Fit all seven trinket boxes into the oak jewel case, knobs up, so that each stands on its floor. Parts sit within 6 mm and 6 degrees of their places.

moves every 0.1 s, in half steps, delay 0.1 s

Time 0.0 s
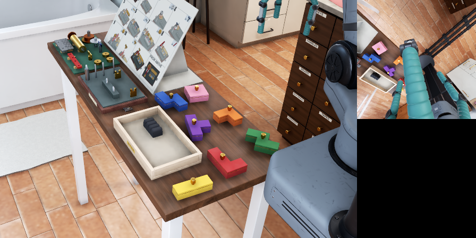C536 R578621528501600501587499549128e592536472

hold
R494500496500498500500
R487500487500496500500
R474500474500492500500
R461500461500486500500
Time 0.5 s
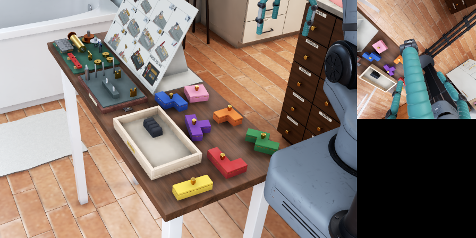C536 R576621525501600501585499552128e590535469

R448498448500482500500
R437498435500478500500
R428498426498474500500
R422498419498472500500
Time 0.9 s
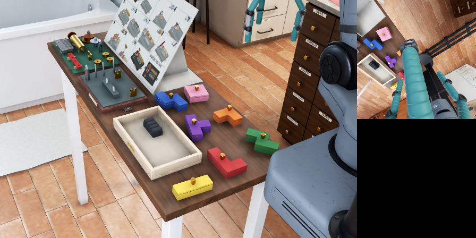C536 R562621511500600501575499566128e586532460

R419500415498472500500
R417500413498472500500
R417500415498470500500
R417500415498470500500
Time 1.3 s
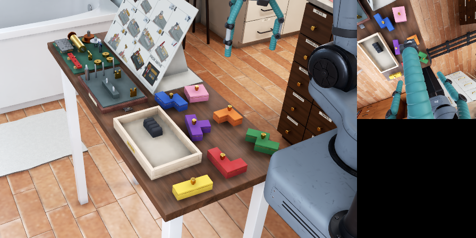C536 R544621493501600501559499581128e581531450

R420500419498472502500
R428500424498476502500
R437500435498478500500
R446500443498480500500
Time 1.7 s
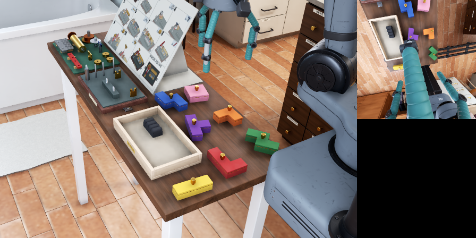C536 R530621478501600501544499590128e576531445

R459500459498486502500
R474500472498492502500
R487500485498496502500
hold
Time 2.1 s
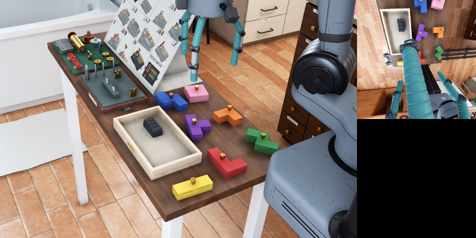C536 R522621469500600500535500594128e571531443

hold
hold
hold
R504508498500500500460
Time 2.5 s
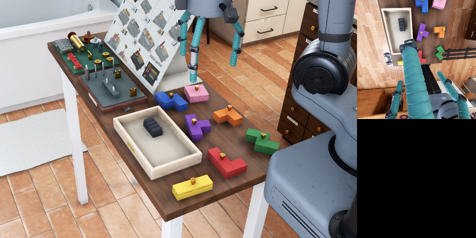C536 R522621469500600500535500594128e571531443

R508518497500500500460
R515534491500500500460
R521548488500500500460
R525560484500500500460
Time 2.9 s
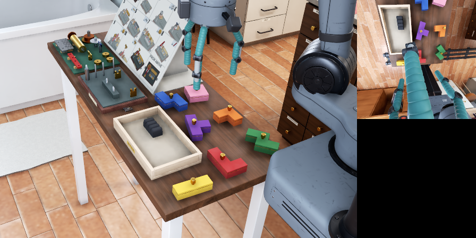C536 R524626468500600500535500594112e571531443

R530568482500500500460
R532576481500500500460
R534582479500500500460
R532582481502500500460
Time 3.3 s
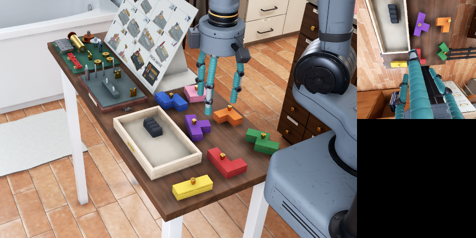C536 R532645463500600500535500594071e569531444

R530582482502500500460e467514529
R527578484e469524540
R525574488e469532536
R519564490e468534525
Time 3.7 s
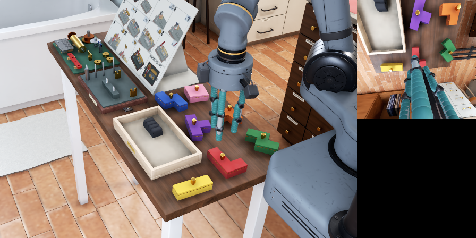C536 R538662460501600500535499594035e561536451

R511552493e470530518
R504536496e477524512
R500524500e485520509
hold
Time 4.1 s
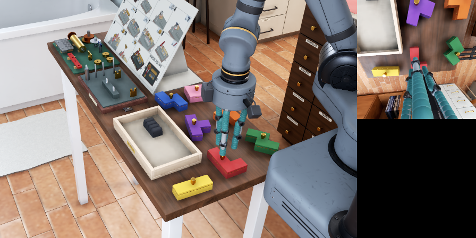C536 R539671459500600500535500594031e555542454

R500502500
hold
hold
R498508500
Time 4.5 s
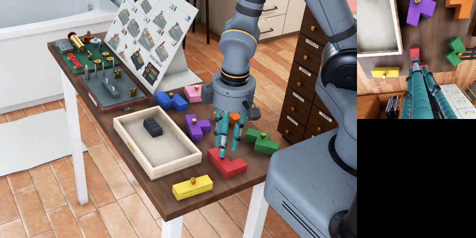C536 R539672459500600500535500594031e555542454

R496518498
R494526498e486522503
R496526498e490526503
R502520500e494518503
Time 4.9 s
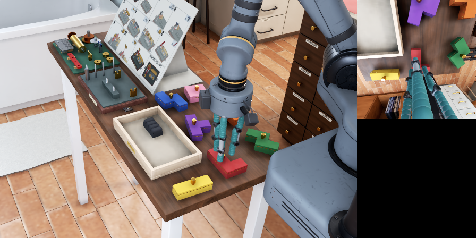C536 R538676458500600500535500594031e552546455

R502512500500500500468e498512502
Re506506498
hold
hold
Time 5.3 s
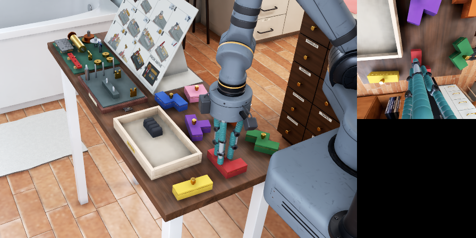C536 R538678458500600500535500594020e552548455

hold
hold
hold
hold
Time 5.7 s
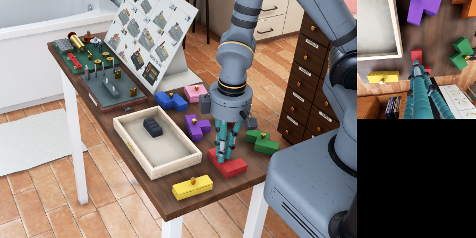C536 R538678458500600500535500594011e552548455

R500498500
R496490502500502500500
R492476505500506500500
R475460516500518500500e528482500
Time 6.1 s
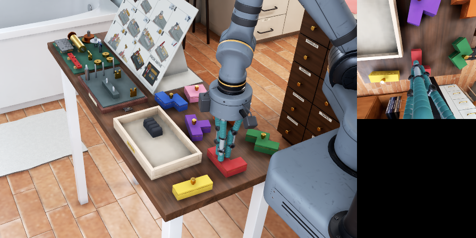C536 R538676458500600500536500593011e553547455

R456450528500532500500
R436444541500548500500
R420446552500560500500
R407458561500568500500
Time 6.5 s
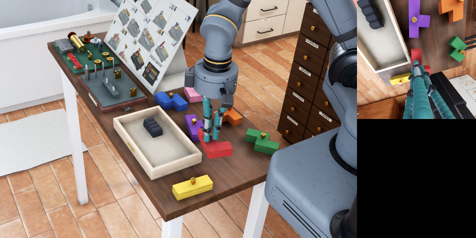C536 R524664467501600499566500575011e556543457

R400472566502574500500
R396488570502578500500
R394498570504580500500
R396508568504578502500
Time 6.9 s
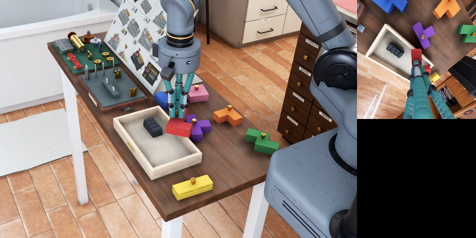C536 R505659480501600499594499534011e547547462

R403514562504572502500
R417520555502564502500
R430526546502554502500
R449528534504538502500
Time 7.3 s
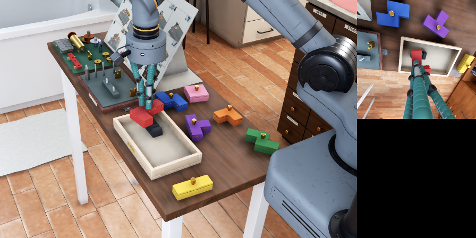C536 R484663494501600499597499478011e529563470

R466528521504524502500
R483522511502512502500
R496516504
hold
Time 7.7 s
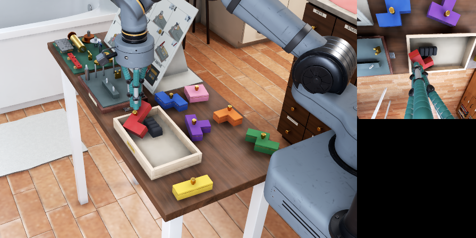C536 R479668497500600500594500467002e525568471

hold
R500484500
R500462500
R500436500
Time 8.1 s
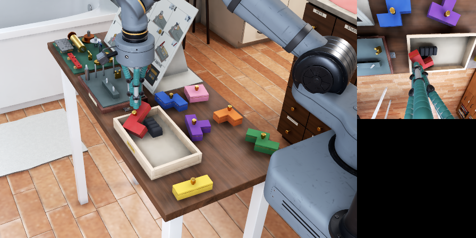C536 R479664497499600500594501467002e526566471

R500416500500500498530
R508408497
R517410493
R529428492
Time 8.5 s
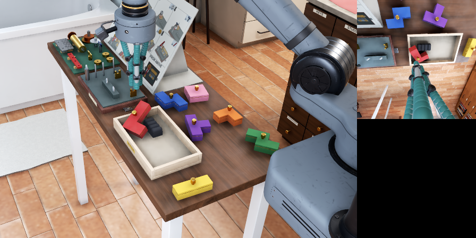C536 R481645496500600501594501467016e530557467

R539450491
R543476489
R541494487
R533500491
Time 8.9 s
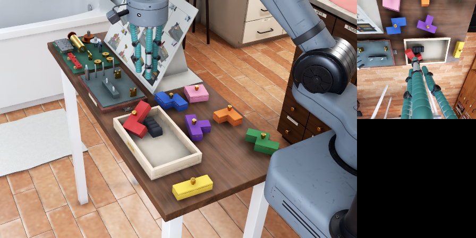C536 R490638494500600501594500467032e538549465

R523500494
R512500497
hold
hold
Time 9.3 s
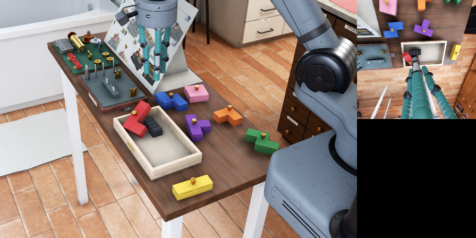C536 R493638493500600500594500467032e541548464

hold
R490512497506500497500
R478526496515500491500
R465544489525500484500
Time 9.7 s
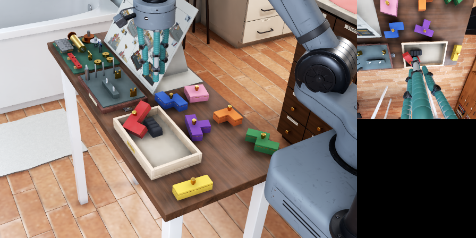C536 R491641493503600505594499466032e537549463

R453556488534500479500
R449566486536500477500
R451570490536500479500
R462568493529500484500
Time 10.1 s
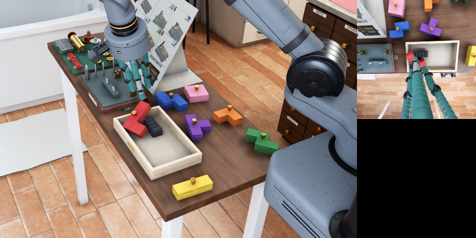C536 R481654491519594529593492465032e517561453

R474560494521500490500
R490546499512500495500
R498530500
R500514500
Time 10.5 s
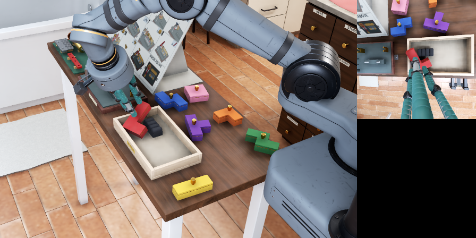C536 R477665490524589539593490464032e508570449

hold
hold
R500508504
R503516508500500498500
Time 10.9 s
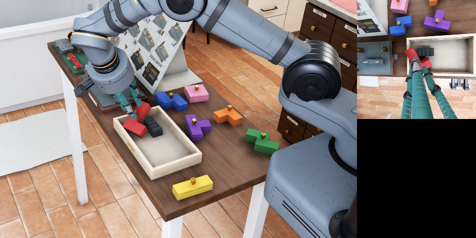C536 R477666490523589539593491464032e508571449

R505522512
R505524512
R503518508
R502510504500500502468
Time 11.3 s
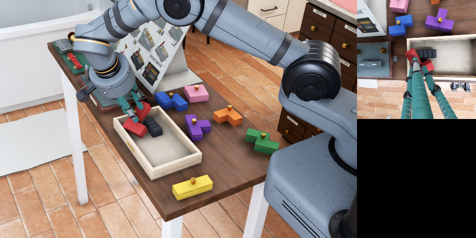C536 R478670492525589539593490464032e507574451

hold
R502500500500500500500
R500500500
hold
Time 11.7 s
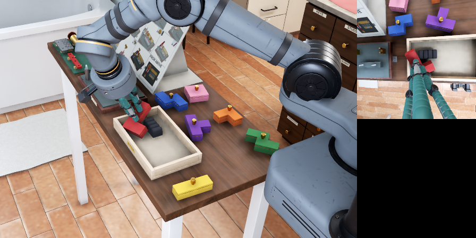C536 R478671493524589539593490464013e508574451

hold
hold
hold
hold
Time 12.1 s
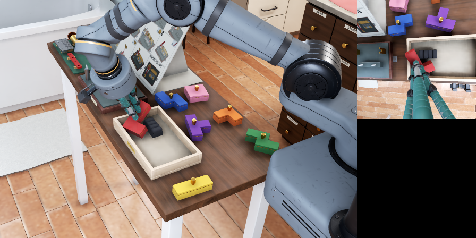C536 R478671493524589539593490464011e508574451

R500492500496504502500
R500482502492508505500
R500472506487514511500
R503466508483520513500
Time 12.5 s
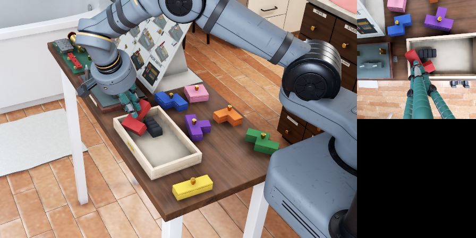C536 R478667493523592532591492459011e510571454

R503464510481524516500
R501468512478528518500
R501482512478530520500
R499496512480528522500
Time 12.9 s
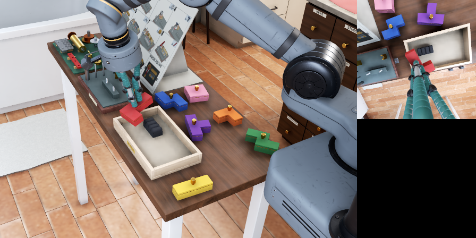C536 R479661495514598514582496442011e517567463

R501508512482526523500
R501516510486522521500
R500520506491516515500
R498522504493510509500
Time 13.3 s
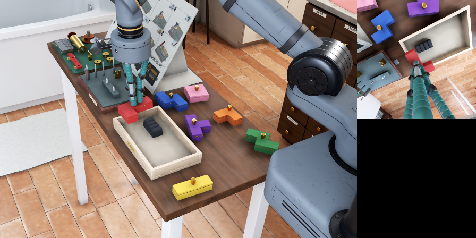C536 R479664497502600502572500431011e523566469

R500520502
R502514502500502502500
R500508500
hold
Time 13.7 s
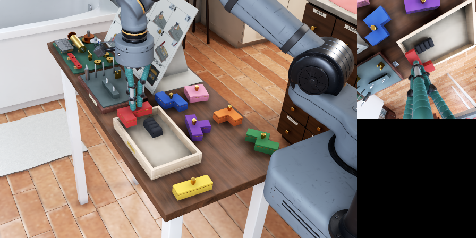C536 R479667498499600500570501428011e524567471

hold
hold
R502502498500500498500
R504506498502500498500
R502508498502500498500
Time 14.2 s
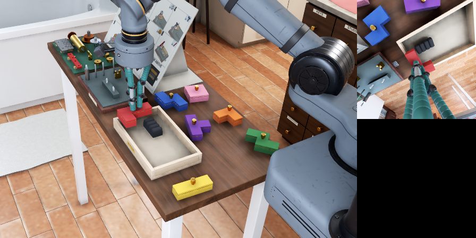C536 R479668498499600500570501428011e524568471

R502506498
R500508500
R500512500
R500516500
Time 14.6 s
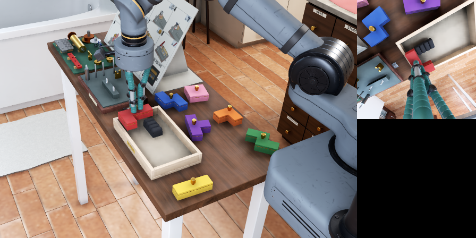C536 R479670497500600501570501428011e523569471

R500518500
R500518500
R498516500
R498512500
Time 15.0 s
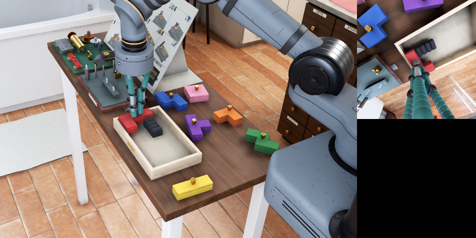C536 R479674497500600501570501428011e522571471

R498508500
hold
hold
R500500500500500500511
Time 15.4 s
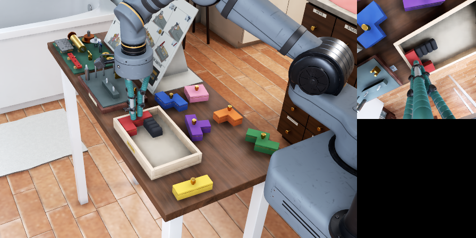C536 R479675497500600501570501428011e522571471

hold
hold
hold
hold
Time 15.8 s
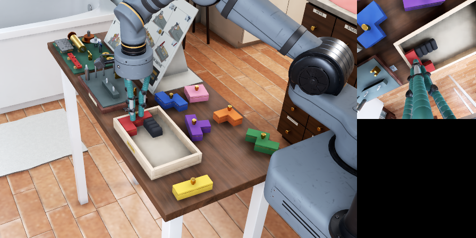C536 R479675497500600501570501428022e522571471

R500492500
R502482498
R507468491
R512458481500498500510e521470488
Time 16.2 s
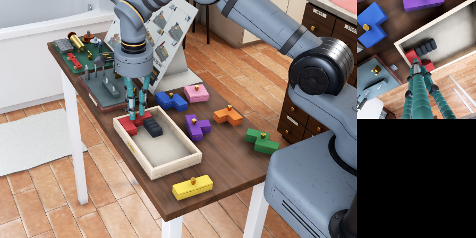C536 R479673497500600501570501428022e523568471

R521454466500496500500
R530454454
R539464439498496500500
R546476428498494498500
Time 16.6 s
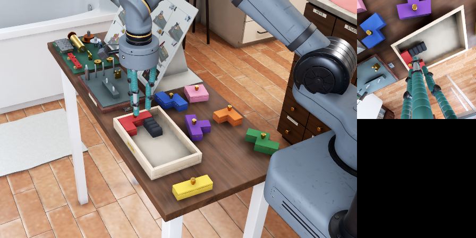C536 R484663489499600502571502430032e530557465

R551488420500494498500
R555496412498492498500
R560500409498492498500
R560500409498494500500
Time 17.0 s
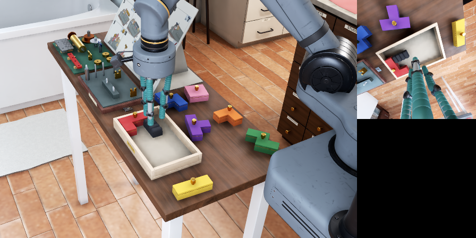C536 R496661471499600501575501434032e538547454

R558500408498494500500
R556500410498492498500
R553506416498492498500
R548514424498494498500
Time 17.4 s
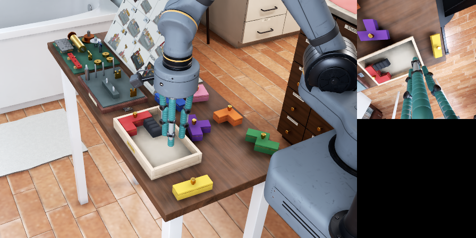C536 R508661451499600501579502438032e545541444

R541524435498496498500
R534530449498496498500
R525534464498496498500
R516532475
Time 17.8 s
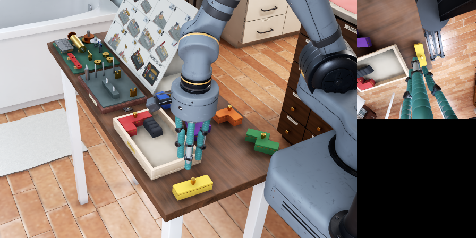C536 R516666439499600501581501441032e545541439

R507524489
R500516496
R500508500
hold
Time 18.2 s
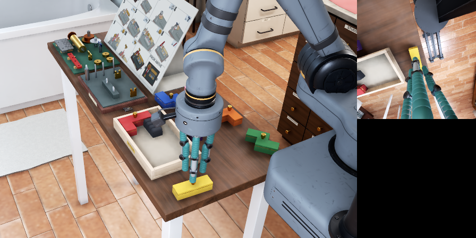C536 R518671435500600500581501441032e540543437

R500500500
hold
R500502500
R500508500
R502516500
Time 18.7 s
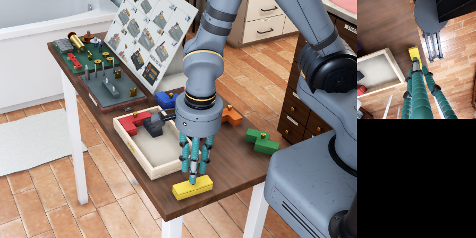C536 R518672435500600500581500442032e540544437

R500524498
R500526498e492520499
R500520500e498520502
R502512502500500502468e502512502
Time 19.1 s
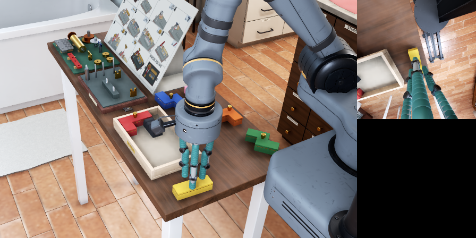C536 R518676435500600500581500442032e537547437

Re504504502
hold
hold
hold
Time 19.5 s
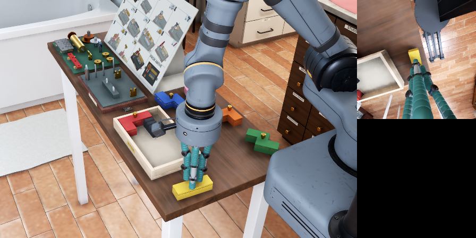C536 R519678435499600500581501442013e538549437

hold
hold
hold
R500498500500498500500
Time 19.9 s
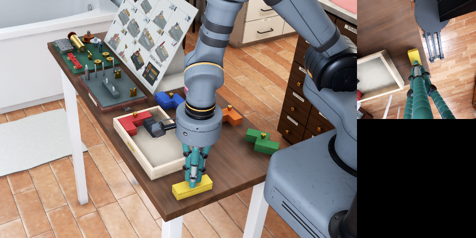C536 R519678435499600500581501442011e538549437

R497490510500492500500
R492478523500484500500
R485462541500470498500
R479448558500456500500
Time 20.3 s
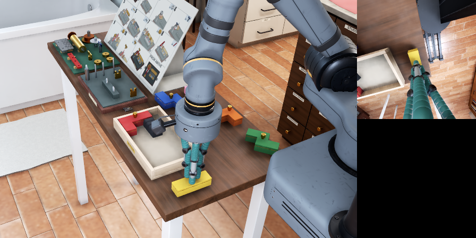C536 R517674439499600500586501449011e541546441

R474444574500444500500
R471446588500434500500
R466458598500426500500
R463472603502422500500
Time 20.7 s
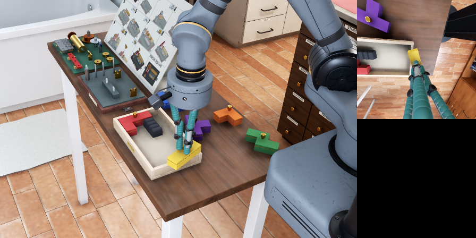C536 R511662456499600499600501492011e547543451

R463488605502420502500
R463498603502420502500
R466506600502424502500
R468512592502430502500
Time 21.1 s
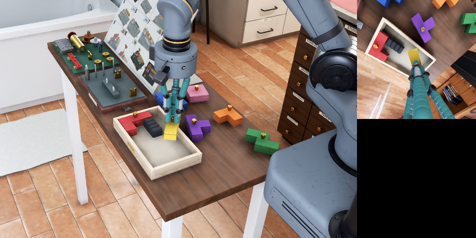C536 R505660476500600499591501542011e545547460

R472518578502438502500
R475524564502448502500
R482526547502462502500
R490524529502476502500
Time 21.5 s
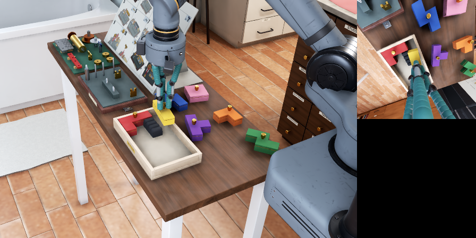C536 R498664495500600499559501581011e539558472

R495518514502488502500
R500512504
R500506500
hold
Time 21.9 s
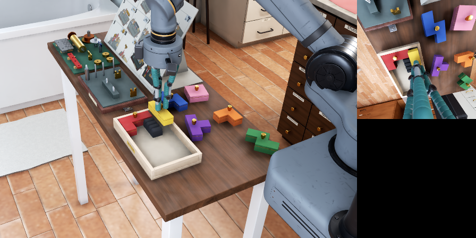C536 R497667498499600500553501585011e538560473

hold
hold
R500502500502500498500
R500504500
R500506500
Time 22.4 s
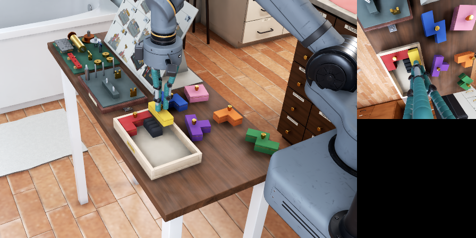C536 R497668498500600500553500585011e537560473

R502506500500500498500
R502508500
R500512500
R500516500
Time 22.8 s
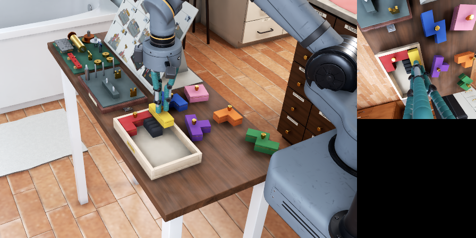C536 R497670498501600501553499585011e536562473

R500518500
R500518502
R498516502
R498512502
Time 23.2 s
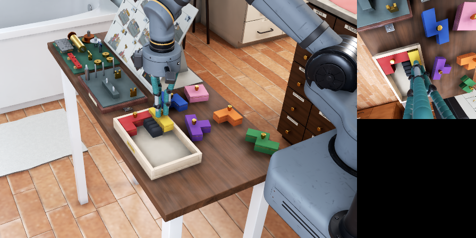C536 R497674498501600501553499585011e535564474

R500508502
R500504502
R500502500
hold
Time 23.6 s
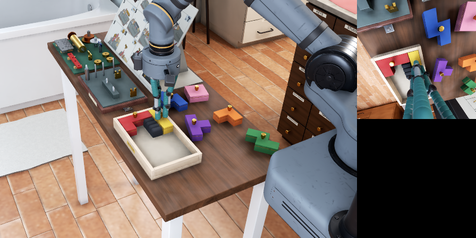C536 R497675498500600501553499585011e535565474

hold
R500502500500500500511
hold
hold
hold
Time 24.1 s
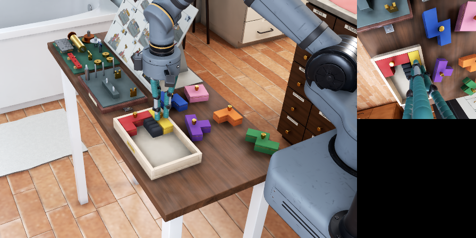C536 R497675498500600501553499585022e535565474

R500494500
R500486500
R506474498
R518464495
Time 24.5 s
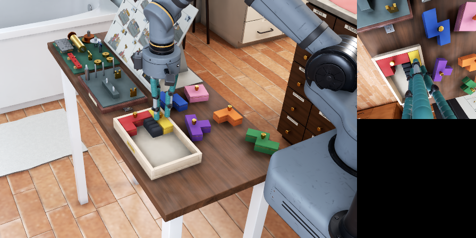C536 R497673498500600501553499585022e536563474

R537454491500500500510
R557452487
R576458482
R592470477
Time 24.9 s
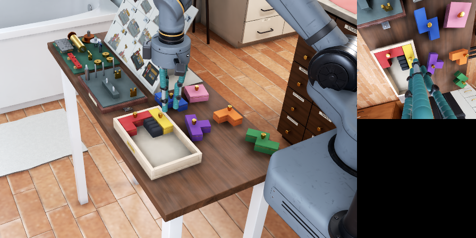C536 R506664496500600501553499585030e547552471

R606482475
R615492473
R619498472
R619500472
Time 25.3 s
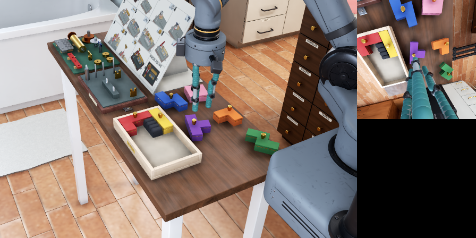C536 R527661491500600501553499585032e560545468

R615502471
R609508473496502498500
R598518476e562496497
R584526481e554506500
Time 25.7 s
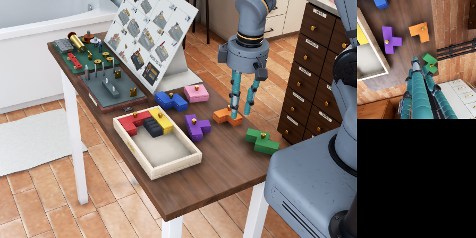C536 R555662484500600500553500585032e580539464

R568530483e538512503
R545532488e519516508
R523530494e503516510
R508522499e495512510
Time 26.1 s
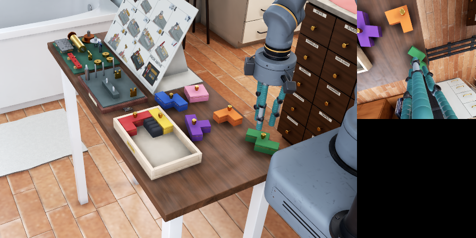C536 R567669481500600500553500585032e585542466

R502512500500500500500e496508506
R500504500e498502502
R500502500e504502498
Re504502498
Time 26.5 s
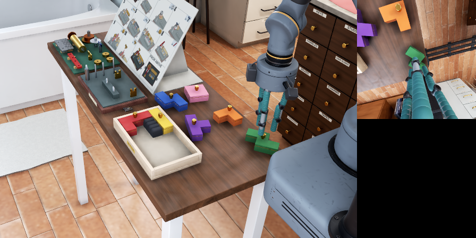C536 R568671481500600500553500585032e585543466

hold
hold
R500508502
R502518500
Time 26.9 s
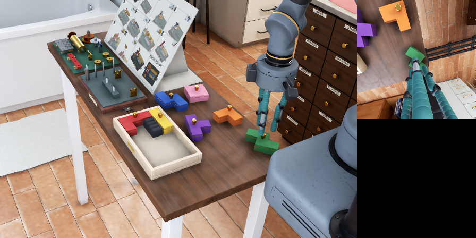C536 R568671481500600500553500585032e585544467

R502526500e491520509
R502528500e495524508
R502522500e491518509
R502512500500500500468e493510507
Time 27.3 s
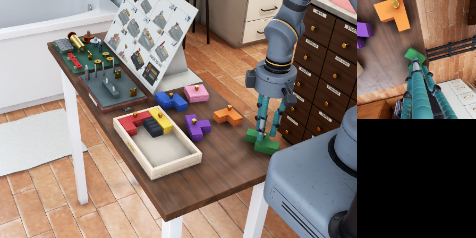C536 R568676481500600500553500585032e583548468

hold
hold
R500500500
hold
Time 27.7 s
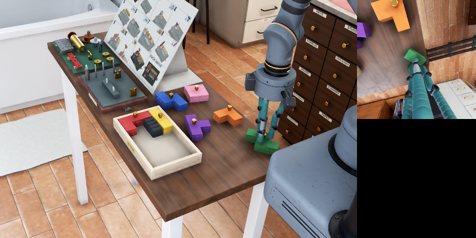C536 R568678481500600500553500585016e583549469

hold
hold
hold
R498498500
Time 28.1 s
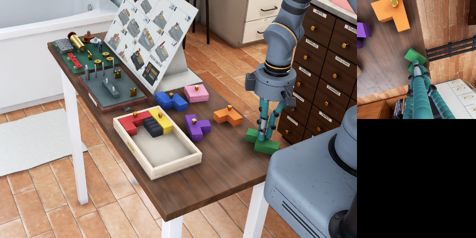C536 R568678481500600500553500585012e583549469

R488488499500502500500
R474476500500506500500
R454462500500510500500
R436448499500516500500
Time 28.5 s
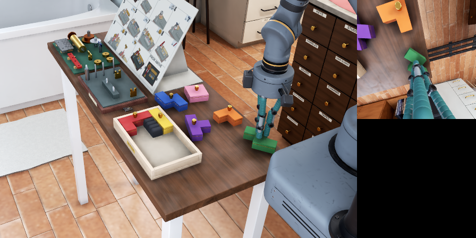C536 R564674481500600500556500583011e582546467

R416444499500520500500
R400446500500522500500
R388458499500526500500
R380472498500528500500
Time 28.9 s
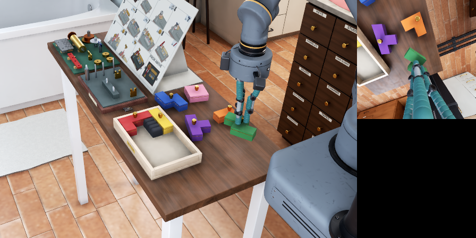C536 R545662481500600500568500573011e574543463

R376486498500530500500
R374496500502530500500
R374502500502530502500
R378504500502528502500
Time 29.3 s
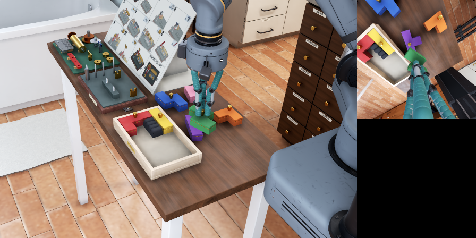C536 R518659481501600500583499556011e555549463

R388506499502526502500
R398512500502524502500
R412520501502522502500
R428526500502518502500
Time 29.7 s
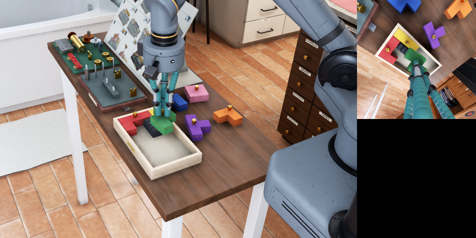C536 R494661481501600500592499538011e537558463

R450528500502512502500
R470526502500506502500
R486520503500504502500
R496512502
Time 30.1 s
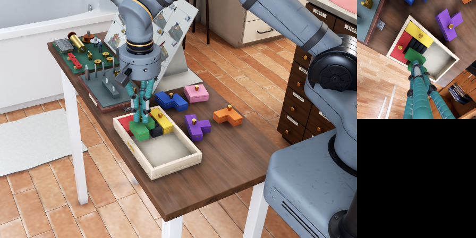C536 R484667481501600500595499530011e530564464

R500506500
hold
hold
hold
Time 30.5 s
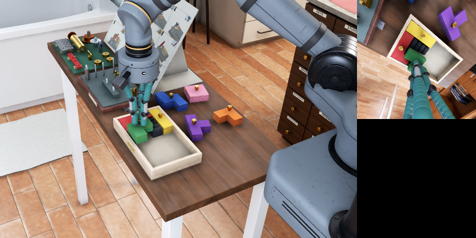C536 R483668481500600500595500530011e530564464

R500500500500498502500
R500500502
R500502502
R500506502
R500510500
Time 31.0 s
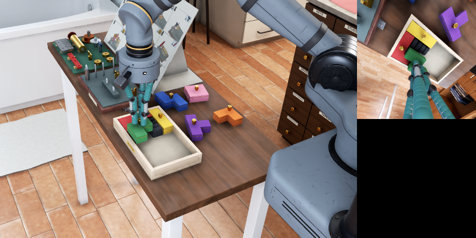C536 R483669481499600500595501531011e530564464

R500512500
R500514500
R500518500
R500518500502500500500
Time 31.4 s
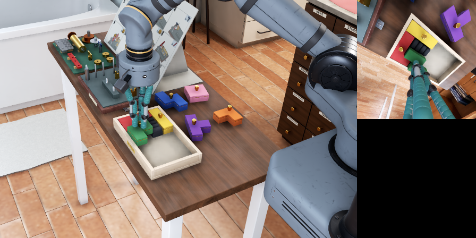C536 R483671481500600500595501531011e529566464

R502516500e502514500
R500512502
R500508502
hold
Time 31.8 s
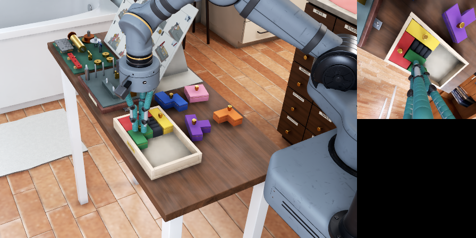C536 R483675481500600501595500531011e529569465

hold
R500500500500500500511
hold
hold
hold
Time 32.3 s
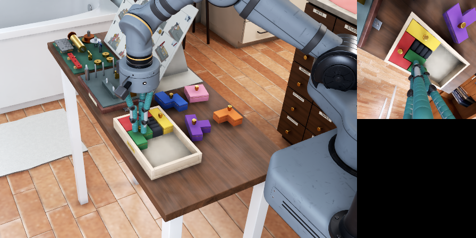C536 R483675481500600500595500531011e529569465

hold
hold
hold
hold
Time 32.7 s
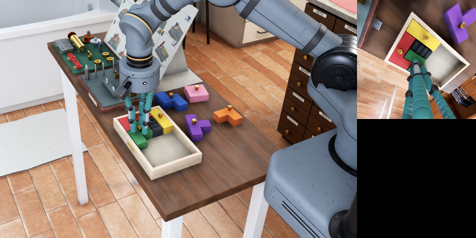C536 R483675481500600500595500531023e529569465

hold
R500492500
R500484500
R502472502
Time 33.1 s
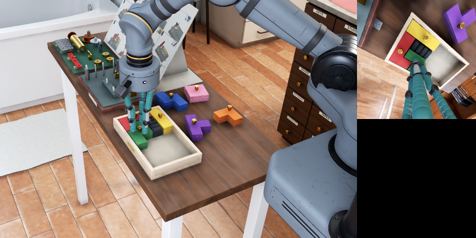C536 R483673481499600500595500531022e529568465

R505464510500500500510
R515458535
R527460560
R537468583
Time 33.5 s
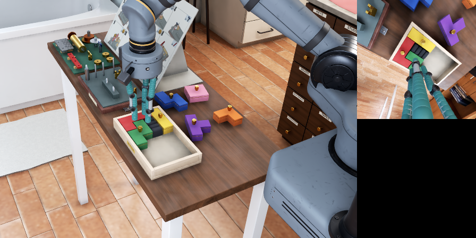C536 R486666486499600501595500531030e532564466

R542480598
R546496606
R549510608
R546522602500500500500
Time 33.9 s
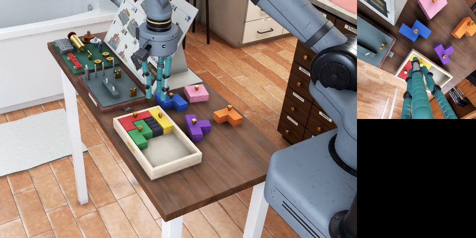C536 R497663511500600500595500531032e540566480

R541526590
R529528565
R519528542
R506522521
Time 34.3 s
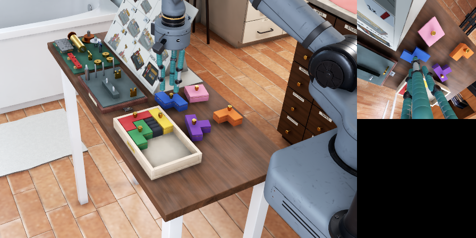C536 R504669526500600499595500530032e543573489

R502514506
hold
R500502498500500500500
hold
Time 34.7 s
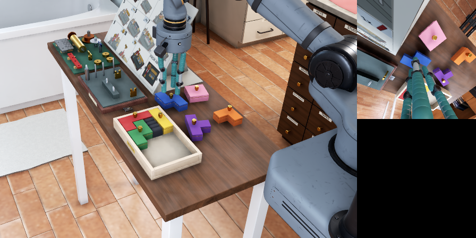C536 R504671527500600500595500531032e543575490

hold
R500508502
R500518502
R500524502
R500526502
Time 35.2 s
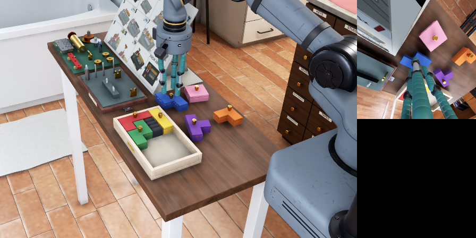C536 R504674527500600500595500531032e542577490

R500520500
R500510500502500500468
R500504500
hold
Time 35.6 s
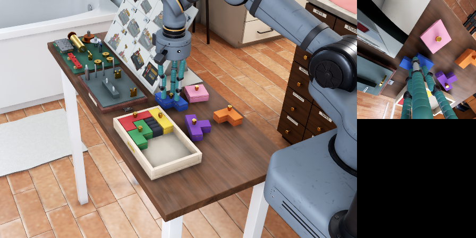C536 R504677527500600500595500531031e542578490

hold
hold
hold
hold
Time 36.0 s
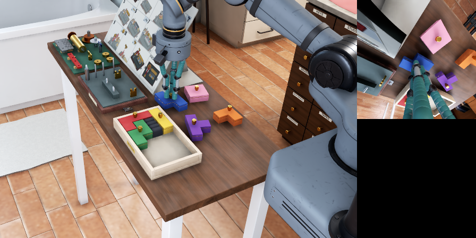C536 R504677527500600501595500531012e542578490

hold
R500498500
R500490500
R500478498500498500500
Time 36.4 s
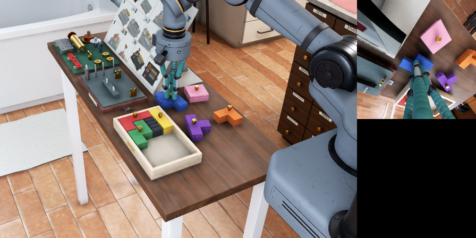C536 R504677527500600501595500531011e542578490

R497462484498486500500
R493448465500472500500
R487444441500454500500
R483446416500434498500
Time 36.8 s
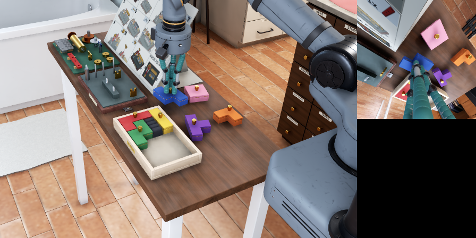C536 R503668522499600501589500545011e543568485

R480458396498418498500
R477472386498410498500e499462438
R478490382498406500500
R480506382498406500500
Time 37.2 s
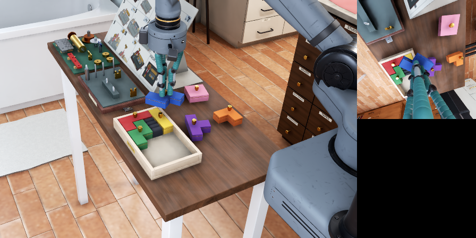C536 R499660502500600501553499585011e543560474

R479516392498414500500
R480522406498426498500
R487524433498446500500
R492524455498464500500
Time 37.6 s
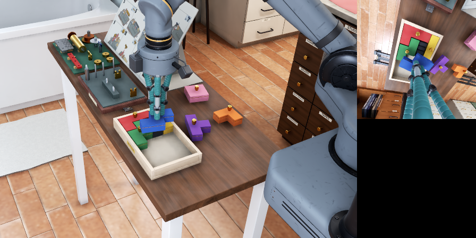C536 R494664477500600501486499599011e539557461

R496518480498482500500
R498512494
hold
R502502500
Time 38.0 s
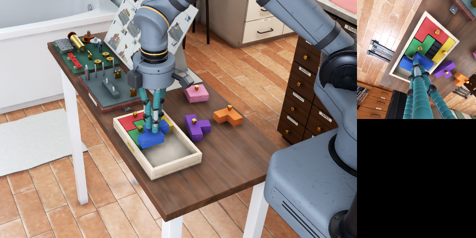C536 R493667473500600500474500597011e538559460

hold
hold
R500502500
R502504500
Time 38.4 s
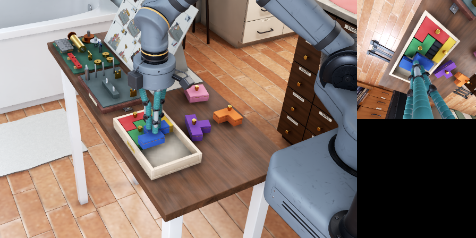C536 R493668473500600500474500597011e538559460

R502506498
R500506498
R500510500502500500500
R500512500
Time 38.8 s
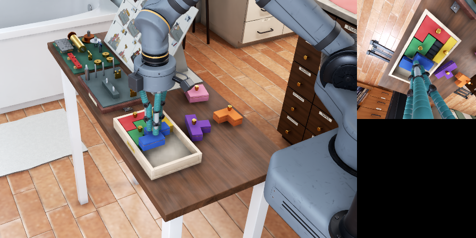C536 R494669473500600500474500597011e537560460

R500516500
R500518500
R498518502
R496514502
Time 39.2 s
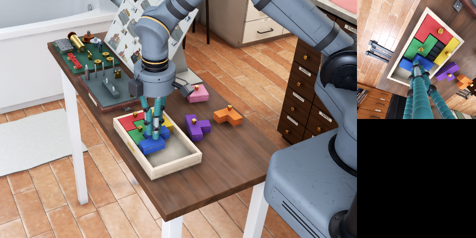C536 R493673473500600501474499597011e536562460

R496512500
R498510500
hold
hold
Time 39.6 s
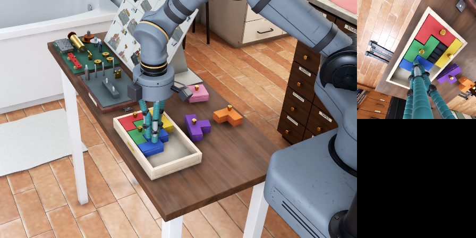C536 R493675473500600501474499597011e535563461

R500500500500502500511
hold
hold
hold
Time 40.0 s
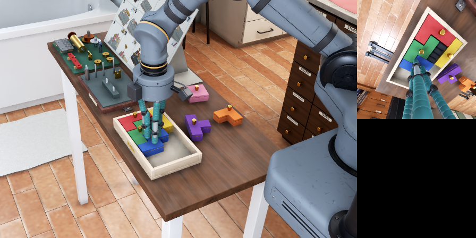C536 R493675473500600501475499597022e535563461

R500498500
R500488500
R504476502
R517462511
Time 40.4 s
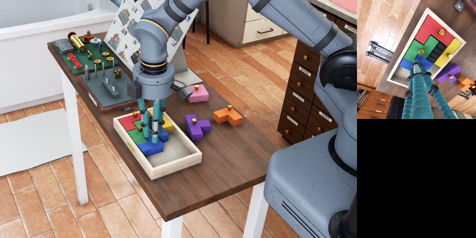C536 R493673473500600501475499597022e536561460

R536456527500500500510
R560460547
R579472563
R587492567498500500500
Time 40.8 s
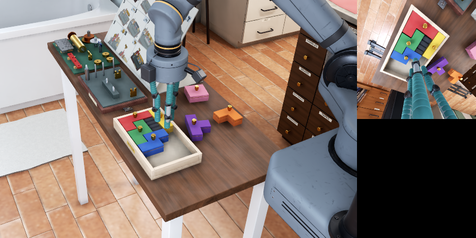C536 R505664482500600501475499597033e547554465

R585510565
R568522552
R545528536
R523526518
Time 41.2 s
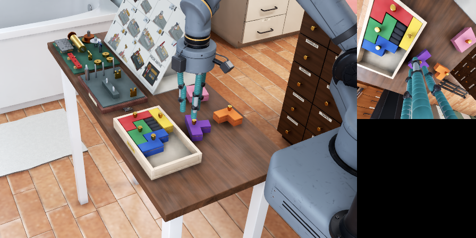C536 R520668494500600500475500597032e556555472

R506518504
R500510500
hold
R500500500
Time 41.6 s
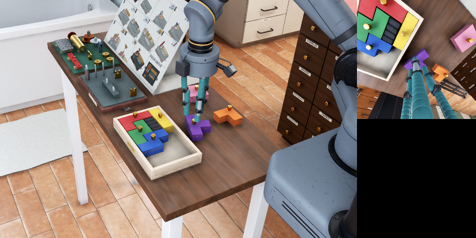C536 R521671495500600500475500597032e556556473

hold
R500502500
R500508500
R500518500502500500500
R500524500
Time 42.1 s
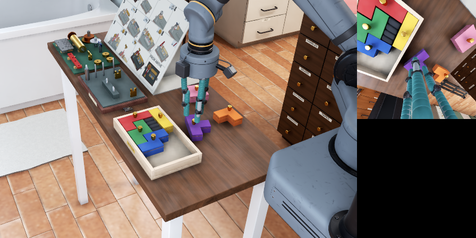C536 R521673495500600501475499597032e555557473

R500526500e498524504
R500520500e498518504
R502512500500500500468
R500506500
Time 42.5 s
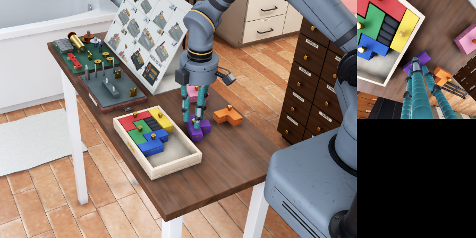C536 R521677495500600501475499597031e554560474

hold
hold
hold
hold
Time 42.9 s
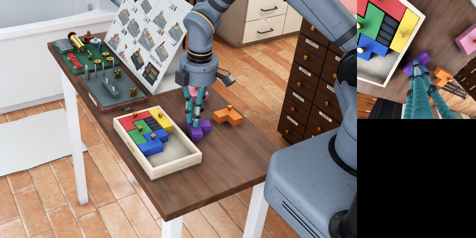C536 R521677495500600501475499597012e554560474

hold
hold
R500498500
R498490498500504500500
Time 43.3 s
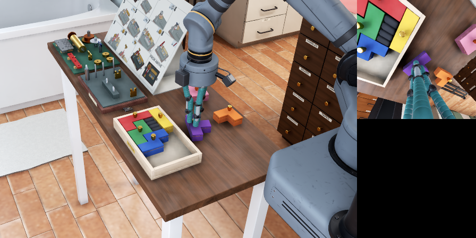C536 R521677495500600501475499597011e554560474

R498480498500512500500
R496466496500522500500
R495454492500532500500
R493450489500542500500
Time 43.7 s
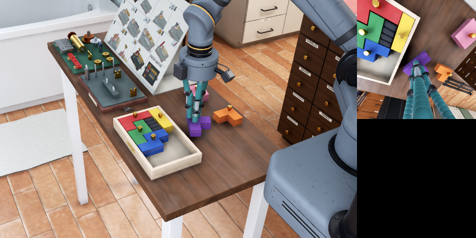C536 R520672494500600501487499599011e555557473

R493452487498550500500
R491464487498556500500
R489476487500564500500
R489488485500572498500
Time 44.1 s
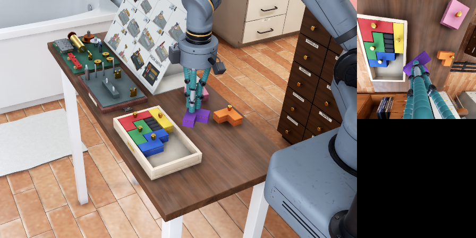C536 R518662491500600501533499594011e557551469

R489496483500576500500
R487500483500578500500
R488500481500582500500
R488500481500584500500e497504490
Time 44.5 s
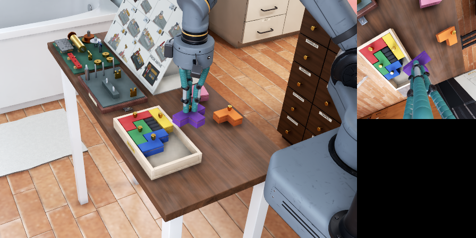C536 R516662487500600501581499559011e555550467

R488500481500584500500
R490500481500584500500
R487500483500584500500
R487500483500580500500
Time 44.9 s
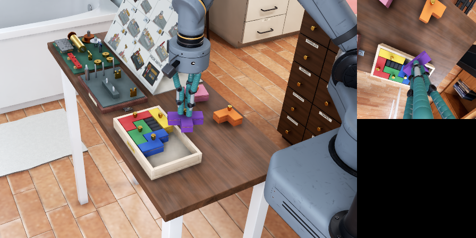C536 R514662484500600501600500508011e554551465

R489500483500578500500
R491498483502574500500
R491500485502568500500
R491504487500562500500
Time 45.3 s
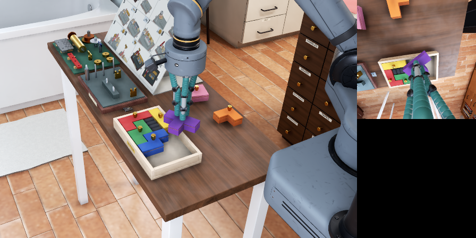C536 R511662479500600501585501447011e552550462

R491508487500554500500
R493512491500546500500
R495516492500536500500
R497518494500526500500
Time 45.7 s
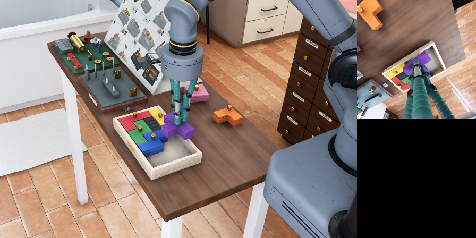C536 R510664478500600501563500422011e550551462

R498518496500516500500
R500514500
R500510500500502502500
hold
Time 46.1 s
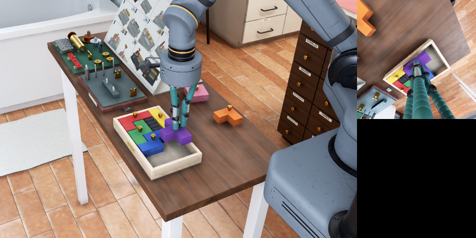C536 R509668477500600501554501416011e548553462

R500500500500500500500
hold
hold
R500502500
R500504500
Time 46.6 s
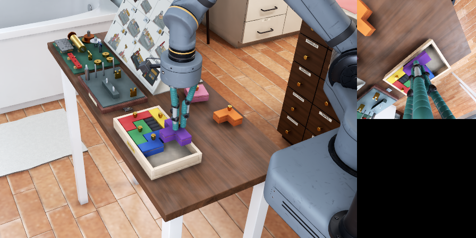C536 R509668477500600501554501416011e548554462

R500506500
R500508500
R500510500
R500512500
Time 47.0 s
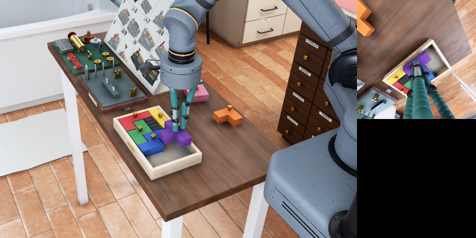C536 R509669477500600501554500416011e547555463

R500514500
R500518500
R500518502
R500516504
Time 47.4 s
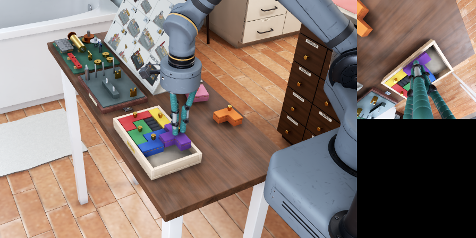C536 R509673477500600500554500416011e546557463

R500512502
R500508502
hold
hold
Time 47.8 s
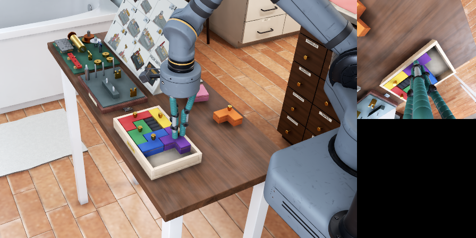C536 R509675477500600500554500416011e545558464

R500500500
hold
R500500500500500500511
hold
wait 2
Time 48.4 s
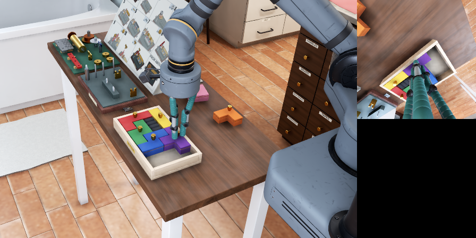C536 R509675477500600500554501416020e545558464

hold
R500492500
R500482500
R502470504
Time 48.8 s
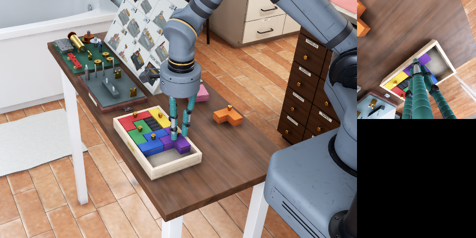C536 R509675477500600500554500416022e545558464

R509462509500500500510
R530458527
R550458546e559476517
R571466564
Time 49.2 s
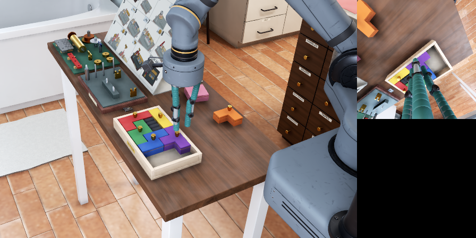C536 R513666482500600501554501416032e554552465

R584478575
R591496584
R591510586
R588520579
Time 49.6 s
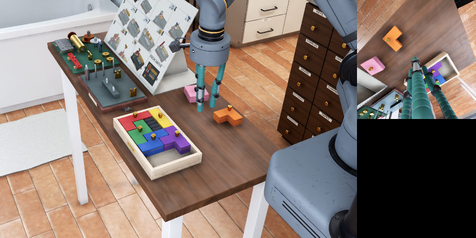C536 R532662498499600500554501416032e568550474

R579526571
R556528553
R535528533
R517522515
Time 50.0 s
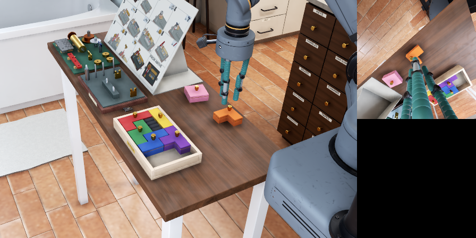C536 R547668512500600500554500416032e575554482

R506516504
R500508500
hold
hold
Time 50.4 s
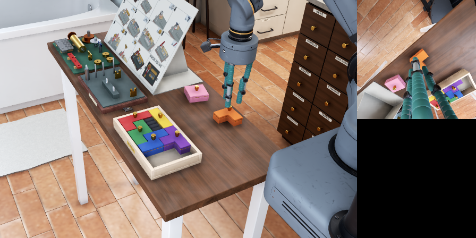C536 R548671513500600500554500416032e575555483

R498508500
R498518502
R498524502
R500526502
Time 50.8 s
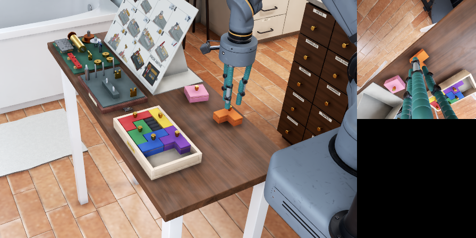C536 R548673513500600501554500416032e573557484

R500520500
R502512500500500502468
hold
hold
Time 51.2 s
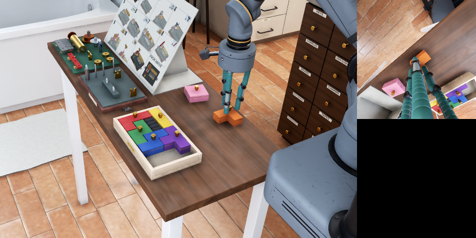C536 R548677514499600500554501416029e573559485

hold
hold
hold
hold
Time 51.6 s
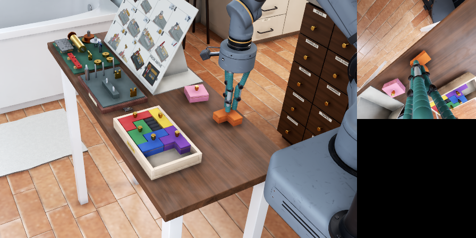C536 R548677513499600500554501416012e573559485

hold
R498498500
R496490496500496500500
R495478492500488500500
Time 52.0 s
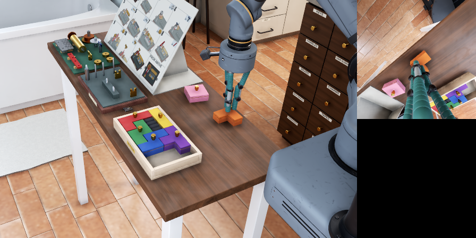C536 R548677513499600500554501416011e573559485

R489460485500476500500
R484448479500464500500
R480444470500454498500
R477446466500444498500
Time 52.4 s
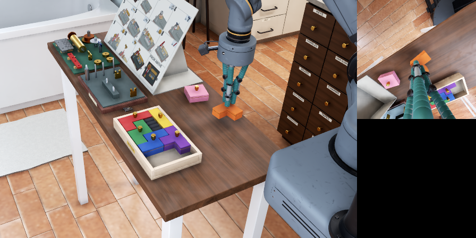C536 R545668510499600501571501430011e574551479

R471456462500436500500
R467470457498428500500
R466486453498422500500
R464496451500418500500
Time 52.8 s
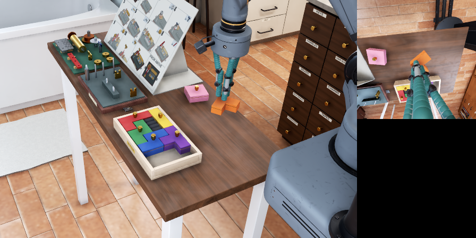C536 R540660502499600501594501467011e573547473

R462502447500412500500e482500472
R462500445500410500500
R460500445498408500500
R458500444498406500500
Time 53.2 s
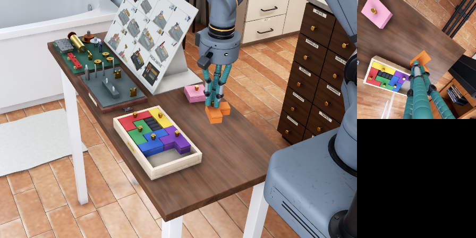C536 R532659490499600501595500532011e569546467

R458500444500406500500
R460500445500408500500
R462500445500412500500
R464500447498414500500
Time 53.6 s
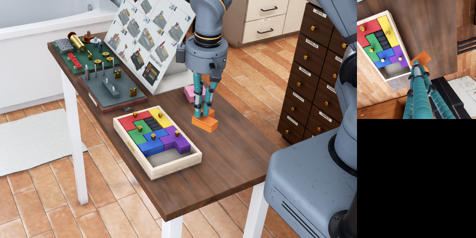C536 R522659477500600501544499590011e561546460

R466500453498420500500
R467502457500426500500
R471506460500432500500
R475510464500440502500
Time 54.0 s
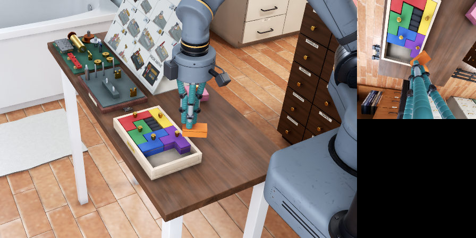C536 R514660466500600501486499599011e555546455

R478516470500450502500
R484522477500460500500
R487526483500472500500
R491524489500482500500
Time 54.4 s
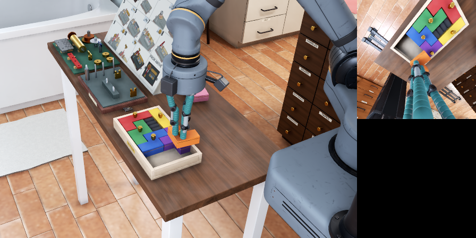C536 R510664460500600501452499588011e550549452

R498518496
R500512500
hold
R500502500
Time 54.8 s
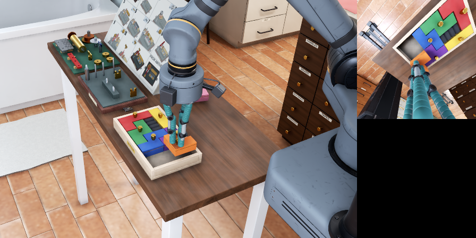C536 R509667459500600501447499585011e548551452

hold
hold
R502502500
R502504500500498500500
R502506500
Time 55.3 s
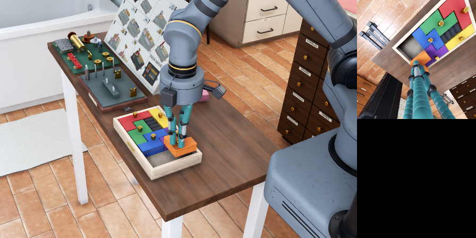C536 R509668459500600501447499585011e548551452

R500506500
R500510500
R500512500
R500516500
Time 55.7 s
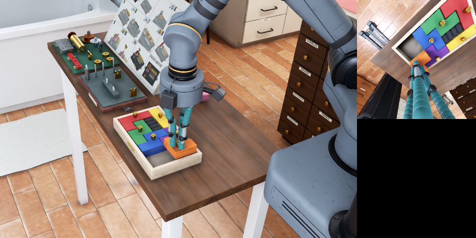C536 R509670459500600501447499585011e547552453

R500518500
R502518500e498516502
R502516500
R502510502
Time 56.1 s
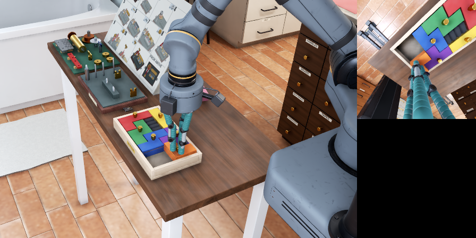C536 R510674459500600501447499585011e545555453

R502508502
hold
hold
hold
R502500500500500500511
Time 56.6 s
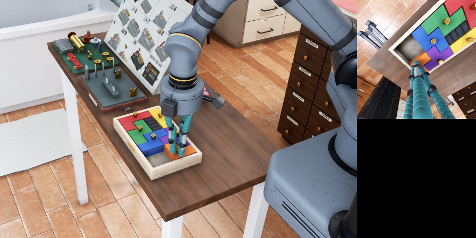C536 R510675460499600501447499585011e545556453

hold
hold
hold
R498500500
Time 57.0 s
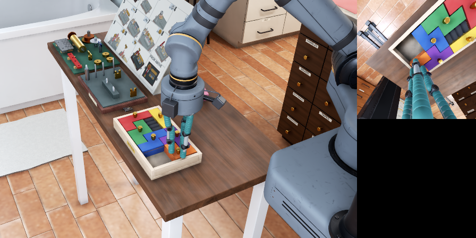C536 R510675460500600501447499585022e545555453

hold
R500496500
R500488500
R502474506
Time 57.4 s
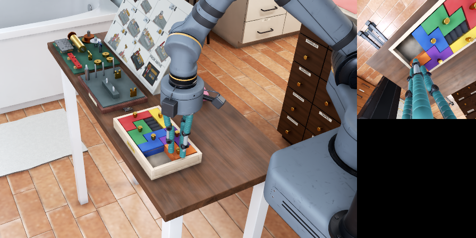C536 R510674460499600501447499585022e546555453

R503462514
R505456533500500500510
R508456553
R512462571
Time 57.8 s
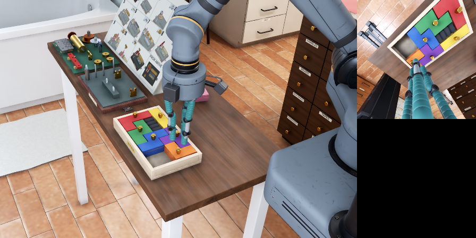C536 R511665467499600501447499585027e551550456

R515470586
R518482600
R519494608500500500500
R521500614
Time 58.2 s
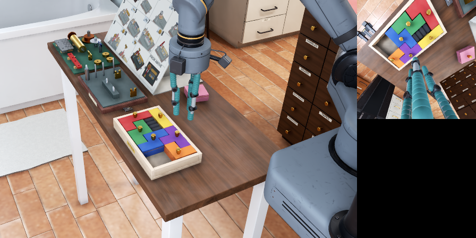C536 R515660487500600500447500585032e556551467

R522502620500500500500
R522502618
R521502616
R519504610
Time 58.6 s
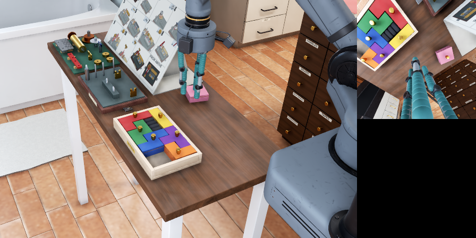C536 R520660514500600499447501585032e557557481

R518510602
R517520592
R514528577
R511532559
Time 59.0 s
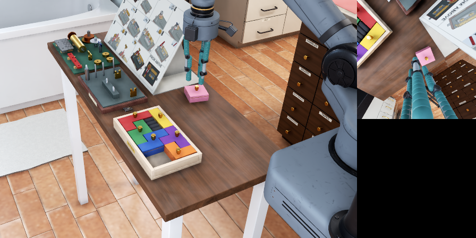C536 R524664534500600499447501585032e557567493

R507532539
R502528522
R499520508
R498512502
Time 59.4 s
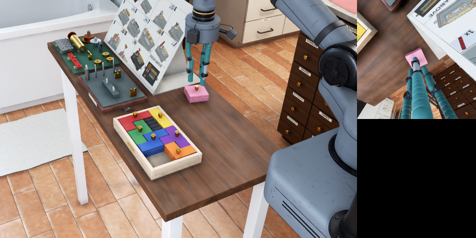C536 R525670540500600500447500585032e557574497

R500506500
hold
hold
hold
R498508500
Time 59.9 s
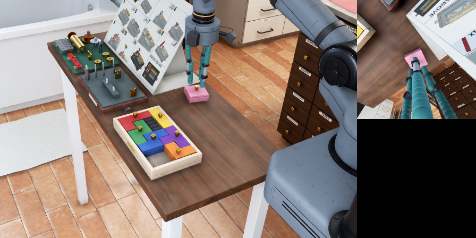C536 R525671540500600500447500585032e557574497

R498518502
R498524502
R498526502
R500520500
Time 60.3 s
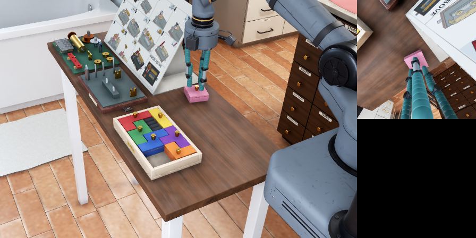C536 R524675540500600500447500585032e556576498

R500512500502500500468
hold
hold
hold
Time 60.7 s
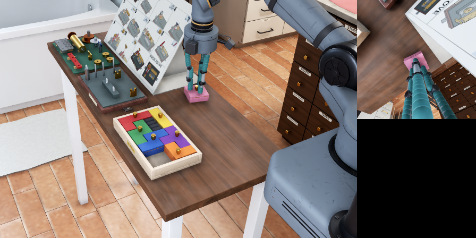C536 R524677540500600501447499585017e556577498

hold
hold
hold
hold
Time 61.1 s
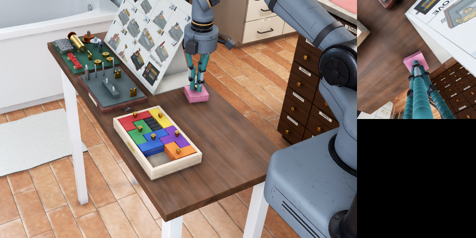C536 R524677540500600501447499585011e556577498

R500498500
R497488492
R494476479500498500500
R487460463
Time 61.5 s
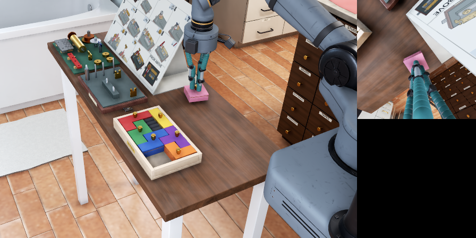C536 R523675538500600501446499584011e556575496

R482448446498496498500
R477442432498494498500e500450454
R472444419498492500500
R471454407498492500500
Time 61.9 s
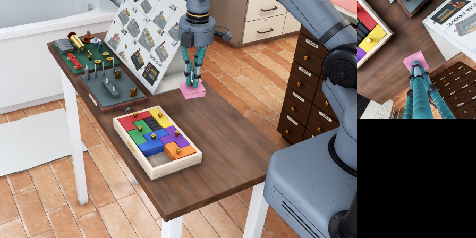C536 R519665526500600501444499583011e556566489

R468468399498492498500
R464486395498492498500
R461498390498492500500
R463502389498492500500
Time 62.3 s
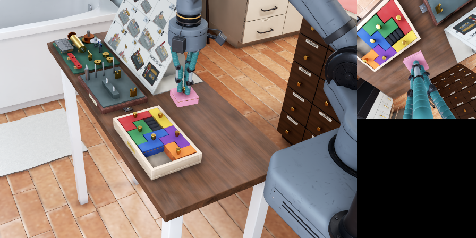C536 R511659501500600501438499578011e553555473

R465500389498490500500
R465500393498490500500
R466502397498492500500
R468504405498492500500
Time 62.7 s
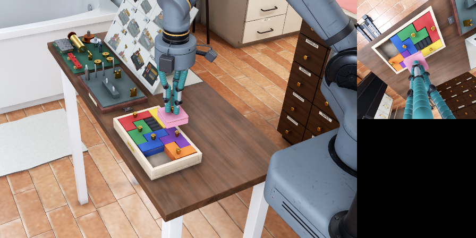C536 R503659477500600501433500574011e548551461

R473510416500492500500
R478518426500494500500
R481526440498496500500
R487528459498496500500
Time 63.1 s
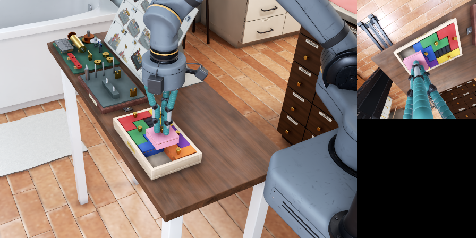C536 R498663461501600501429500571011e542552452

R492526475
R497520488
R498514496
hold
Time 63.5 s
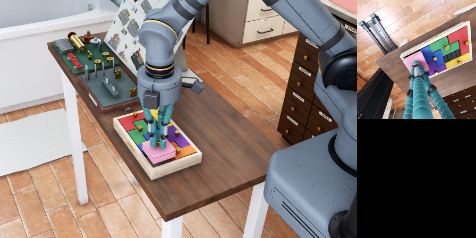C536 R497668457500600500429500570011e539555451

hold
hold
hold
R502500500
R504502500500498500500
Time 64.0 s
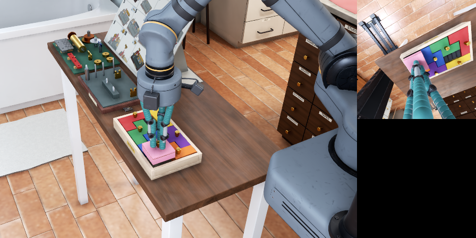C536 R497668457500600500429500570011e539555451

R504504500e510504501
R502506500
R500508500
R498512500
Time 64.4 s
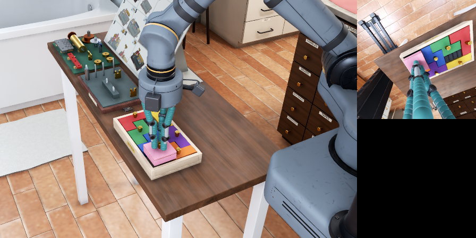C536 R498669457500600500428500569011e540556451

R500516500
R502518500
R500518500
R500516500
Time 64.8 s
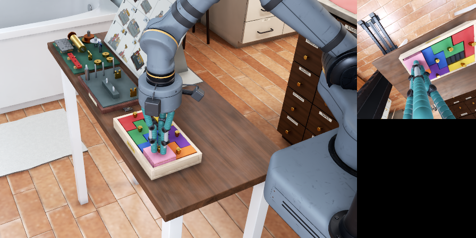C536 R497673457500600500428500569011e538558451

R500512500
R500508500
R500504500
hold
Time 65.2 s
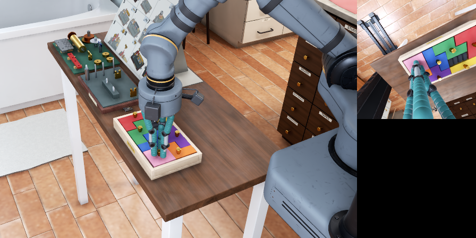C536 R497675457500600500428500569011e537560452

hold
R500500500500500500510
hold
hold
hold
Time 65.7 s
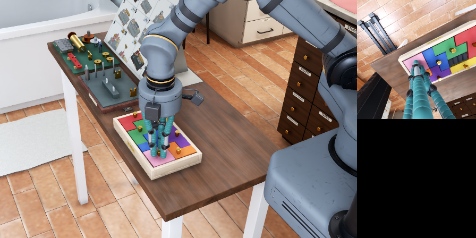C536 R497675457500600500428500569020e537559452

hold
hold
R500494500
R500480500
R500462500
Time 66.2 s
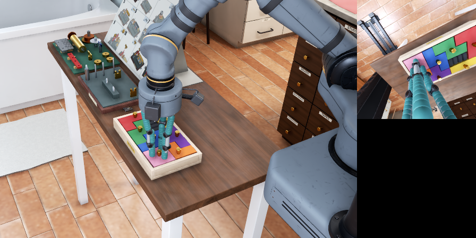C536 R497674457500600500428500569021e538558451

R500442500
R504426496500500500540
R511418493500500500540
R517418487500500500540
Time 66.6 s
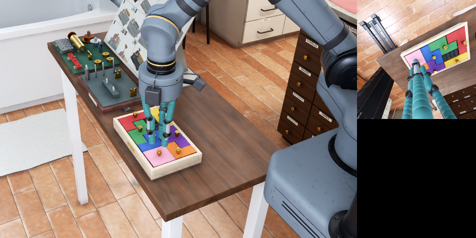C536 R498663457499600501428499569022e543552451

R521422484500500498540
R519436486498500498540
R513456491498500498540
R506474498500500498540
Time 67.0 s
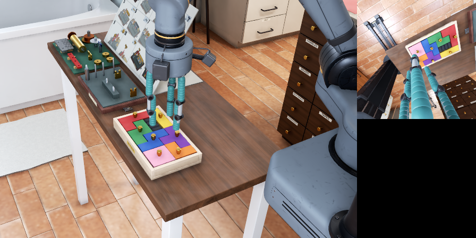C536 R502645454499600500428499570058e553542448

R500490500500500498540
R500500498500500500540
R500502500500500500540
R500500500500500500538
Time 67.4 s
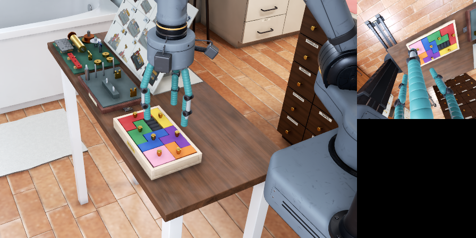C536 R503643454500600500428499570094e554542448

hold
hold
hold
hold
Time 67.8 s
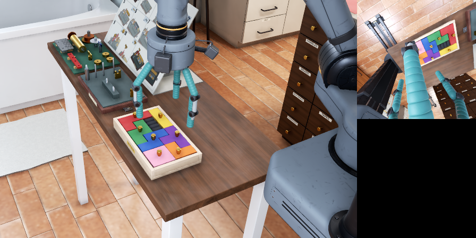C536 R503643454500600500428500570128e554542448

hold
hold
hold
hold
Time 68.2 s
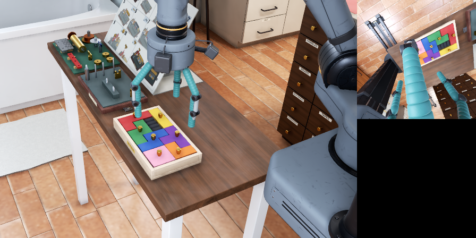C536 R503643454500600500428500570128e554542448

hold
hold
hold
hold
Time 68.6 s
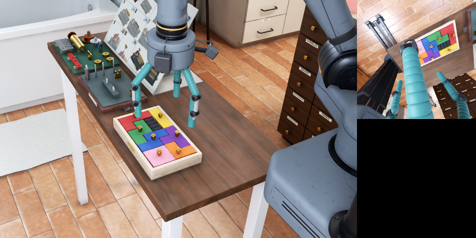C536 R503643454500600500428500570128e554542448

done
